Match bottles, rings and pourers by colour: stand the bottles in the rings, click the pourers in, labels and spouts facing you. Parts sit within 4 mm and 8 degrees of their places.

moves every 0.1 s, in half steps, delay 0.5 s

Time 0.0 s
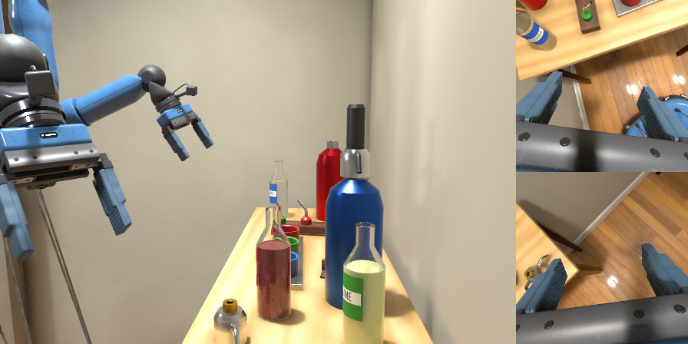C508 R453532358544581462432503426094e377500441 L459526535552585491447524418094e352500546

hold
B502500498
B506500494
B512500488
B518500482
B523501476
B528501472
B532500468
B534499465
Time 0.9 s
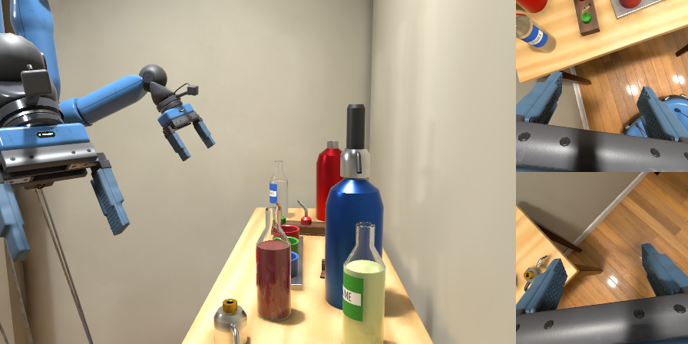C508 R452532357544581462431503428094e379500441 L462526534552585490446524419094e356500546

B536500462
B537500461
B538500460
B538500461
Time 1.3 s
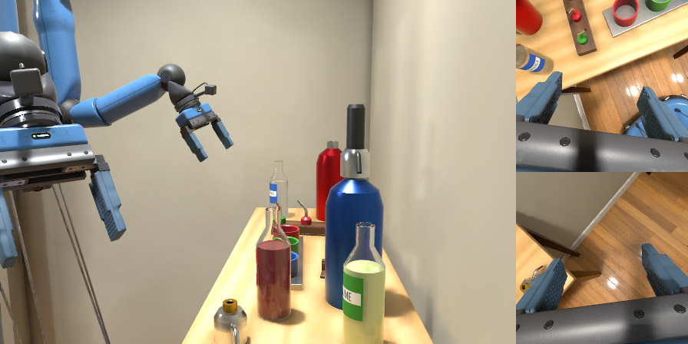C508 R453532352541581459426503433094e384500441 L475526528551585487440524423094e367500548

B537500463
B534500466
B530500469
B526500472
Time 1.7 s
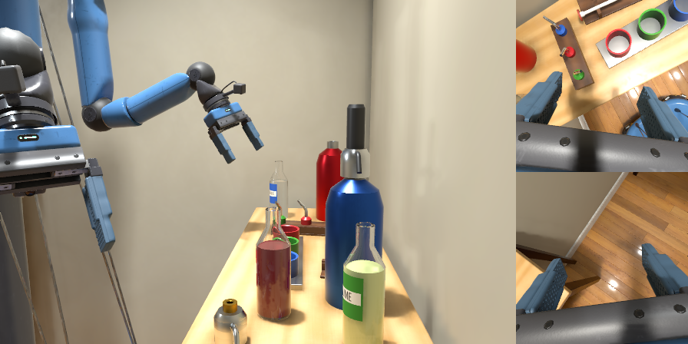C508 R451532343535582454418503443094e396500440 L497526514549585480431524432094e396500548

B522500477
B516500483
B511500488
hold
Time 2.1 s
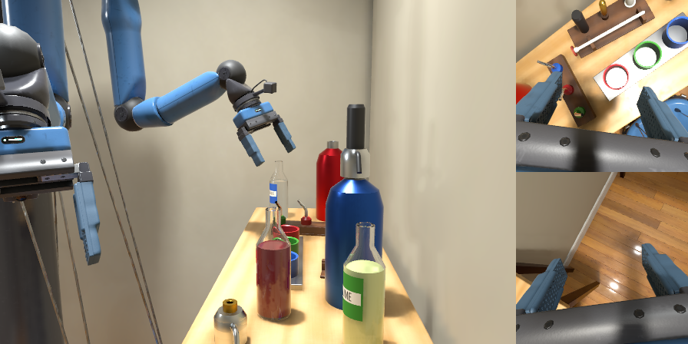C508 R451532335529582450412503453094e406500438 L515527501546585475424524440094e417500545

hold
hold
hold
hold
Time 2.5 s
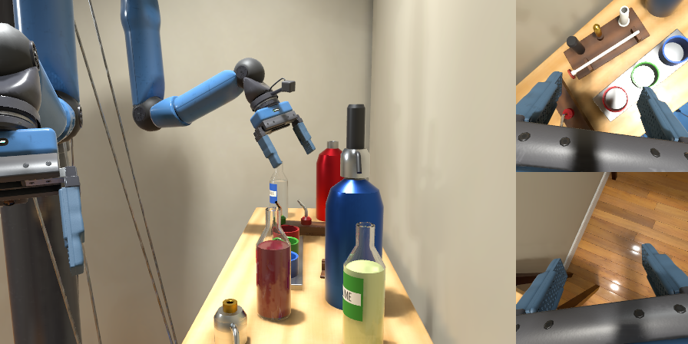C508 R449532331526582449409503458094e410500437 L523527492545585472420524445094e427500543

hold
R526502512503486507500 L489504523501494497500
R550502529509470514493 L471504550500488496500
R566500541512458516500 L455506573502484495500
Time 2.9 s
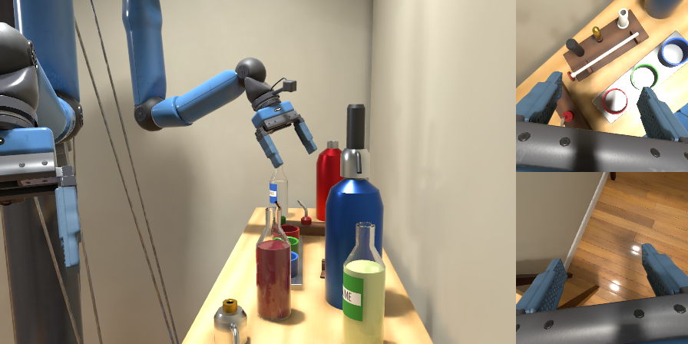C508 R448532331527581448409503458094e410500437 L522526493545585472420524445094e427500543

R576500548512448516484 L446506586501480493500
R580500551513444514500 L444508591500478491500
R584500551512444512491 L444508591502478490500
R586500550511442510500 L447508589501480488500
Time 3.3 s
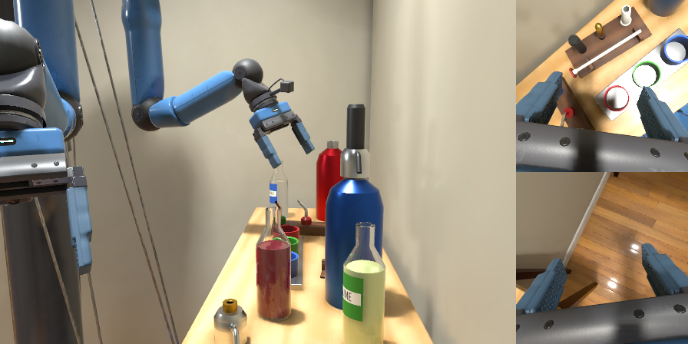C508 R454532334527584454415499448094e411500435 L519527498548584474423526441094e422500546

R586502550512442507491 L450508586499480489500
R583500549512442503500 L459506571500482491500
R584500551513440498500 L469504550501488493500
R584500551511440495500 L483502528501494497500
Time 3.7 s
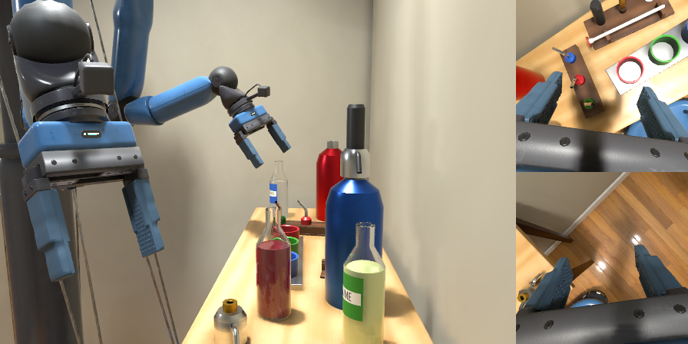C508 R471532346532591474443497418069e415499428 L507529517556581483435531430094e400496553

R584498551509442491500
R584496551509444487500
R584498551508444485500
R584498551507444483500
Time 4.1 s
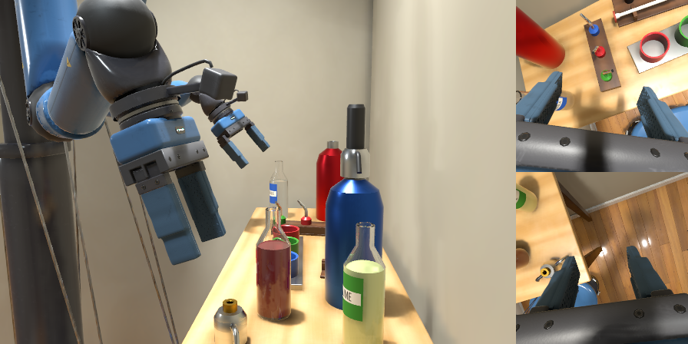C508 R490533357535594498485503401060e423497420 L497530533563577491447534423094e381488551

R583496549508444479500
R581494550508446474500
R578494547508450474500
R567496539506460475500
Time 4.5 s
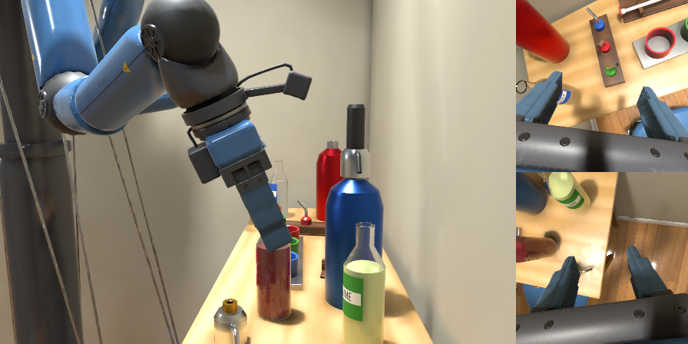C508 R509533369538590521530509405060e432494414 L497530534563577491447535422094e380487551

R551496529504472480500
R527498516501486488500
R506498504500496496500
hold
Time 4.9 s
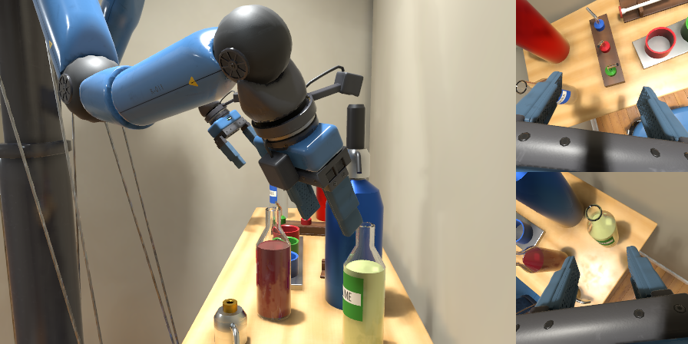C508 R527532380540581542567506426060e444488408 L496530534563577491447535422094e380487551

hold
hold
hold
R507524514500500500495
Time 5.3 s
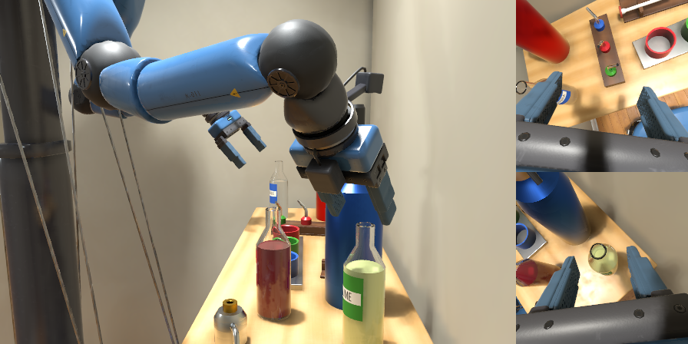C508 R534531384541577549577500436060e448485406 L497530534563577491447535422094e380487551

R516548528500502500482
R516550530
R516536524
R511520513
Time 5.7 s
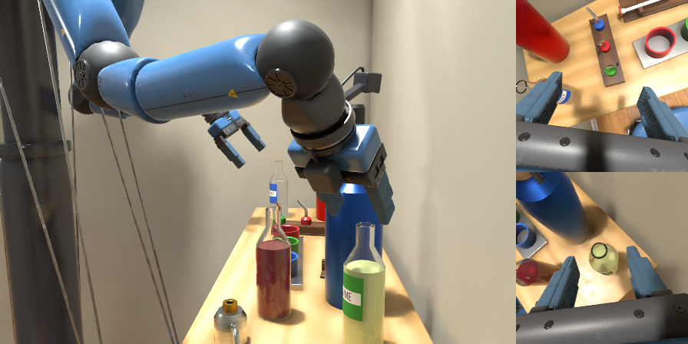C508 R534531384541577549577500436060e448485406 L496530534563577491447535422094e380487551

hold
hold
R500498500500500500460
R500498500500500500460
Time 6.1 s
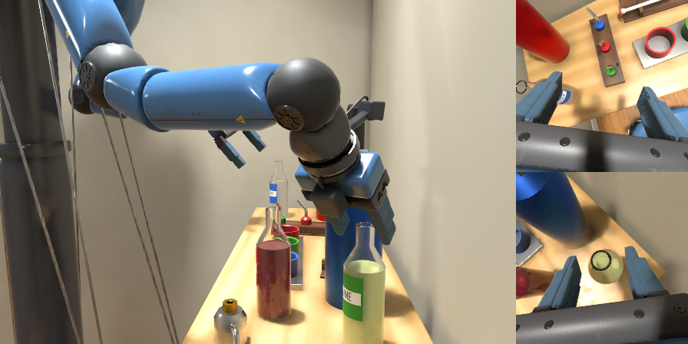C508 R537541390541577549576500435042e449486408 L496530534563577491447535422094e380487551

R500498500500500500472
hold
hold
hold
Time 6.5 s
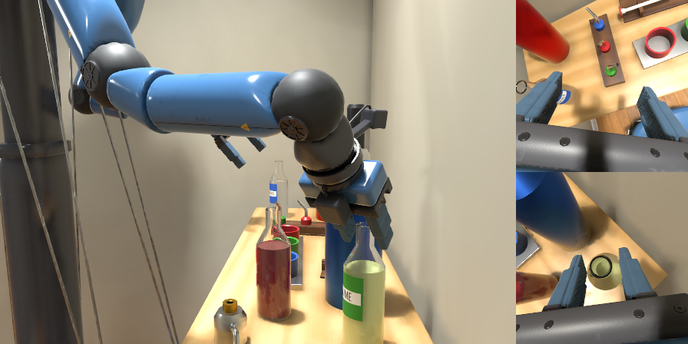C508 R538542391542577549576500435035e449485408 L496530534563577491447535422094e380487551

hold
hold
hold
hold
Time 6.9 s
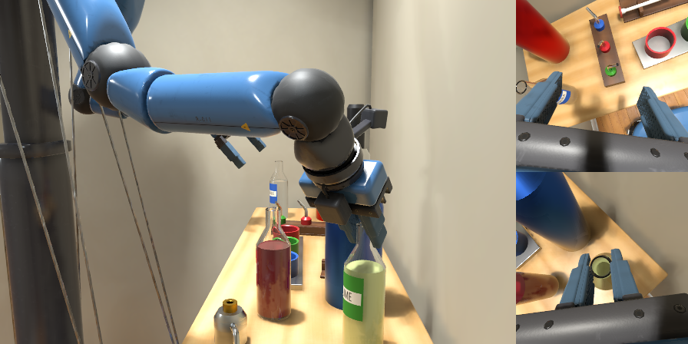C508 R538542391541577549576500435024e450485408 L497530534563577491447535422094e380487551

R496464502500502500500
R495426507500504500500
R484398521500508500500
R468386535500510500500
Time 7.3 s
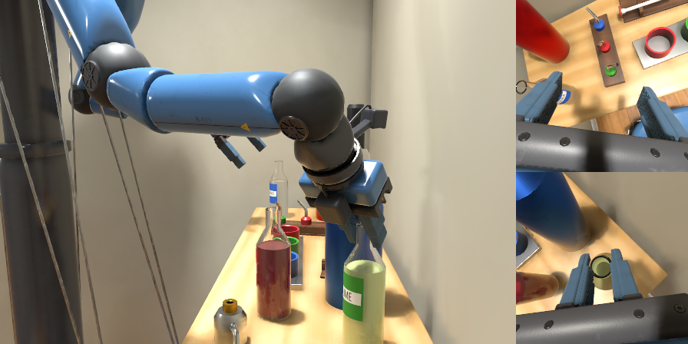C508 R538542391542577549576500435024e450485408 L496530534563577491447535422094e380487551

R459386548501510497500
R454392557501510497500
R451400565502512499500
R452410572502512499500
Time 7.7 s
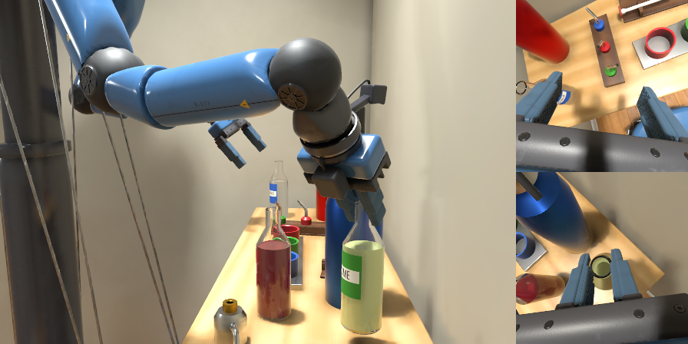C508 R536529392542577547574501433024e446488411 L497530534563577491447535422094e380487551

R457432581502512499500
R459456591501512497500
R468490604501512497500
R478524612500514500500
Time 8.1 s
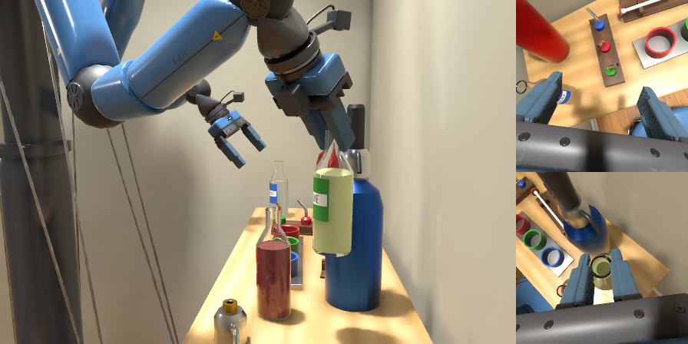C508 R526505404547577543567500426024e438493419 L496530534563577491447535422094e380487551

R487546612501512502500
R495558609502510499500
R497564606502510499500
R498568603501510502500
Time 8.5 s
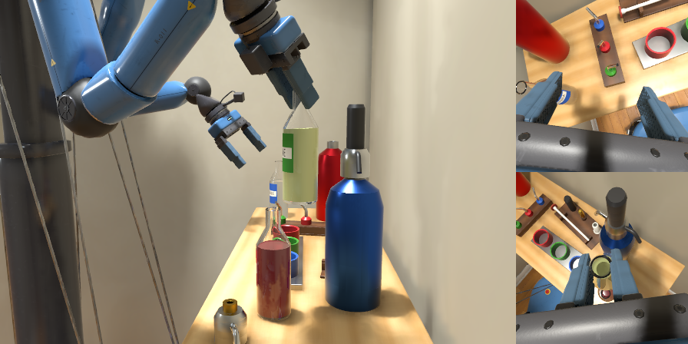C508 R517496424551577538560500420024e428497429 L497530534563577491447535422094e380487551

R500566602501510502500
R501566599502508499500
R500556584502506499500
R499542563501506502500
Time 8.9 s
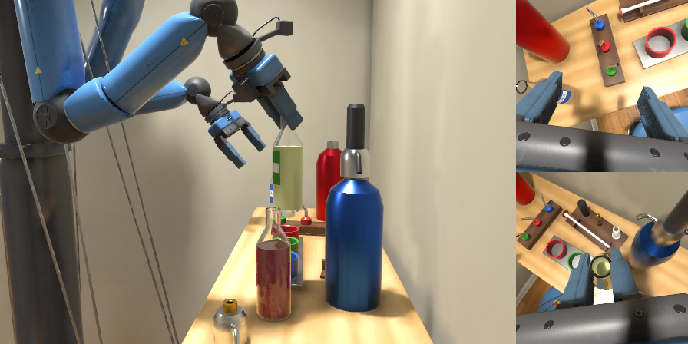C508 R515507445555577534553500415024e416499436 L496530534563577491447535422094e380487551

R501522535
R501504511
hold
hold
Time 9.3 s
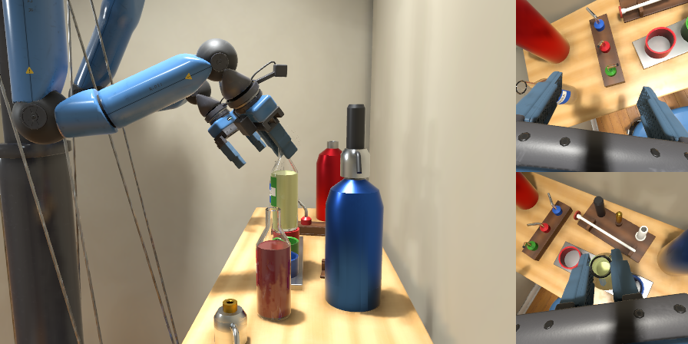C508 R515523469557576530547500412024e406500437 L497530534563577491447535422094e380487551

R500514500
R500532500
R500540500
R499542498
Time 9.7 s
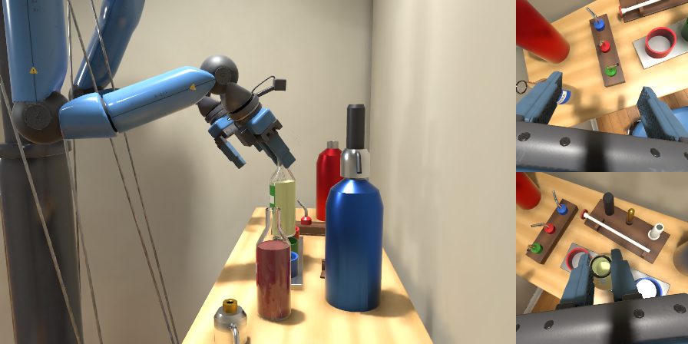C508 R515526474557577529545501411024e406500436 L497530534563577491447535422094e380487551

R497536499
R497528499500500500520
R498514501
hold
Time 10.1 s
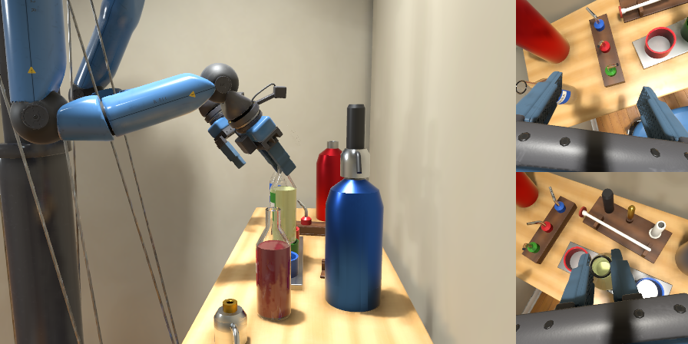C508 R516533474557577529545500411024e406500436 L496530534563577491447535422094e380487551

hold
hold
hold
hold
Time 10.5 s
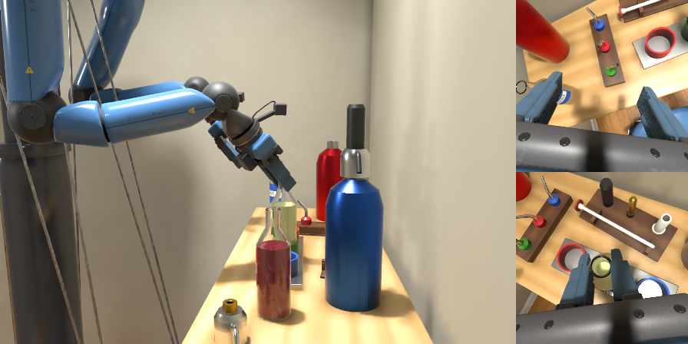C508 R516539473557577529545500411024e405499436 L496530534563577491447535422094e380487551

hold
R485482492497500499500 L528496509496500506495
R471464481496502500500 L559494521491500513473
R460468462488502499500 L578492534486498518500
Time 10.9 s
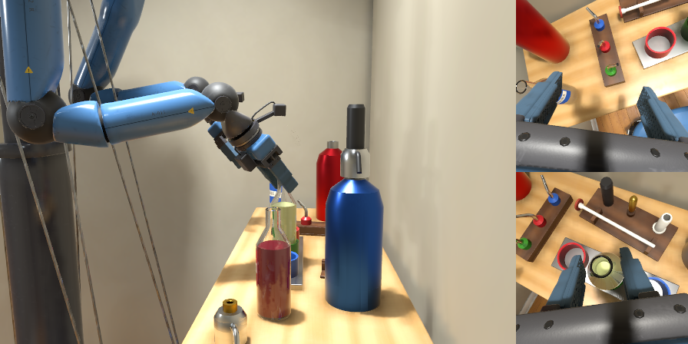C508 R515539474557577529545500411044e405499436 L496530534563577491447535422094e380487551

R451478444480502496500 L582492545484498521466
R444484425476504496500 L561492566484500519500
R438488412476504496500 L529496584484500512500
R435490407476504496500 L500504598481498507500
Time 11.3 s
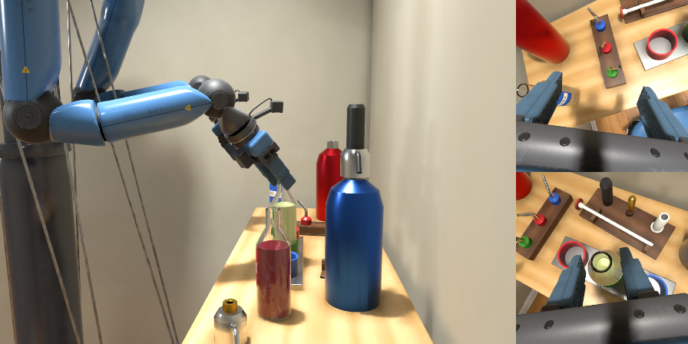C508 R513536472557577528545499411044e403499436 L501530536561579490446531422094e383489548

R433490406476504496500 L482508602481498502500
R435492407474504497500 L475508587486498502500
R441494409474504497500 L477508564490498503500
R455494424479502497500 L487506533
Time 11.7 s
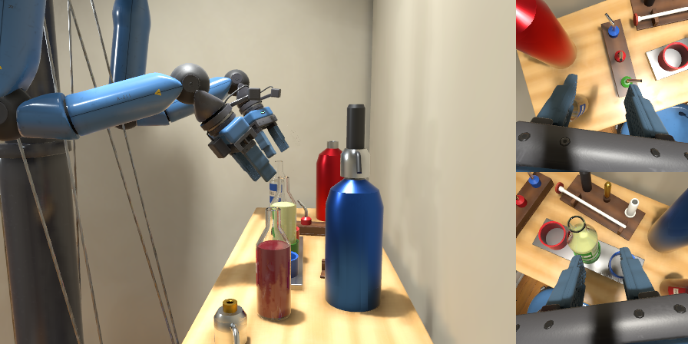C508 R502531458560579516543485411044e391498433 L515528548550584480444514419060e409498541

R468496442484502499500 L497502508498500501500
R483498468
R493500490497502499500
R499500498 L500500500
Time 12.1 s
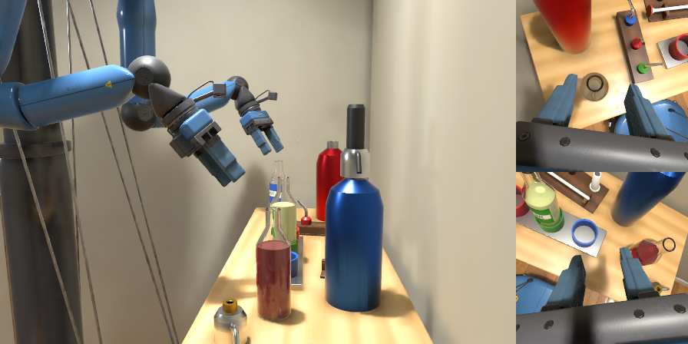C508 R486529435563578498539465415044e370490439 L511530569548582468444501417060e421499541

hold
L502504499500500500496
L515528489
L528552480503500501482
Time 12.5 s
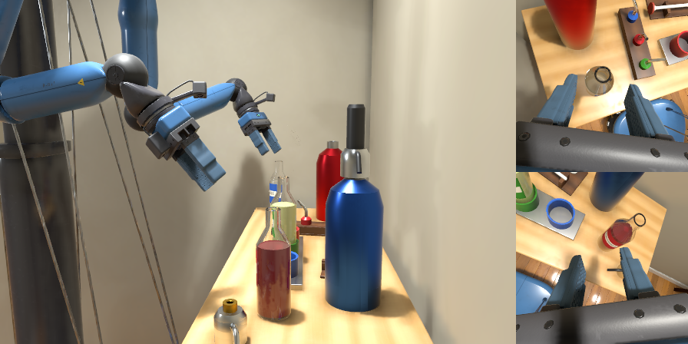C508 R482528427564577491538459417044e365488444 L510530570548582467444500417060e421499541

L529554477
L524542482
L514522491
L504506498
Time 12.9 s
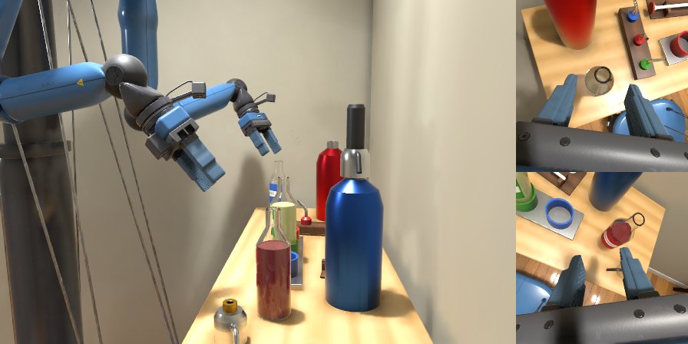C508 R482529427564577491538459417044e365488444 L512533569548582467444500417060e421499541

hold
L499498498500500500460
L500498500500500500460
L500500500500500500472
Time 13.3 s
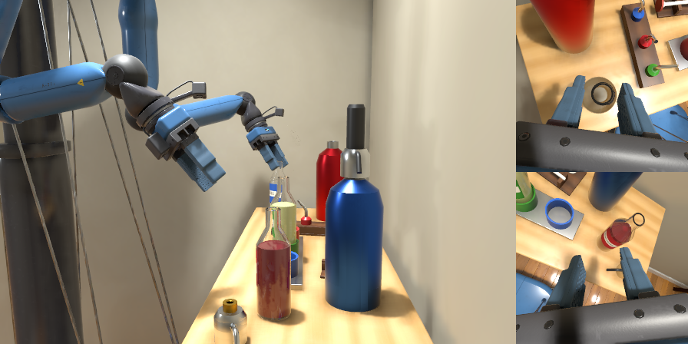C508 R482529427564577491538459417044e365488444 L517542566547582468444500417042e422500542

hold
hold
hold
L499472494500502500500
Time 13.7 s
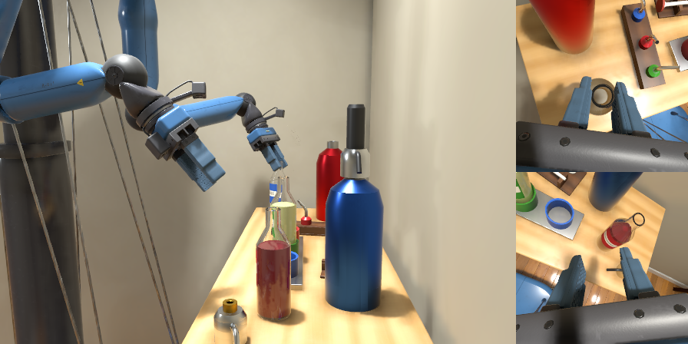C508 R482529427564577491538459417044e365488444 L517542566547582468444500417024e422500542

L496442482500506500500
L489422454499512498500
L480418425499516498500
L469426404499514498500
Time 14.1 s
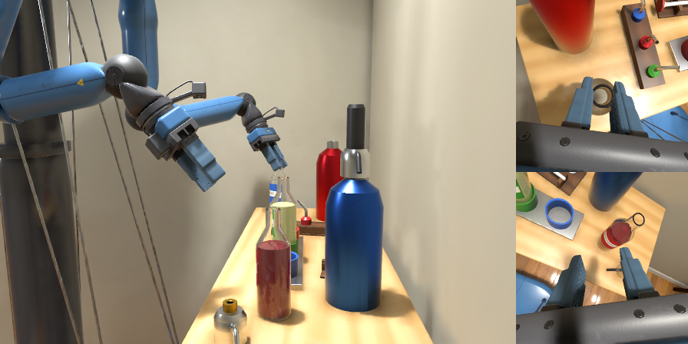C508 R482529427564577491538459417044e365488444 L517542566547582468444500417024e422500542

L464438393499514498500
L460452388499514498500
L459462387499512498500
L458474385497512499500
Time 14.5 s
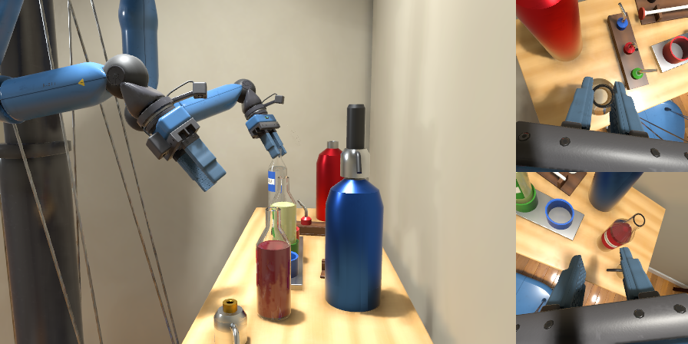C508 R482529427564577491538459417044e365488444 L515528556544582465438500422024e420499541

L459482382497512499500
L461492381498512501500
L460498379498512501500
L466506379499512498500
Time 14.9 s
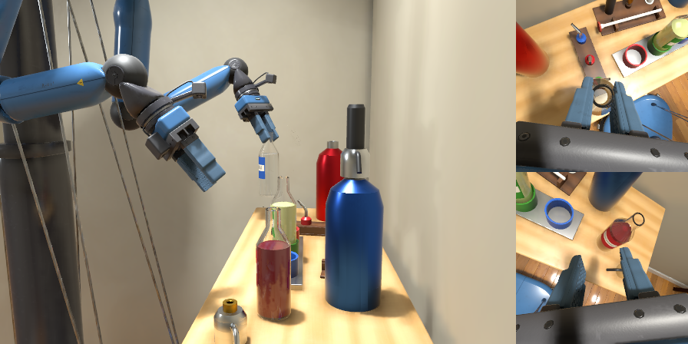C508 R482529427564577491538459417044e365488444 L507517531541582461431501428024e409498541

L473512378499512498500
L483514375498512501500
L493518375498512501500
L512522377498512501500
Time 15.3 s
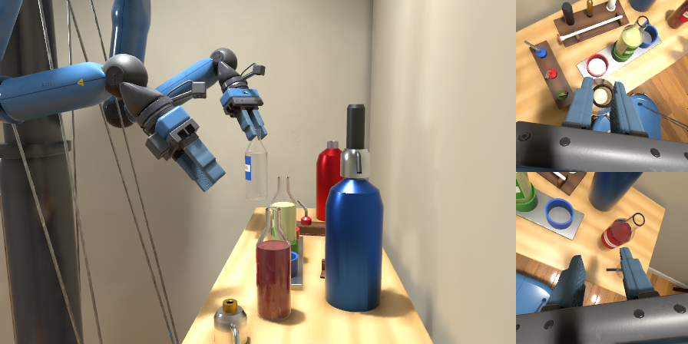C508 R482529427564577491538459417044e365488444 L499515509538582458425500434024e404497547

L529524380498510501500
L549524390500510500500
L563522404500510500500
L564516425499508498500
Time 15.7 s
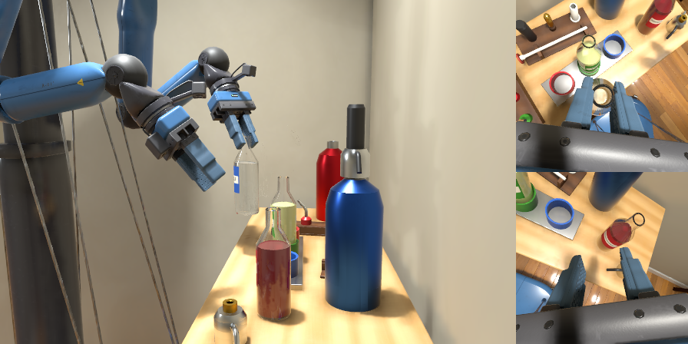C508 R482529427564577491538459417044e365488444 L494519478534582454419501441024e416499552

L555512449499506498500
L533504476
hold
L501496502
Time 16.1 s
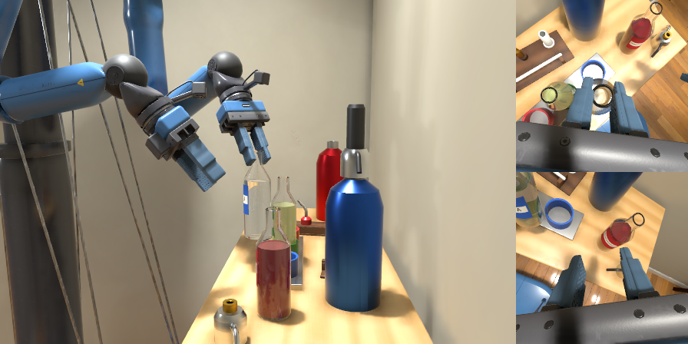C508 R482529427564577491538459417044e365488444 L502525457530582452415500447024e428500541

hold
L501500502
L502514499
L502530499
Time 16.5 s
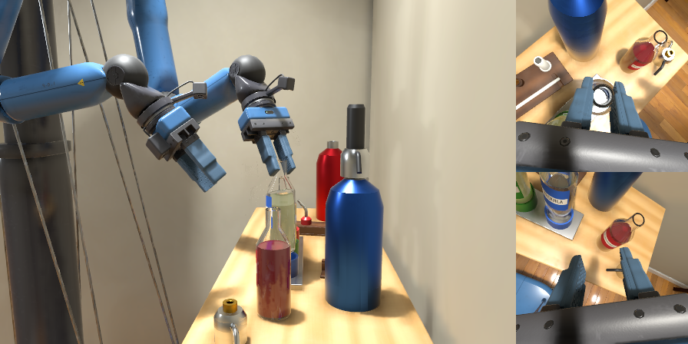C508 R482529427564577491538459417044e365488444 L512527447528582451413500450024e439498530

L500538500
L499540503
L499532503
L498524501500502500520
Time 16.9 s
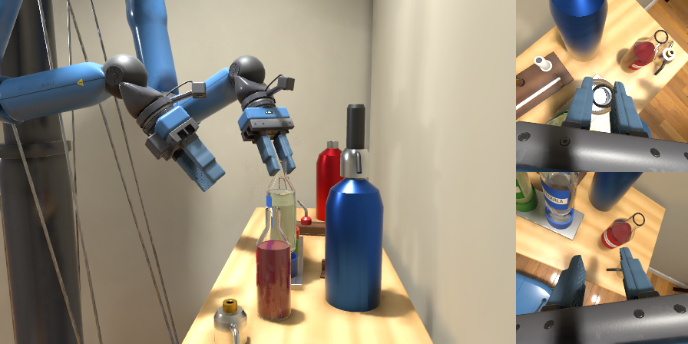C508 R482529427564577491538459417044e365488444 L512529447529582451413500450024e439498531

L498512501
L500502500500500500500
hold
hold
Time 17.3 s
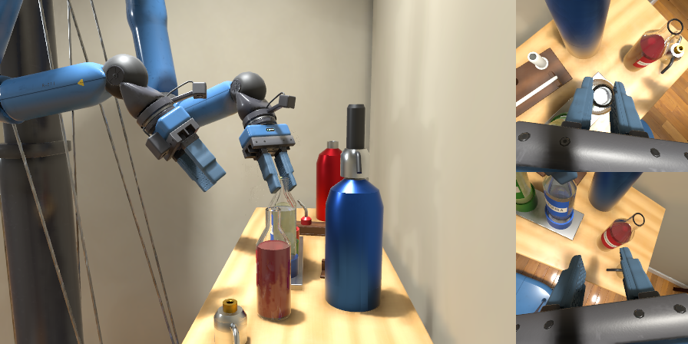C508 R482529427564577491538459417044e365488444 L512538447529582450413500450024e438498532

hold
hold
hold
R525502488511504504507 L492480515501500497500
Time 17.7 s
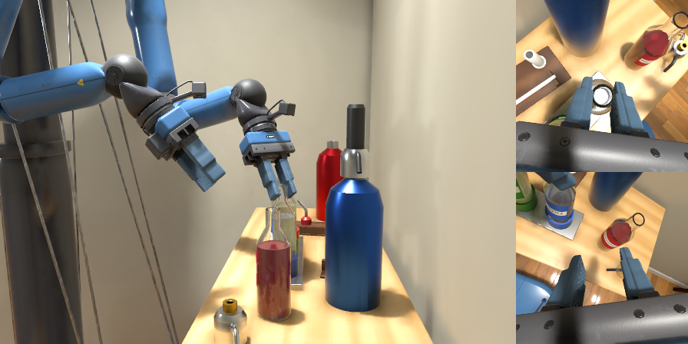C508 R482529427564577491538459417044e365488444 L512539447528582450413500451040e438498532

R551504473526510508516 L483458535505504493500
R569504458536516511500 L481458562513508485500
R574504447544518512500 L481466589518512478500
R556502445540516510500 L478478606521514474500
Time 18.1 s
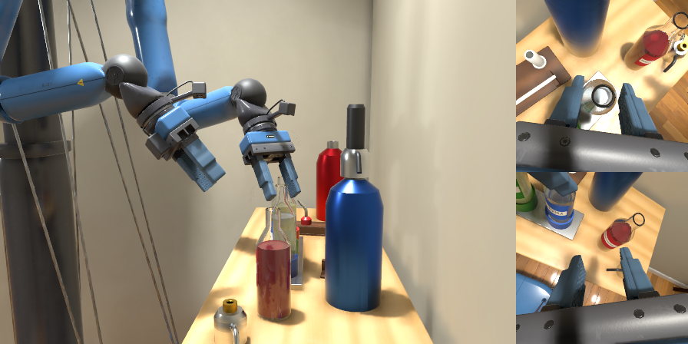C508 R482529427564577491538459417044e365488444 L512539447528582450413500451044e438498532

R531500450531512505500 L473488615523514474500
R510500471517508503500 L472496618524514475500
L472498622524514475500
L474500621524514475500
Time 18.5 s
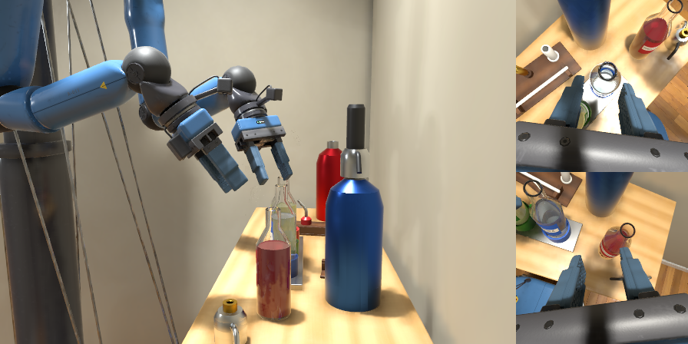C508 R496530419557582505531485406055e390497446 L508531460535582455411514456044e430499540

R499498503499500498500 L476502620525512477500
L478502621526512476500
L479502614527512478500
L480500594523510483500
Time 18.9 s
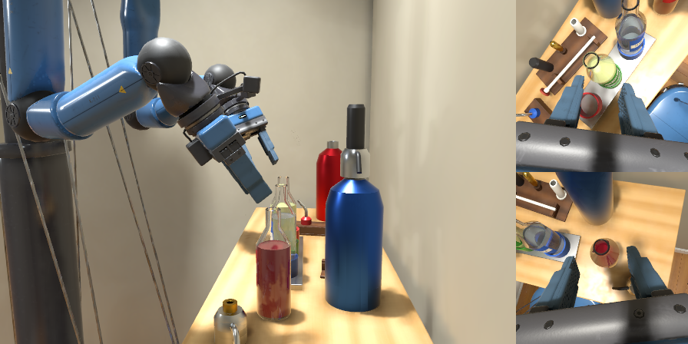C508 R500530411555582515525500403060e400499443 L503529482545582464412534468044e418499550

L484500570517508485500
R499500498 L492500539
L498500514504500498500
hold
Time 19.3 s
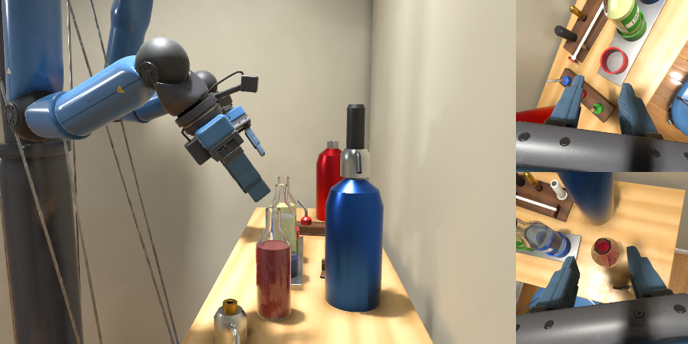C508 R500530412556582514525500403060e400499443 L496529512557579476418556488044e391491560

hold
hold
hold
R498500501
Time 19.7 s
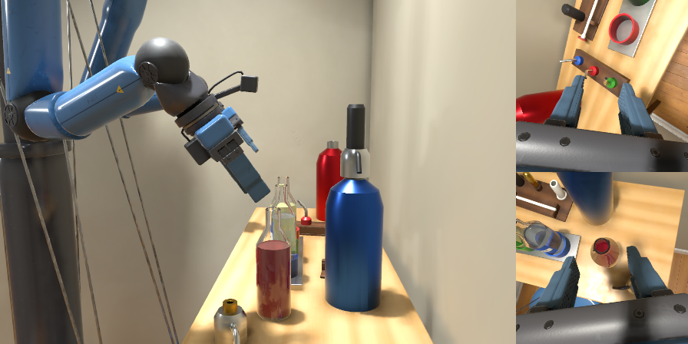C508 R500530412556582514525500403060e400499443 L494529522561576480421562496044e382488558

hold
R500502500
hold
hold
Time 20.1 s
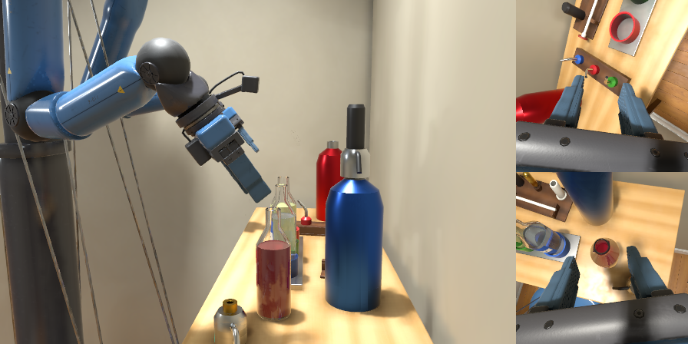C508 R500530412556582514525500403060e400499443 L494529522561577480421562496044e382488558

hold
R520526504501500502496
R537552509501500502482
R538554511
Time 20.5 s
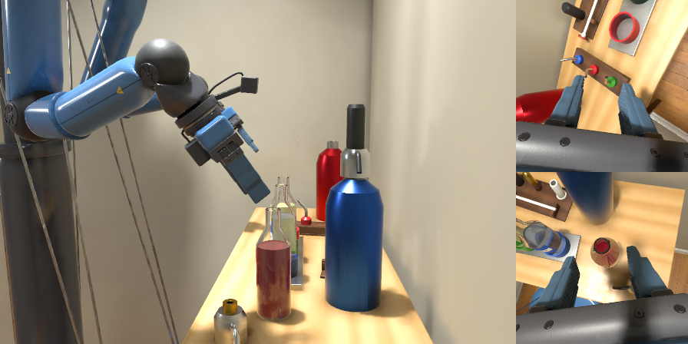C508 R500530412556582514525500403060e400499443 L494529522561577480421562496044e382488558

R530542508
R515524504
hold
R498498501
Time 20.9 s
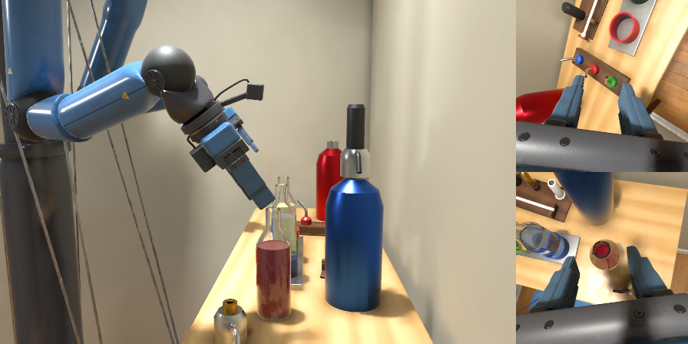C508 R504536413555582514525500403053e402499442 L494529522561577480421562496044e382488558

R498498501500500500460
R500500500500500500460
R502500499500500500460
hold
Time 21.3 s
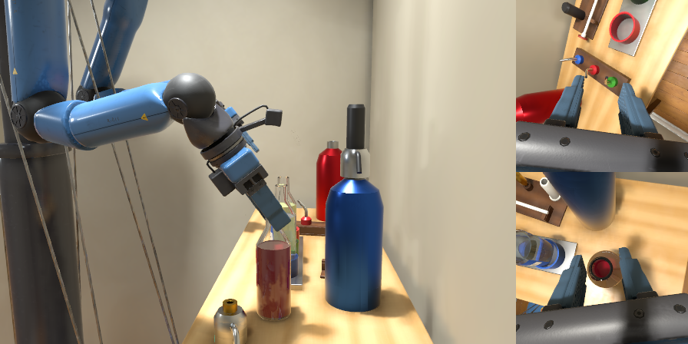C508 R508542414555582515525500403042e404499440 L494529522561577480421561496044e382488558

hold
R498498501500500500472
hold
hold
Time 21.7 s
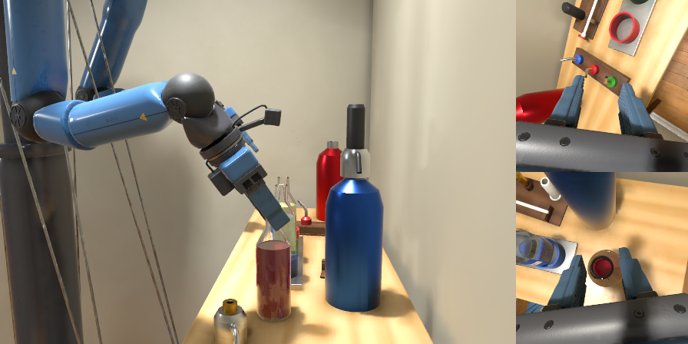C508 R508542414555582514525500403042e404499440 L494529522561577480421562496044e382488558

hold
hold
hold
hold
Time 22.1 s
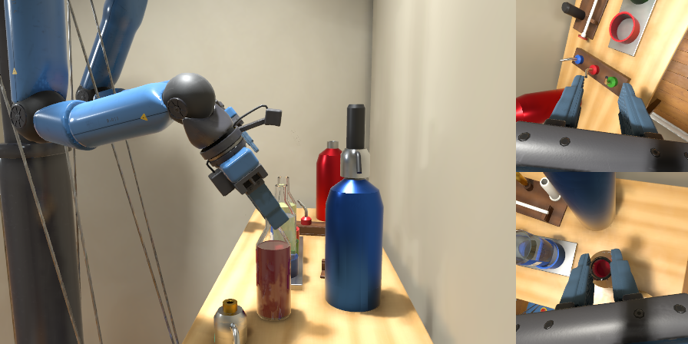C508 R508542414555582514525500403024e404499440 L494529522561577480421562496044e382488558

hold
hold
hold
hold
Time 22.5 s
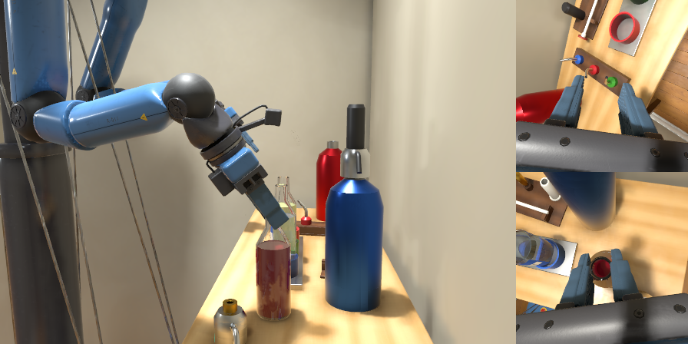C508 R508542414555582514525500403024e404499440 L494529522561577480421562496044e382488558

R497478504500498500500
R493460512500494500500
R481456538499488498500
R466462567499484498500
R455466592500482500500
R453468607502482499500
R459470613502484499500
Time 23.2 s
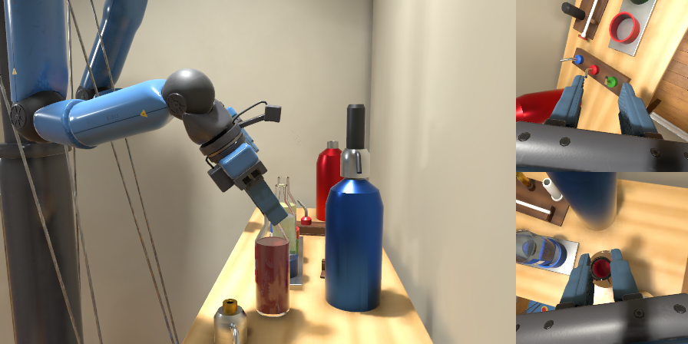C508 R507538415555582516527500404024e404499440 L494529522561577480421561496044e382488558

R468472613500484500500
R480476616502482499500
R491478620502482499500
R502482621502484499500
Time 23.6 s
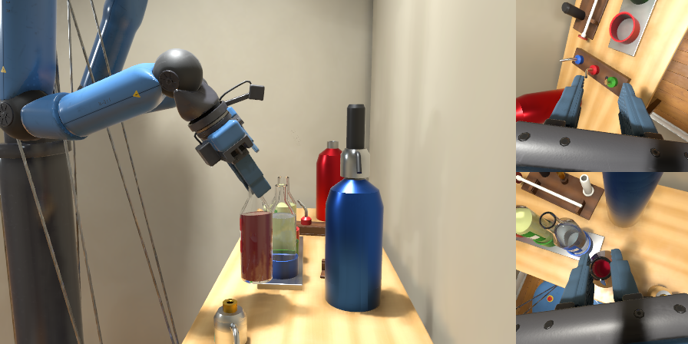C508 R498531434552582522539500408024e392498443 L494529522561577480421562496044e382488558

R517486618502484499500
R536492613502482499500
R555494607500482500500
R575500593500482500500
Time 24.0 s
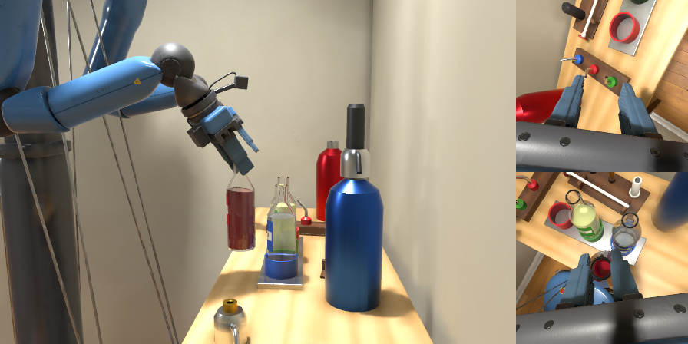C508 R493526459549582528550500413024e387497435 L494529522561577480421562496044e382488558

R585504577502480499500
R579506553502484499500
R562506532500490500500
R534502515500494500500
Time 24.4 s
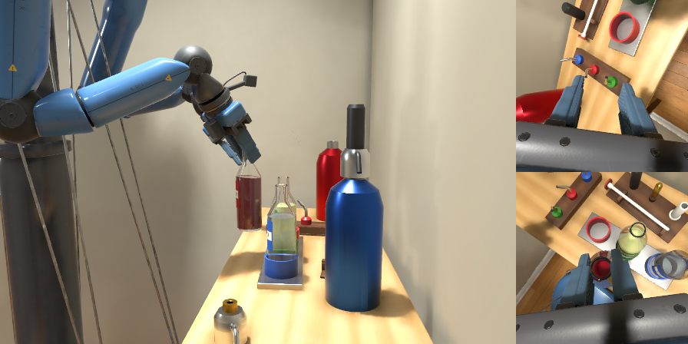C508 R500524484545582534561500421024e403499434 L494529522561577480421562496044e382488558

R511496504
hold
hold
R502514499
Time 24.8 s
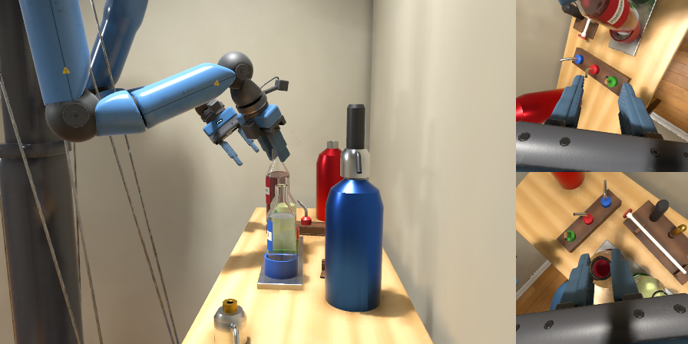C508 R516527497540582540570500428024e421499442 L494529522561577480421561496044e382488558

R504532500
R502542499
R499542498
R497534499
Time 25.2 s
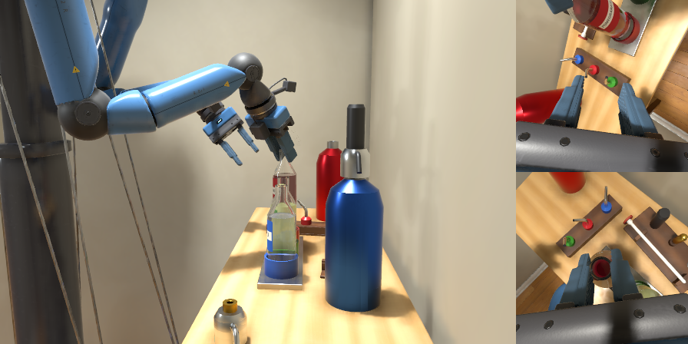C508 R517526498540582540570500429024e423499443 L494529522561577480421562496044e382488558

R497526499499500498520
R497514499
hold
hold
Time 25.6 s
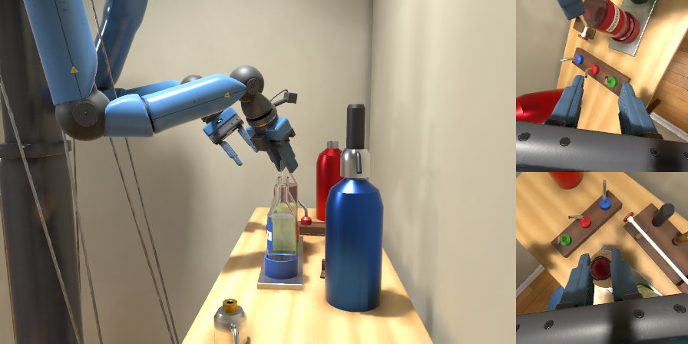C508 R518535498540582540570500429024e422499442 L494529522561577480421561496044e382488558

hold
hold
hold
hold
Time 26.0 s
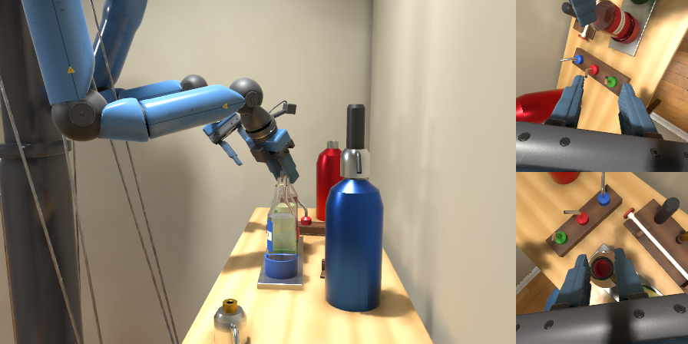C508 R518539498541582540570499429044e421499442 L494529522561577480421562496044e382488558

R500500500
hold
hold
R488478488500504500500 L509516500518508500500
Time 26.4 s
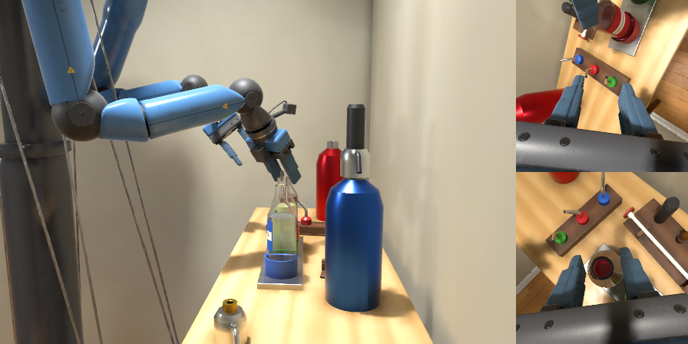C508 R518539498541582540570500429044e421499442 L494529522561577480421562496044e382488558

R473458471497508499500 L516532501537516504506
R454458445494514496500 L522542500552522506500
R438466421491520495500 L527550500561526511508
R432478404490524494500 L527552500564528514500
R433488392489524492500 L527552500563528516500
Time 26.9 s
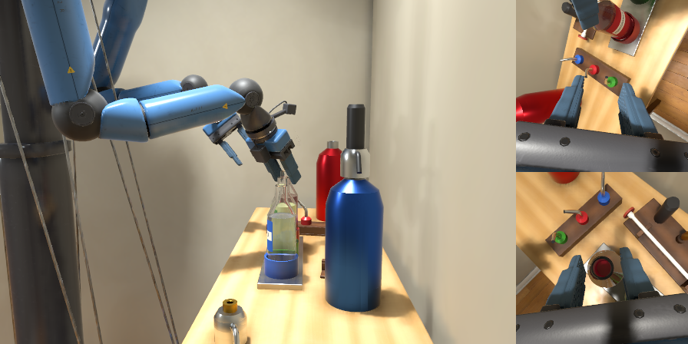C508 R517537497541582540570500428044e420499442 L495531522560578483421561501044e384488559

R435496387489524492500 L527550500560528520500
R437500386489524492500 L525546501558528523500
R439500387490524489500 L521540501548522521500
R441500391490524489500 L516530501535516517500
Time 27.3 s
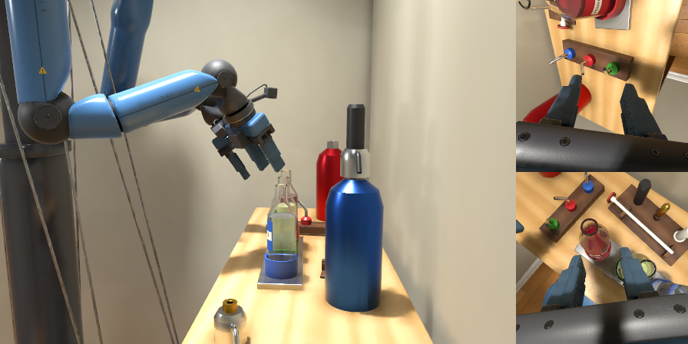C508 R504530481549582528559493419044e403499435 L500541522553585508421546541052e401495559

R449500407493520490500 L507514501518510509500
R460500430494516492500
R477500462496510495500 L499500503500500500500
hold
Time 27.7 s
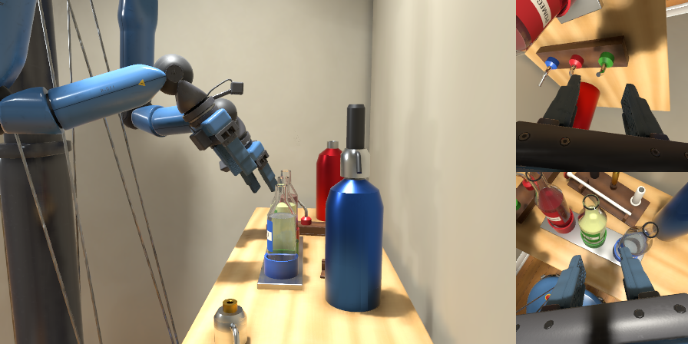C508 R491529455559580513543483411044e379494430 L506552523543583535428509568052e417499550

hold
hold
hold
hold
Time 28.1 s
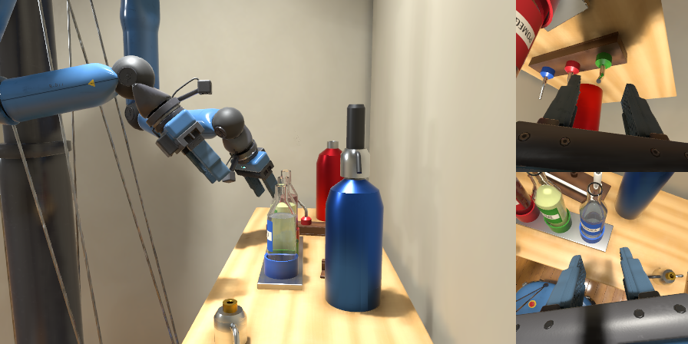C508 R482529440564577503531478408044e365488436 L507554523541582540431500572052e420499548

hold
L497500499
R500500500
L500500500
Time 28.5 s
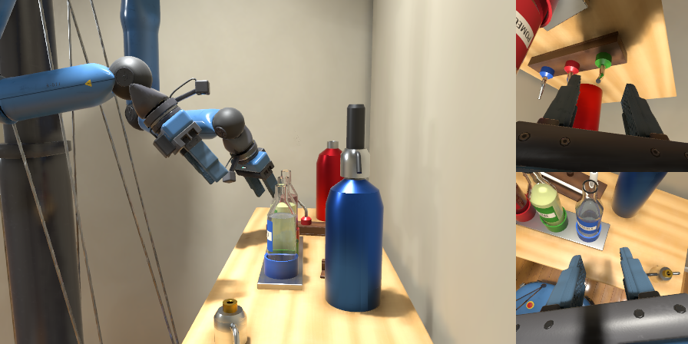C508 R483529440564577502530477407044e365488436 L507554523541582540431500572052e420499548

hold
hold
L513526514
L526554527500500500497
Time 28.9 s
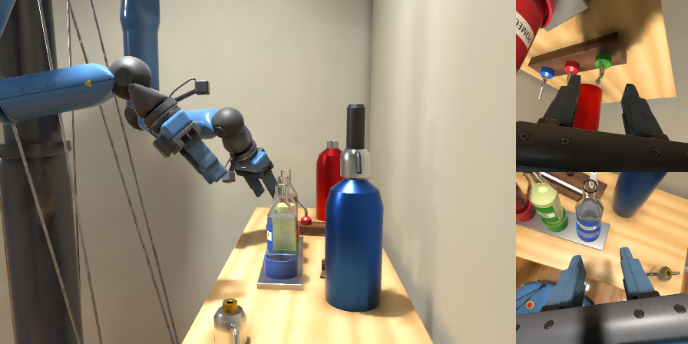C508 R482529440564577502530477408044e365488436 L507554523541582540430500572052e420499548

L533564531
L532562529
L527550525500500500493
L520536519
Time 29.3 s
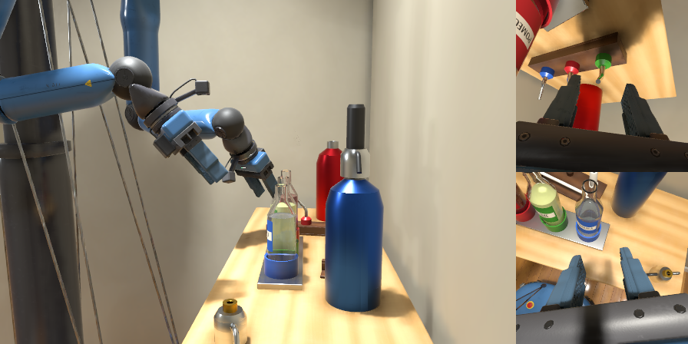C508 R482529440564577502530477407044e365488436 L508556524541582540431500572052e420499548

L510520511
hold
hold
L500498500500500500460
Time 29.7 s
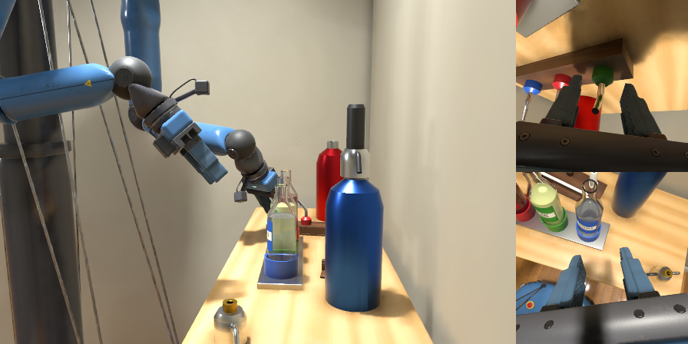C508 R482529440564577502530477408044e365488436 L514569530541582540430500572043e423500546

L500500500500500500460
L500500500500500500472
hold
hold
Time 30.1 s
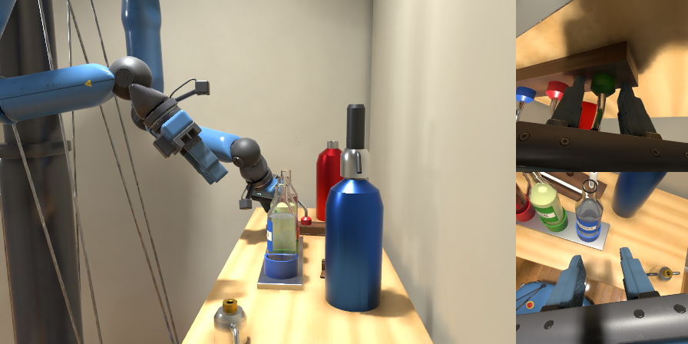C508 R482529440564577502530477408044e365488436 L516572532541582540430500572042e425500544

hold
L500472500
L500440496500502500500
L492422479500520500500
L482416462502540499500
L472412440502550499500
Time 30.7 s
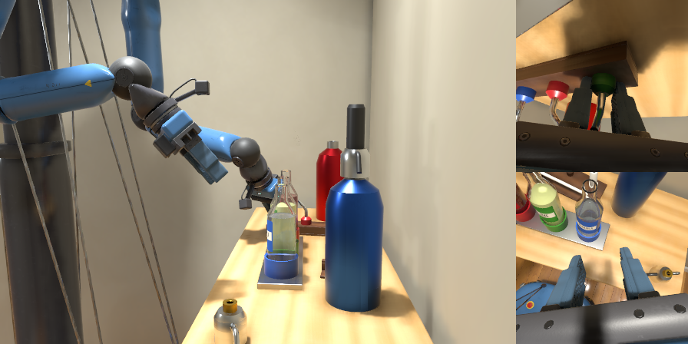C508 R482529440564577502530477408044e365488436 L516572532541582540430500572027e425500544

L465410422500552500500
L468414409500552500500
L477418400500552500500
L491426393500554500500
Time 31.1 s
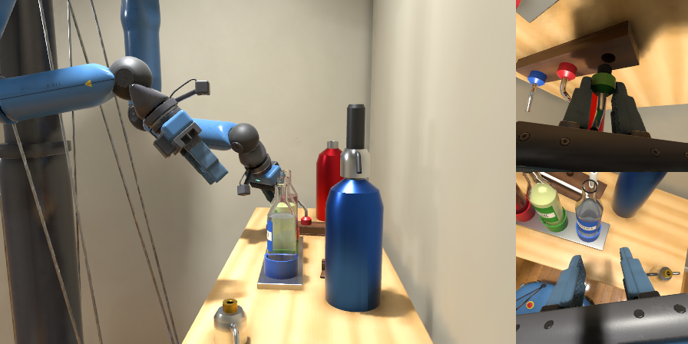C508 R483529440564577502530477407044e365488436 L515559529545582535439500579027e418499548

L505436385498554501500
L520448380498554501500
L530462382500552500500
L530480397500544500500
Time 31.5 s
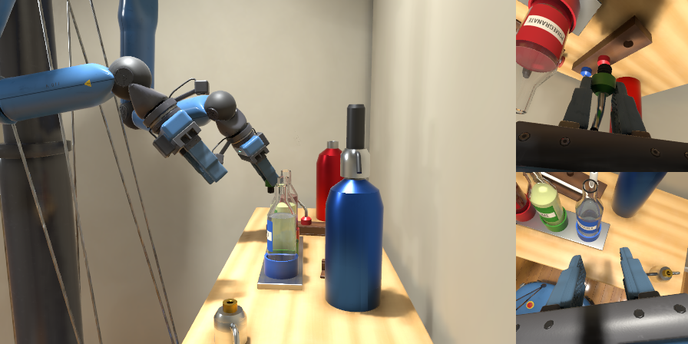C508 R482529440564577502530477408044e365488436 L508539511556582516473499596027e415499553

L525494422500534500500
L513500458498518501500
L503500488498506501500
hold
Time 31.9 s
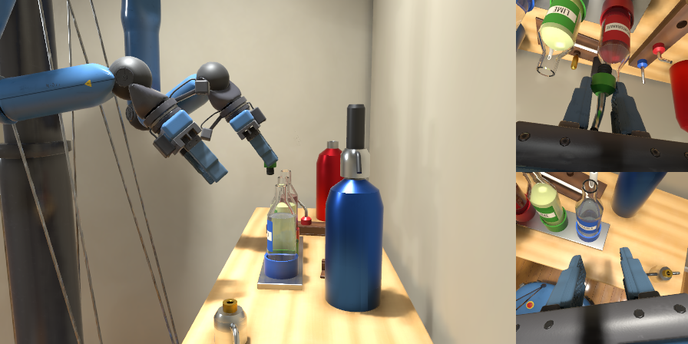C508 R482529440564577502530477408044e365488436 L511526486557582492514500599027e425500544

hold
hold
hold
L502510499
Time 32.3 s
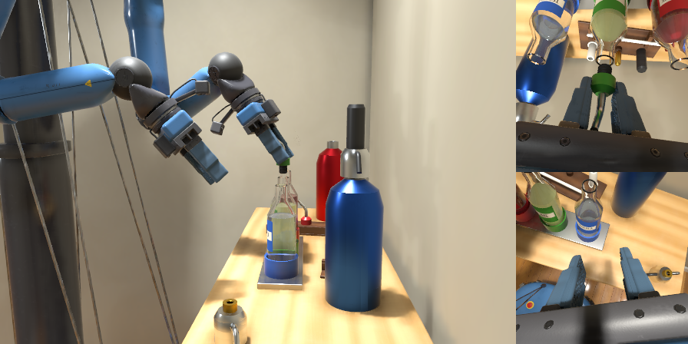C508 R482529440564577502530477407044e365488436 L515525472554582481534500594027e430499539

L502522499
L501526502
L501528502
L500528500501500502500
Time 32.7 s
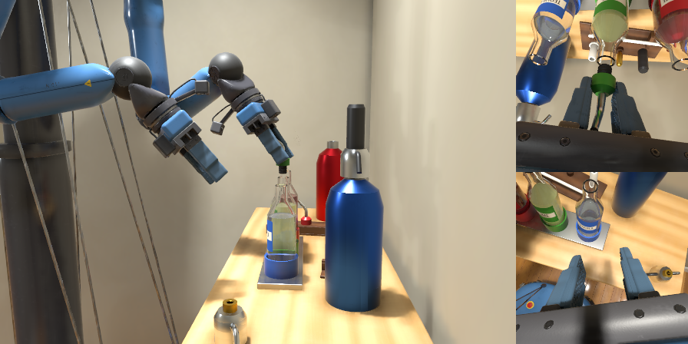C508 R482529440564577502530477408044e365488436 L515525472554582480534500594027e430499539

L500530500504500503500
L498536501504500505500
L500546500503500507500
L501546502
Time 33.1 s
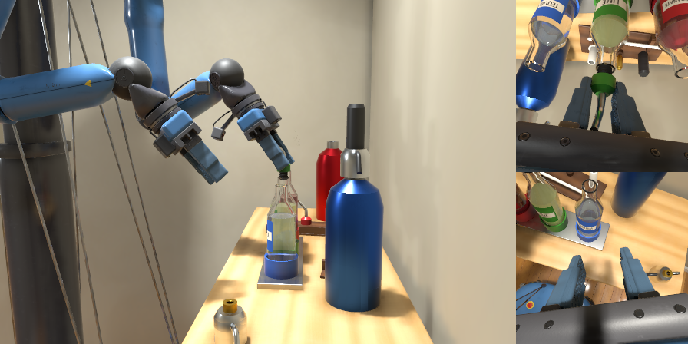C508 R482529440564577502530477407044e365488436 L515529472554582481534500594027e430499539

L501542502
L501528502503500507500
L500514500502500504500
L500498500
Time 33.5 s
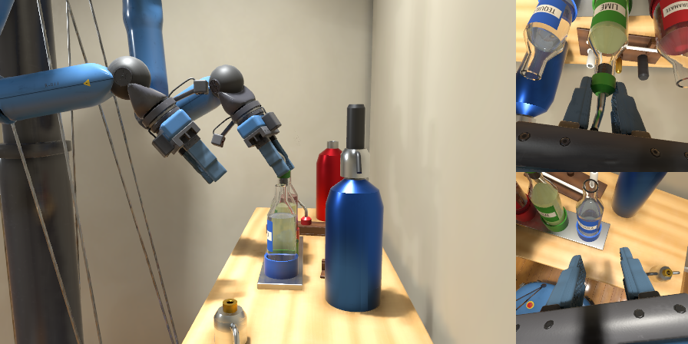C508 R481528440564576502530477408044e365487436 L515532472555582481534499594027e430499539

L500486500501502502500
L500484500
L500486500499500498500
hold
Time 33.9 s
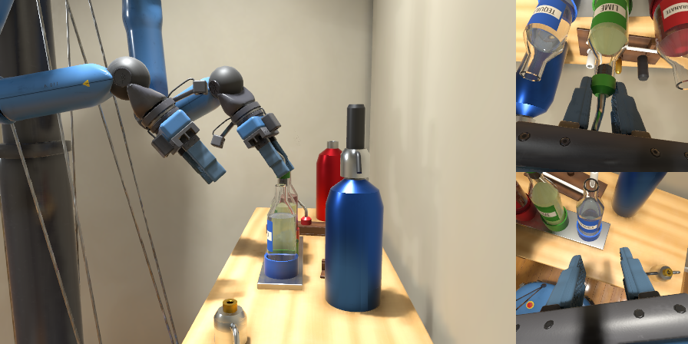C508 R482529440564576502530477408044e365488436 L515532472555582481533500594027e430499539

hold
hold
hold
L500504500
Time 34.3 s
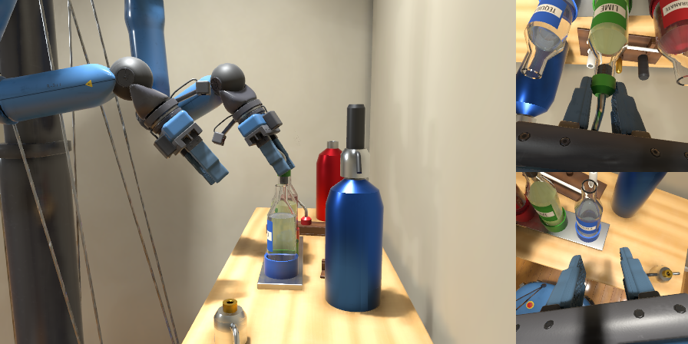C508 R483529440564577502530477407044e365488436 L516530472553582481534500594027e430500539

L498512501500500500521
hold
hold
hold
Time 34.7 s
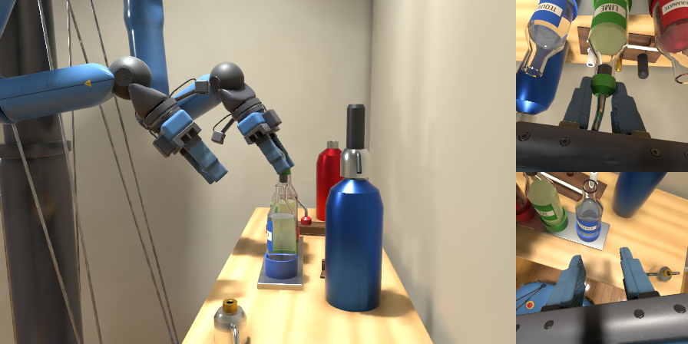C508 R482529440564577502530477408044e365488436 L515530472554582481534500594027e430499539

hold
hold
hold
hold
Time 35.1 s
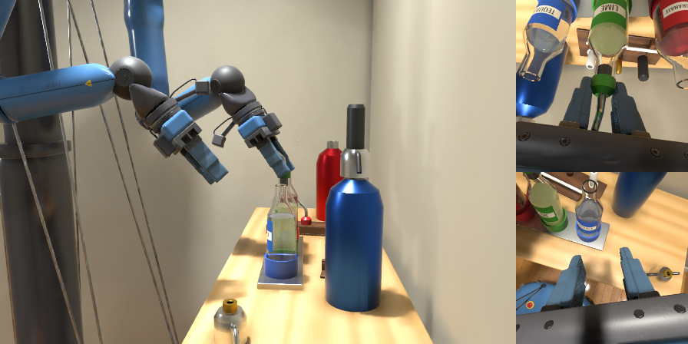C508 R482529440564577502530477408044e365488436 L515532472554582481534500594027e429499540

L483492506
L467486514504502500500
L466488516516512501500
L471496518529524501500
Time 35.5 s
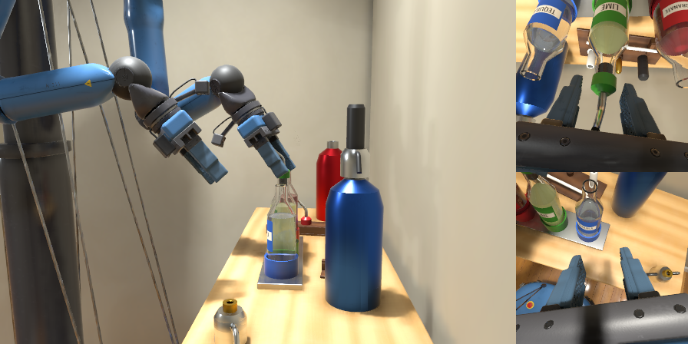C508 R482529440564577502530477407044e365488436 L515531472554582481534500594048e429499540

L480502527539534503500
L492504539548540508503
L519494553549544510500
L547484562548544512504
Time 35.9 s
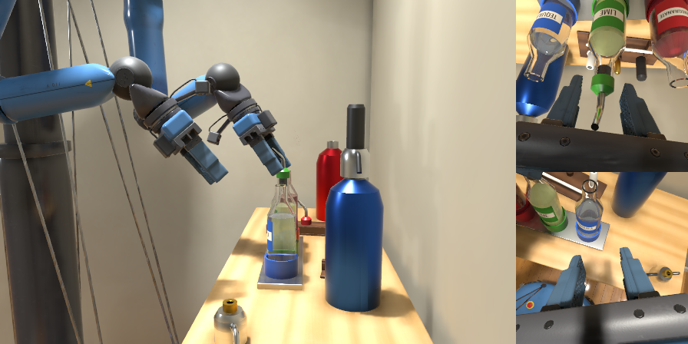C508 R482529440564577502530477408044e365488436 L511530474553583483536497593048e427500542

L571480566549546514500
L585486566549546519500
L587504562548546521500
L585524557546548522500
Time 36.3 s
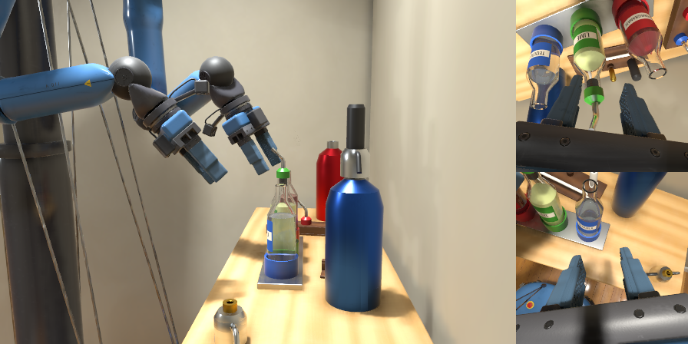C508 R482529440564577502530477407044e365488436 L508530481547588496560472575048e429499540

L573546551545548525500
L563562548544548528500
L554578547541548529500
L546588545537546531500
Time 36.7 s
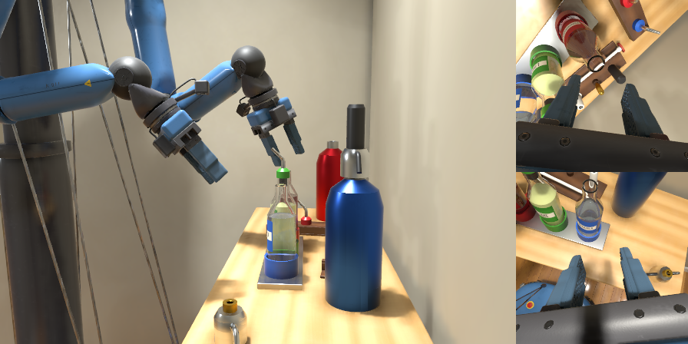C508 R482529440564577502530477408044e365488436 L521526494538592512582461541052e439498533

L536580538531538527500
L526562527523528520500
L513534514511514510500
hold
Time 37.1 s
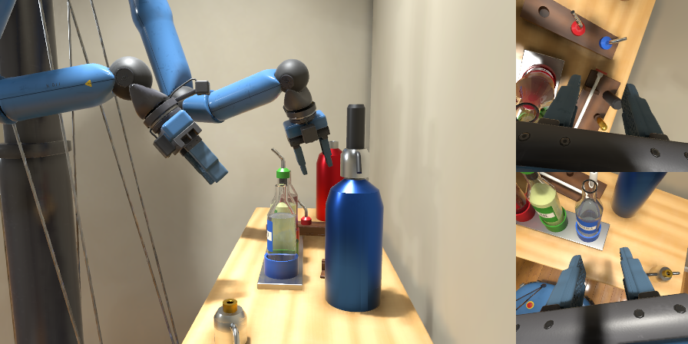C508 R482529440564577502530477407044e365488436 L539538507526591534597476491052e456492527

hold
hold
L505528515500502500500
L512558530500502500497
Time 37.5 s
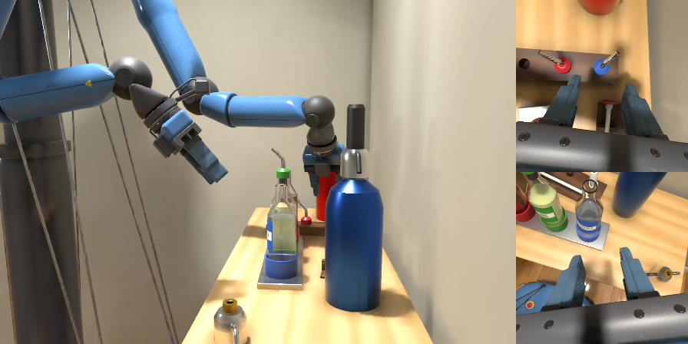C508 R482529440564577502530477408044e365488436 L545553515519587546594499465052e464488524

L514568533
L515562531
L511552528500502500500
L508538521500502500493
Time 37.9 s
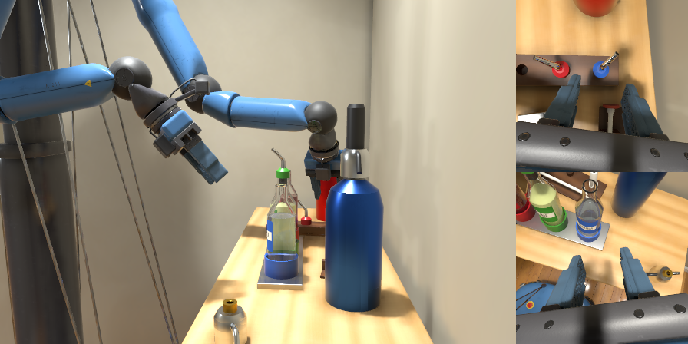C508 R482529440564577502530477408044e365488436 L546554515518586547593500464052e465488524

L503518512
hold
L499500498
L499500498500500500460
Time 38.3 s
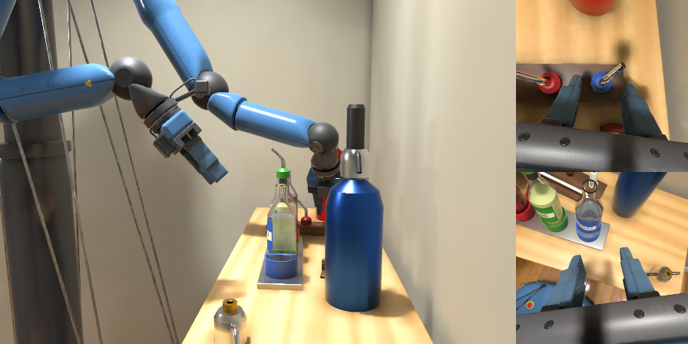C508 R482529440564577502530477408044e365488436 L549569523519586547593500463049e472484524

L500500500500500500460
L500500500500500500472
hold
hold
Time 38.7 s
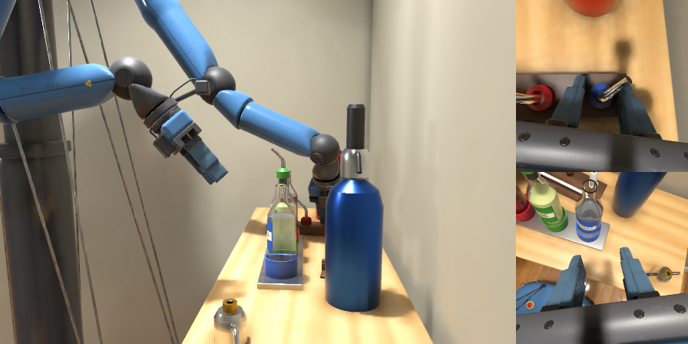C508 R482529440564577502530477407044e365488436 L550573525519586547593500462042e474483524

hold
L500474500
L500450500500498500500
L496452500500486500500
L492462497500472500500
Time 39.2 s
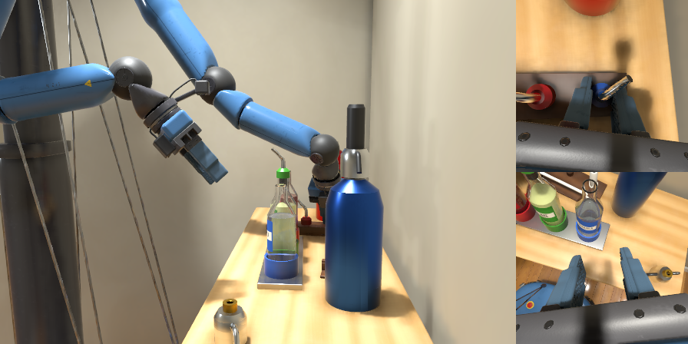C508 R482529440564577502530477408044e365488436 L549573525519586547593500462027e474483524

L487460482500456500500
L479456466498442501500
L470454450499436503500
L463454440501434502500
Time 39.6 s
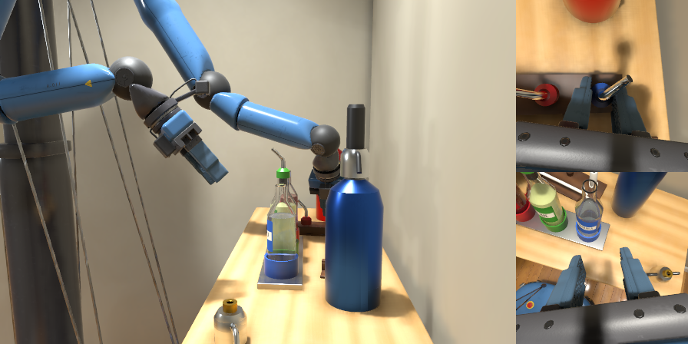C508 R482529440564577502530477408044e365488436 L549565525517586547594500466028e470485525

L459454433501434502500
L457452428498434501500
L457454425498434501500
L461456423499434503500
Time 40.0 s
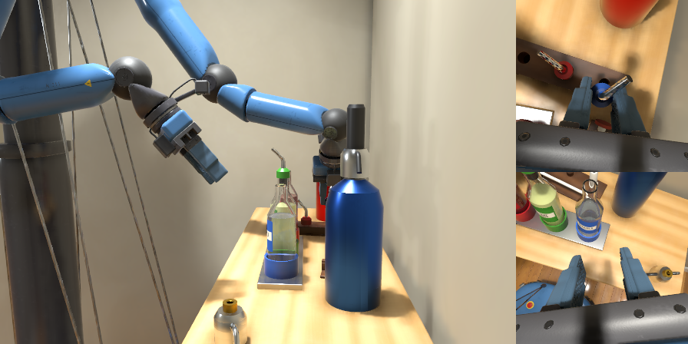C508 R482529440564577502530477408044e365488436 L546557520500587549600500500027e475481522

L466460419499432503500
L468462415500432500500
L471464412500434500500
L472466409498434501500
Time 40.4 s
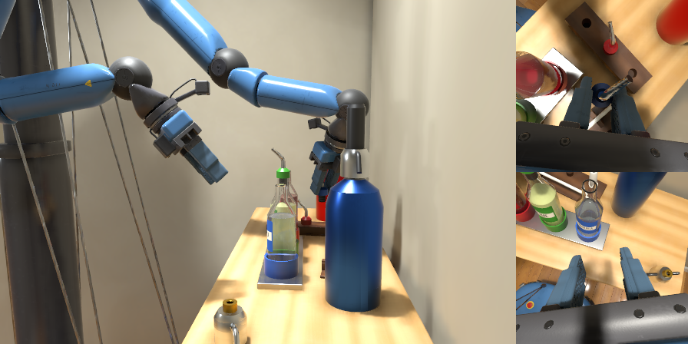C508 R482529440564577502530477407044e365488436 L537547504476587543588500548027e483473515

L474466408498432501500
L475468410500432500500
L469468413500434500500
L461470419498434501500
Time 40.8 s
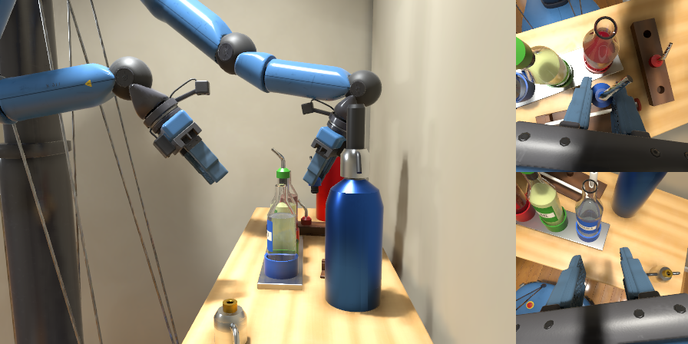C508 R482529440564577502530477407044e365488436 L529537483456587524548500588027e488463508

L452474428498434501500
L446478437500438500500
L447488454501446502500
L458496472499460503500
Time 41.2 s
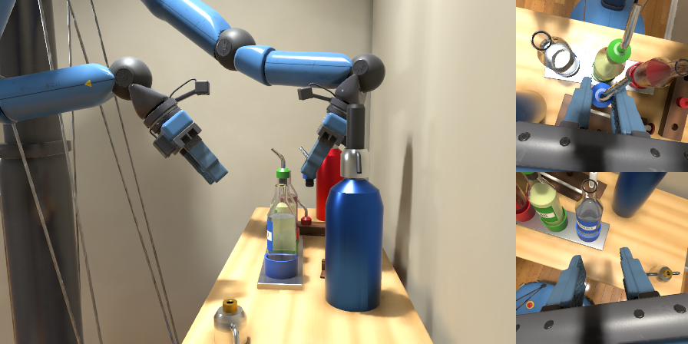C508 R482529440564577502530477407044e365488436 L523530463451587499499500600027e486465506

L476500487498478501500
hold
hold
L502500499500500500500
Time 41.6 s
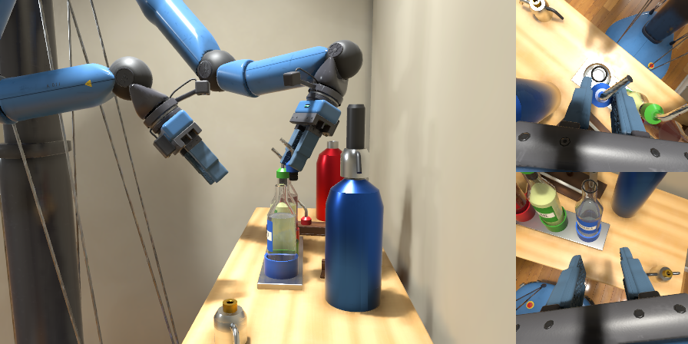C508 R482529440564577502530477407044e365488436 L513525450456587478454500589027e474477509

L500502500
L500510500
L500520500500498500500
L502526499
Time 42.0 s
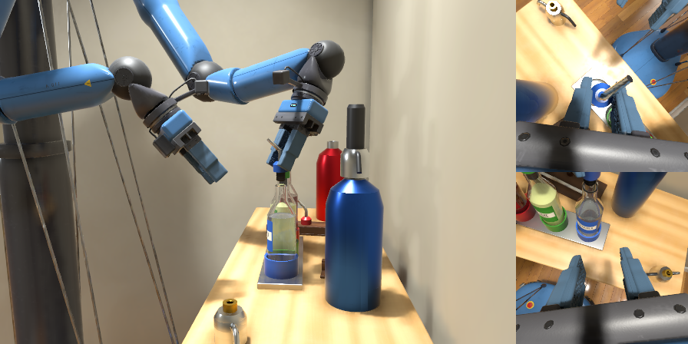C508 R482529440564577502530477408044e365488436 L510525448458587473446500584027e470481511

L500530500
L500528500
L500530500502500499500
L500534500504500498500
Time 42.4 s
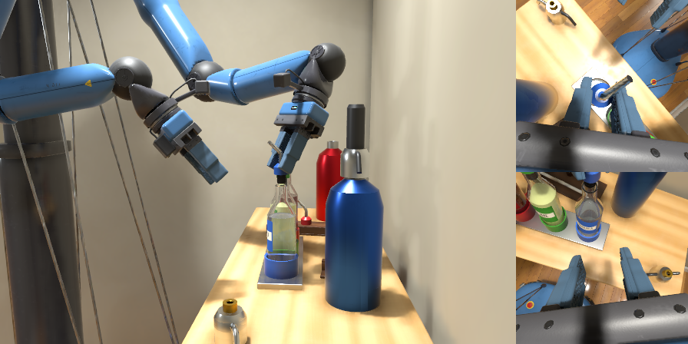C508 R482529440564577502530477407044e365488436 L510528448458587473445500584027e470481511

L500544500505500497500
L500546500
L500542500
L500526500503498501500
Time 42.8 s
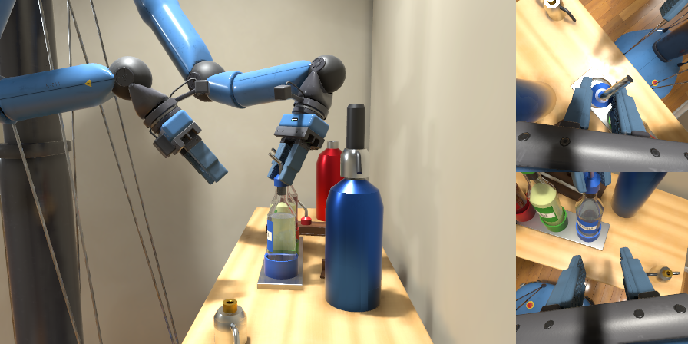C508 R482529440564577502530477408044e365487436 L510532448458586473445500583027e471480511

L500510500500498500500
L500496500
L500484500498500501500
L497480499
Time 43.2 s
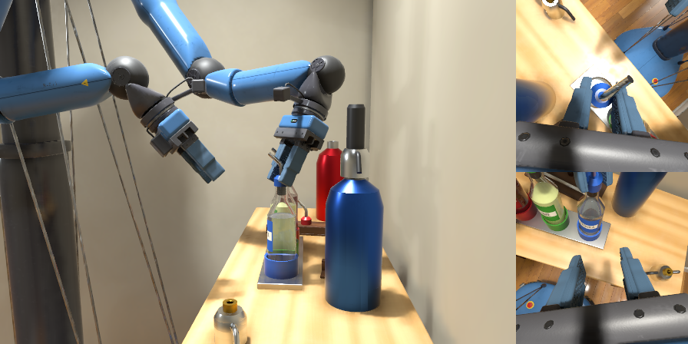C508 R481528440565576502530477408044e365487436 L510533448458587473446500584027e471479510

hold
hold
hold
hold
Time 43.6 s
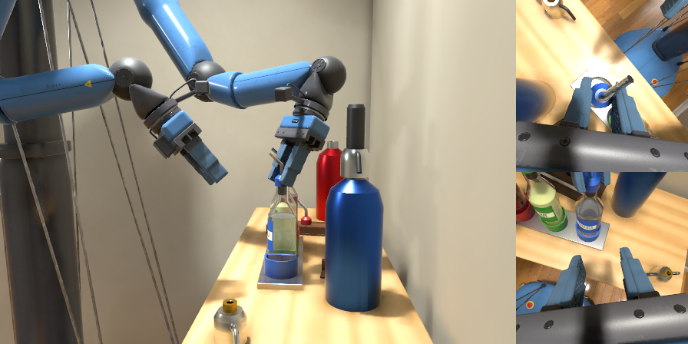C508 R483529439564577502530477407044e365488436 L510532448458586473445499584027e470481511

hold
L502506499
L500512500500500500521
hold
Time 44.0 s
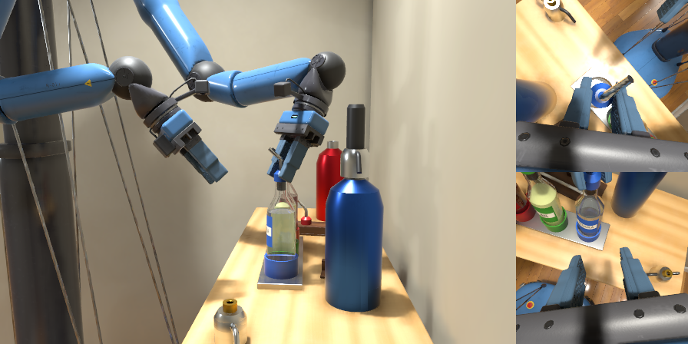C508 R482529440564577502530477408044e365488436 L510530448458587473445500584027e470481511

L498500501
hold
hold
hold
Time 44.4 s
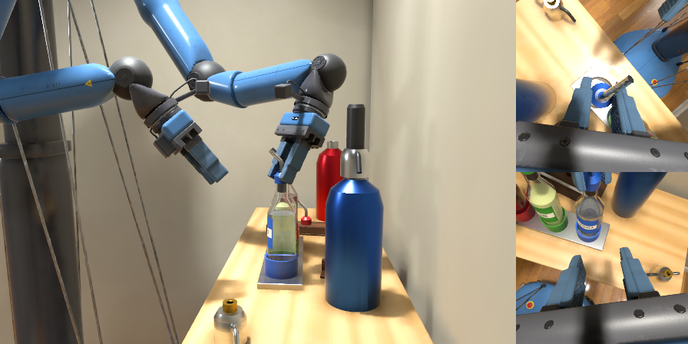C508 R483529440564577502530477407044e365488436 L510532448458587473445499584027e470480511

hold
hold
hold
L510480506499500498500
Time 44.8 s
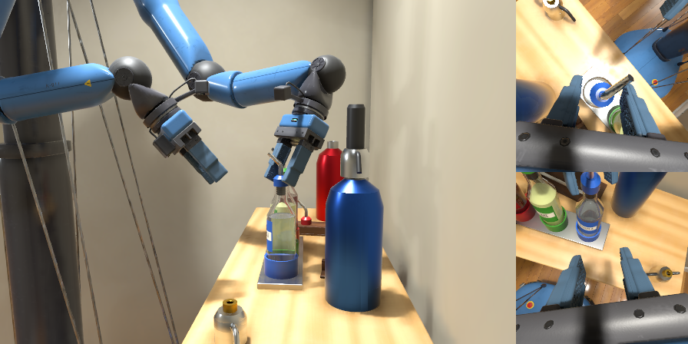C508 R482529440564577502530477407044e365488436 L510532448458587473445500584048e470481511

L520464515497504495500
L533462528493512481500
L546472545492520469503
L554486572490528460500
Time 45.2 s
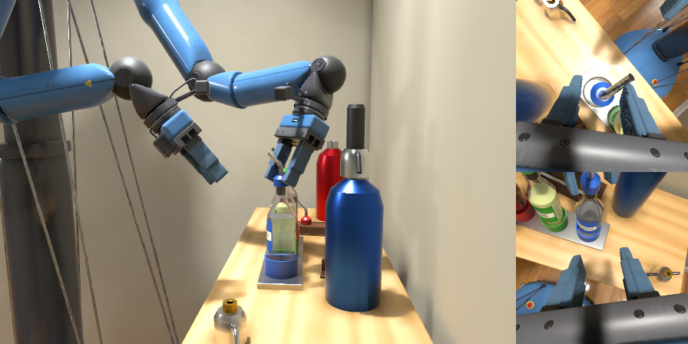C508 R482529440564577502530477407044e365488436 L510532448458587473445500584048e470481511

L556502595490532456500
L549518607493532452500
L538530612495532453504
L525538612498532454500
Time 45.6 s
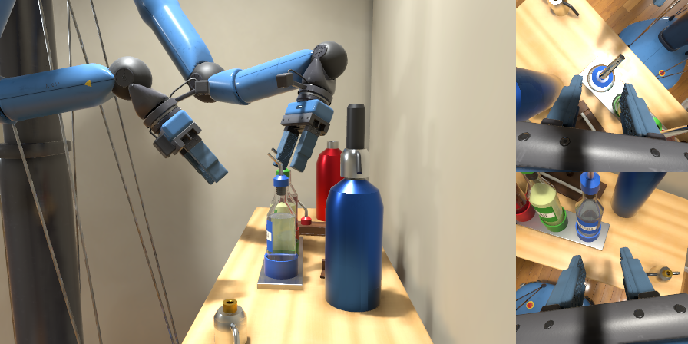C508 R482529440564577502530477407044e365488436 L517525454468591472453510588048e470482514

L516542612501532455500
L506546610503530456500
L500550606506528457500
L493552605508528456500
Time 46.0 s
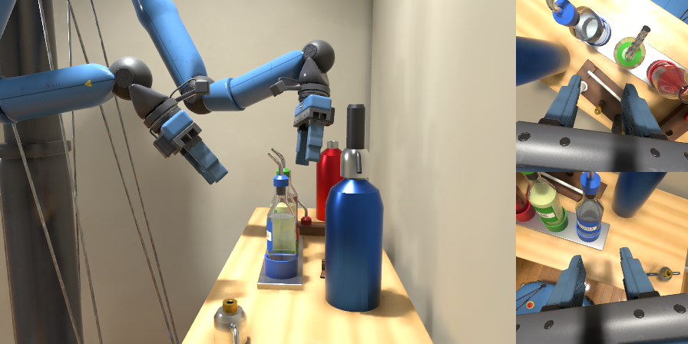C508 R482529440564577502531477408044e365488436 L528528477494596471483527595052e461491527

L486552604508528456500
L478554602511526457500
L475552596511524459500
L478544579512520465500
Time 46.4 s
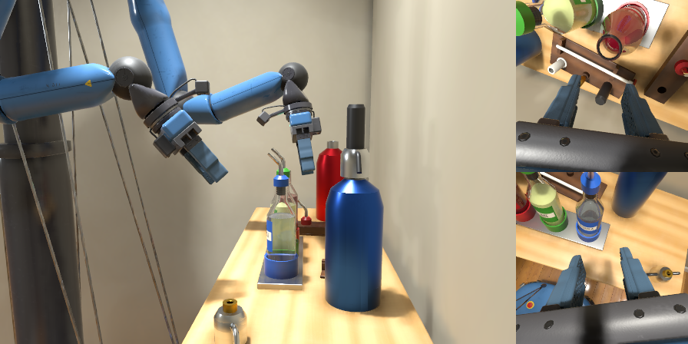C508 R482529440564577502530477407044e365488436 L529538502519594472515525596052e442498539

L483534557510514475500
L491520531506506488500
L498506510503502496500
hold
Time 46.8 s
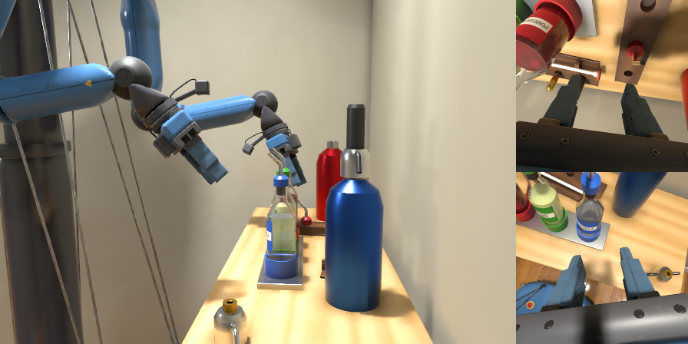C508 R482529440564577502530477408044e365488436 L525549524543586472540510591052e420499544

L499500498
L501504497
L515528490
L532552483500500500497
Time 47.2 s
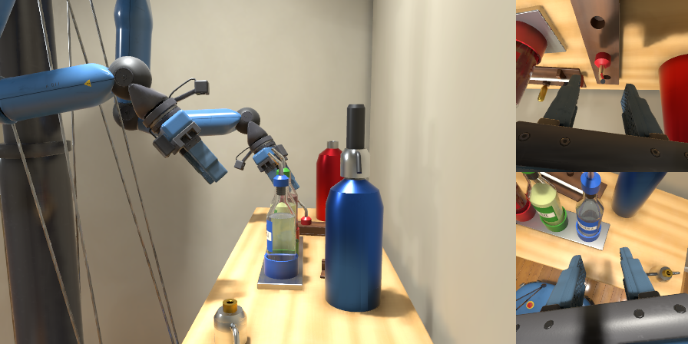C508 R482529440564577502530477407044e365488436 L522554532551582473547500588052e413499543

L539564479
L539562479
L533552482
L524538486
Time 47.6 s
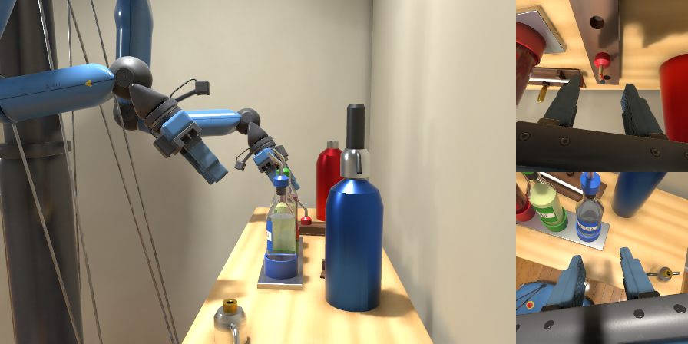C508 R482529440564577502530477408044e365488436 L524556531551582473547500588052e414499544

L510520493500498500493
hold
hold
L500498500500500500460
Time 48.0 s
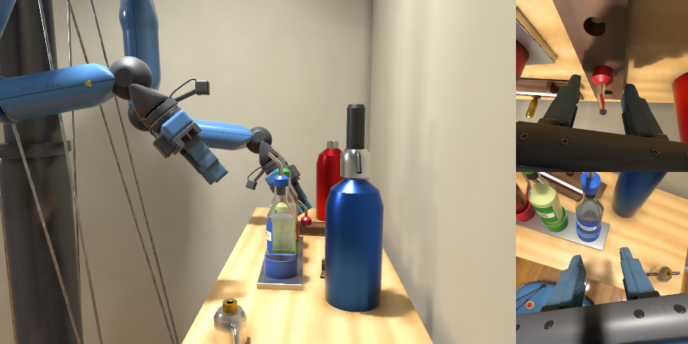C508 R483529440564577502530477408044e365488436 L532570527551582473547500588049e425500544

L502500499500500500460
L502500499500500500472
hold
hold
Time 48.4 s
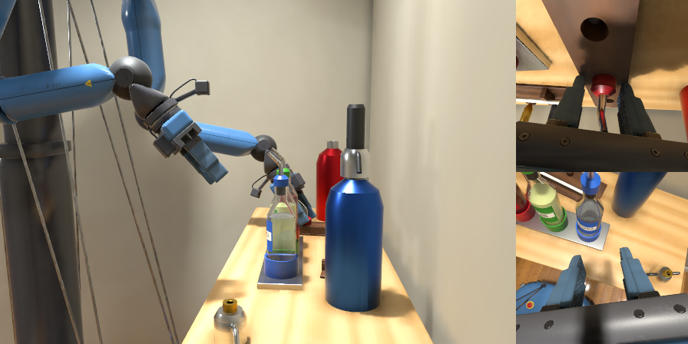C508 R482529440564577502530477408044e365488436 L533573526551582474546500589042e427500544

hold
L500472500
L499444498
L492428488500490500500
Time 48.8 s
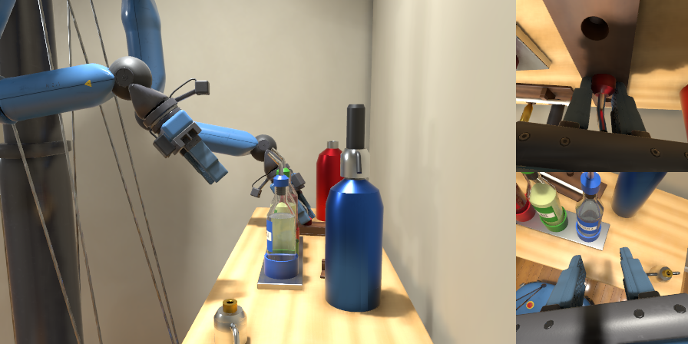C508 R482529440564577502530477407044e365488436 L533572526551582474546500589027e427500544

L484420472500480500500
L477410458500476500500
L472402447500474500500
L471400443497474499500
L472400442497476499500
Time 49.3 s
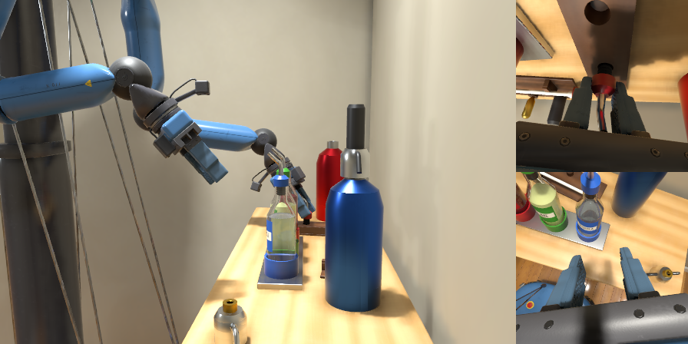C508 R482529440564577502530477408044e365488436 L533564525551582475545500589027e424500544

L471410439498476501500
L467426436499476503500
L470456437501478502500
L473486444500484500500
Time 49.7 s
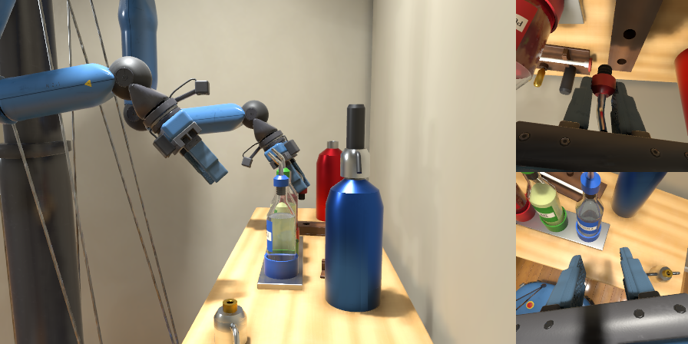C508 R482529440564577502530477407044e365488436 L528544515555582485527499596027e418499546

L484500468500492500500
L495502489
L500500500498500501500
hold
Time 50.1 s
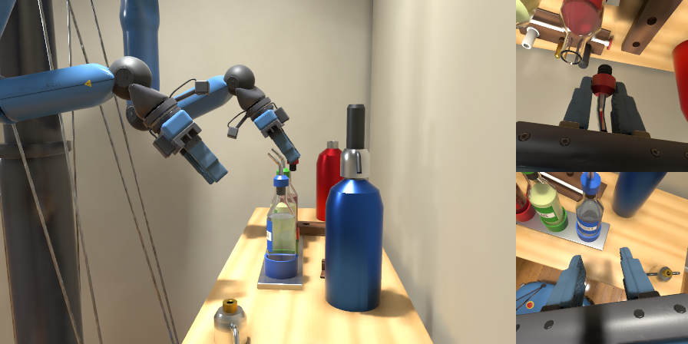C508 R482529440564577502530477408044e365488436 L522527504557582494511500599027e422500546

L500502500
L499510498
L500520500
L500526500
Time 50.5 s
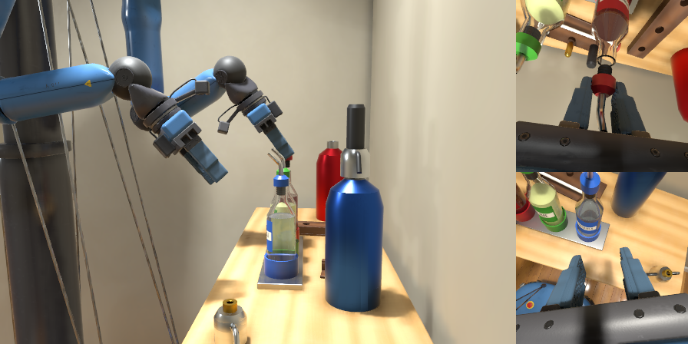C508 R482529440564577502530477407044e365488436 L518525496557582499503500600027e425500545

L500528500
L500528500501500502500
L500530500500500504500
L500534500501500506500
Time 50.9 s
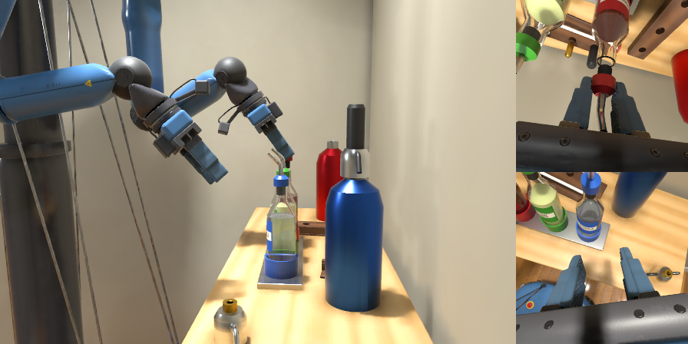C508 R482529440564577502530477408044e365488436 L518527496557582498503500600027e424500545

L501544502502500508500
L501544502
L503540501
L503528501501500506500
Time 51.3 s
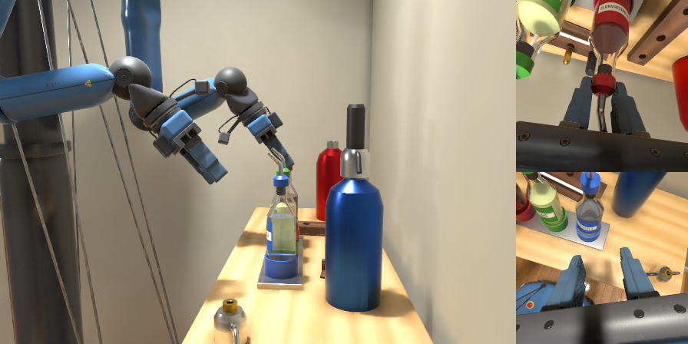C508 R482529440564577502530477408044e365488436 L518531496557582498503500600027e423500545

L503514501500500504500
L503498501499502503500
L503486501500500500500
L500484500499500498500
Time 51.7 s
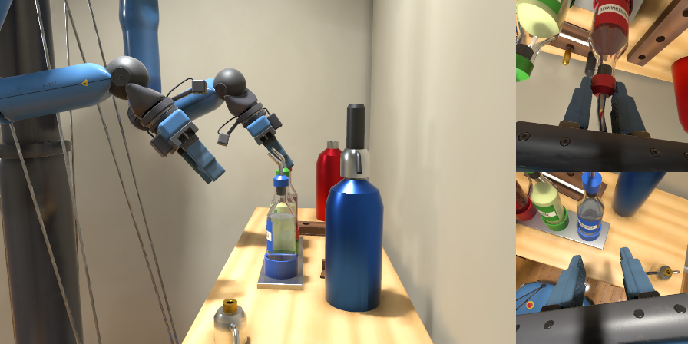C508 R481529440565576502530477408044e365487436 L518532496557582499502500600027e424499545

hold
hold
hold
hold
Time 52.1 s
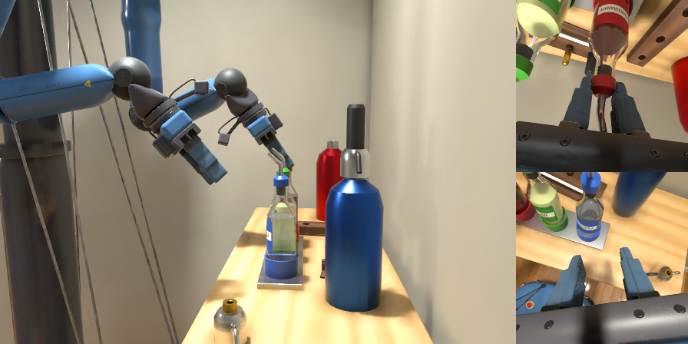C508 R482529440564577502530477407044e365488436 L518532496557582498503500600027e424500545

L502506499500500500500
L500512500500500500521
hold
L498500501
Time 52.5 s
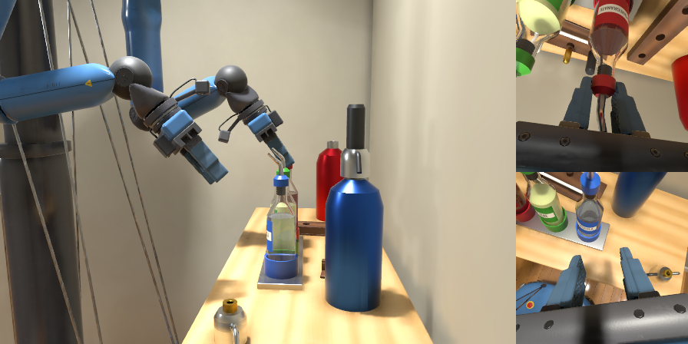C508 R482529440564577502530477407044e365488436 L518530496557582498503500600027e424500545

L500500500
hold
hold
hold
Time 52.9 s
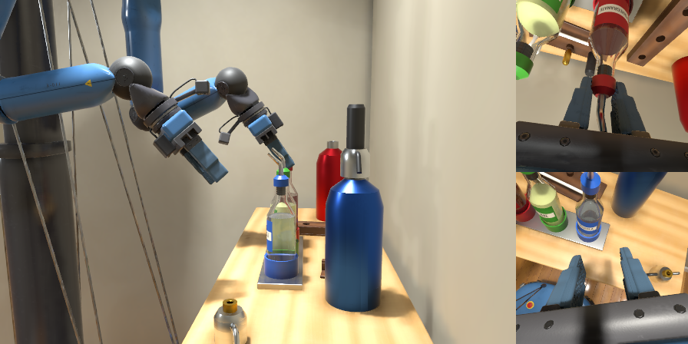C508 R482529440564577502530477408044e365488436 L518532496557582498503500600027e423500545

hold
L483478501498498501500
L470452501494498501500
L469434506485494501500
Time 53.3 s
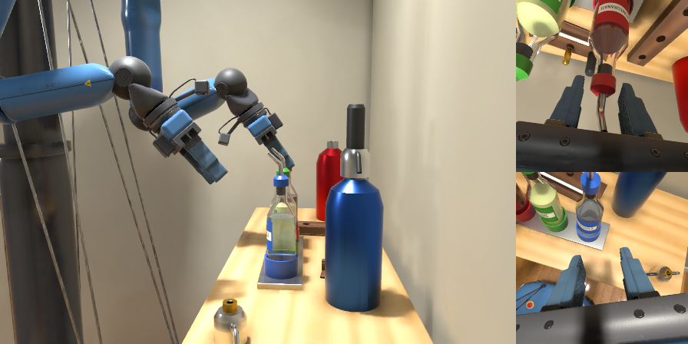C508 R482529440564577502530477408044e365488436 L518532496557582498503500600048e423500546

L478426515474488501500
L500438533468486502500
L521458552466484503500
L534478575462482505500
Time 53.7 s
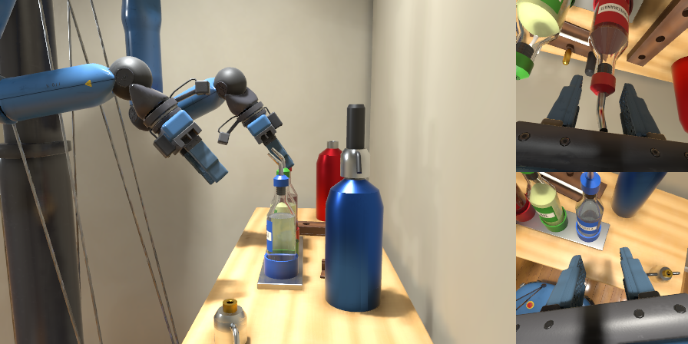C508 R482529440564577502530477407044e365488436 L516528496557582498502501600048e422500547

L538488588461482506500
L533492579467486505500
L524496559478490504500
L514498533487494502500
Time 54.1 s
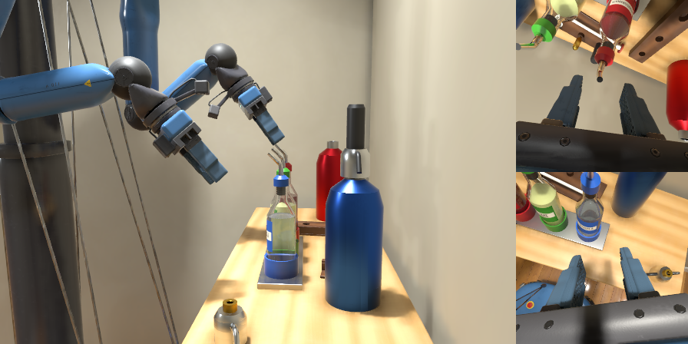C508 R482529440564577502530477407044e365488436 L514514501557581486493522597048e418499548

hold
hold
hold
hold
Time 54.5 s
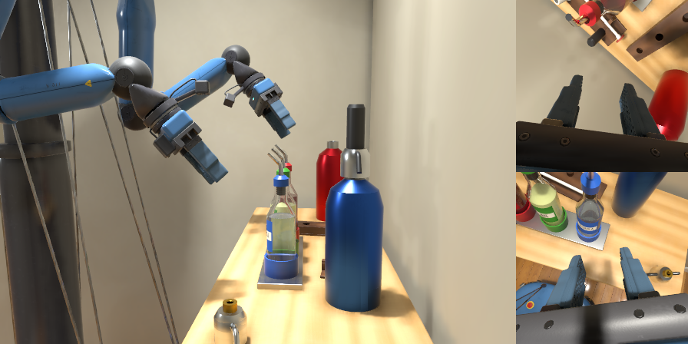C508 R482529440564577502530477408044e365488436 L521512519556577471481546587048e416499545

hold
hold
hold
hold
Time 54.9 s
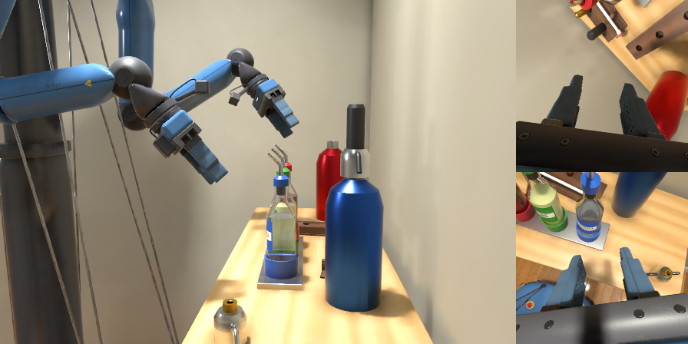C508 R482529440564577502530477407044e365488436 L522512521557576469480549585048e416499545

hold
hold
hold
hold
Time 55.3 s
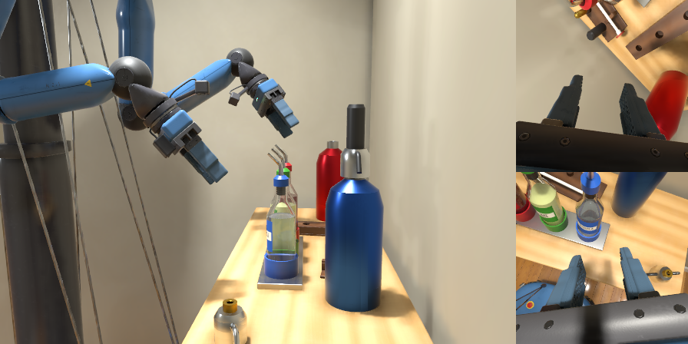C508 R482529440564577502530477408044e365488436 L522512521557576469480549585048e416499545

hold
hold
hold
hold
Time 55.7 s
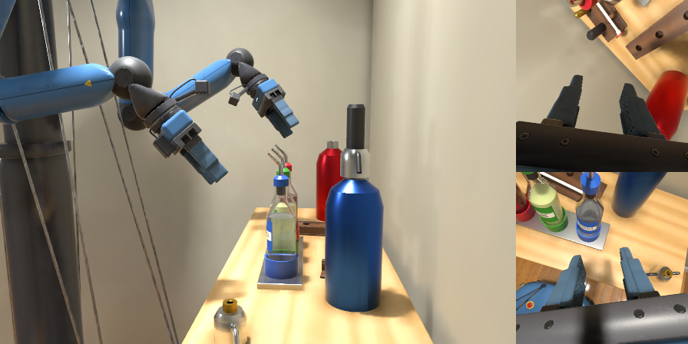C508 R482529440564577502530477407044e365488436 L522512521557576469480549585048e416499545

done
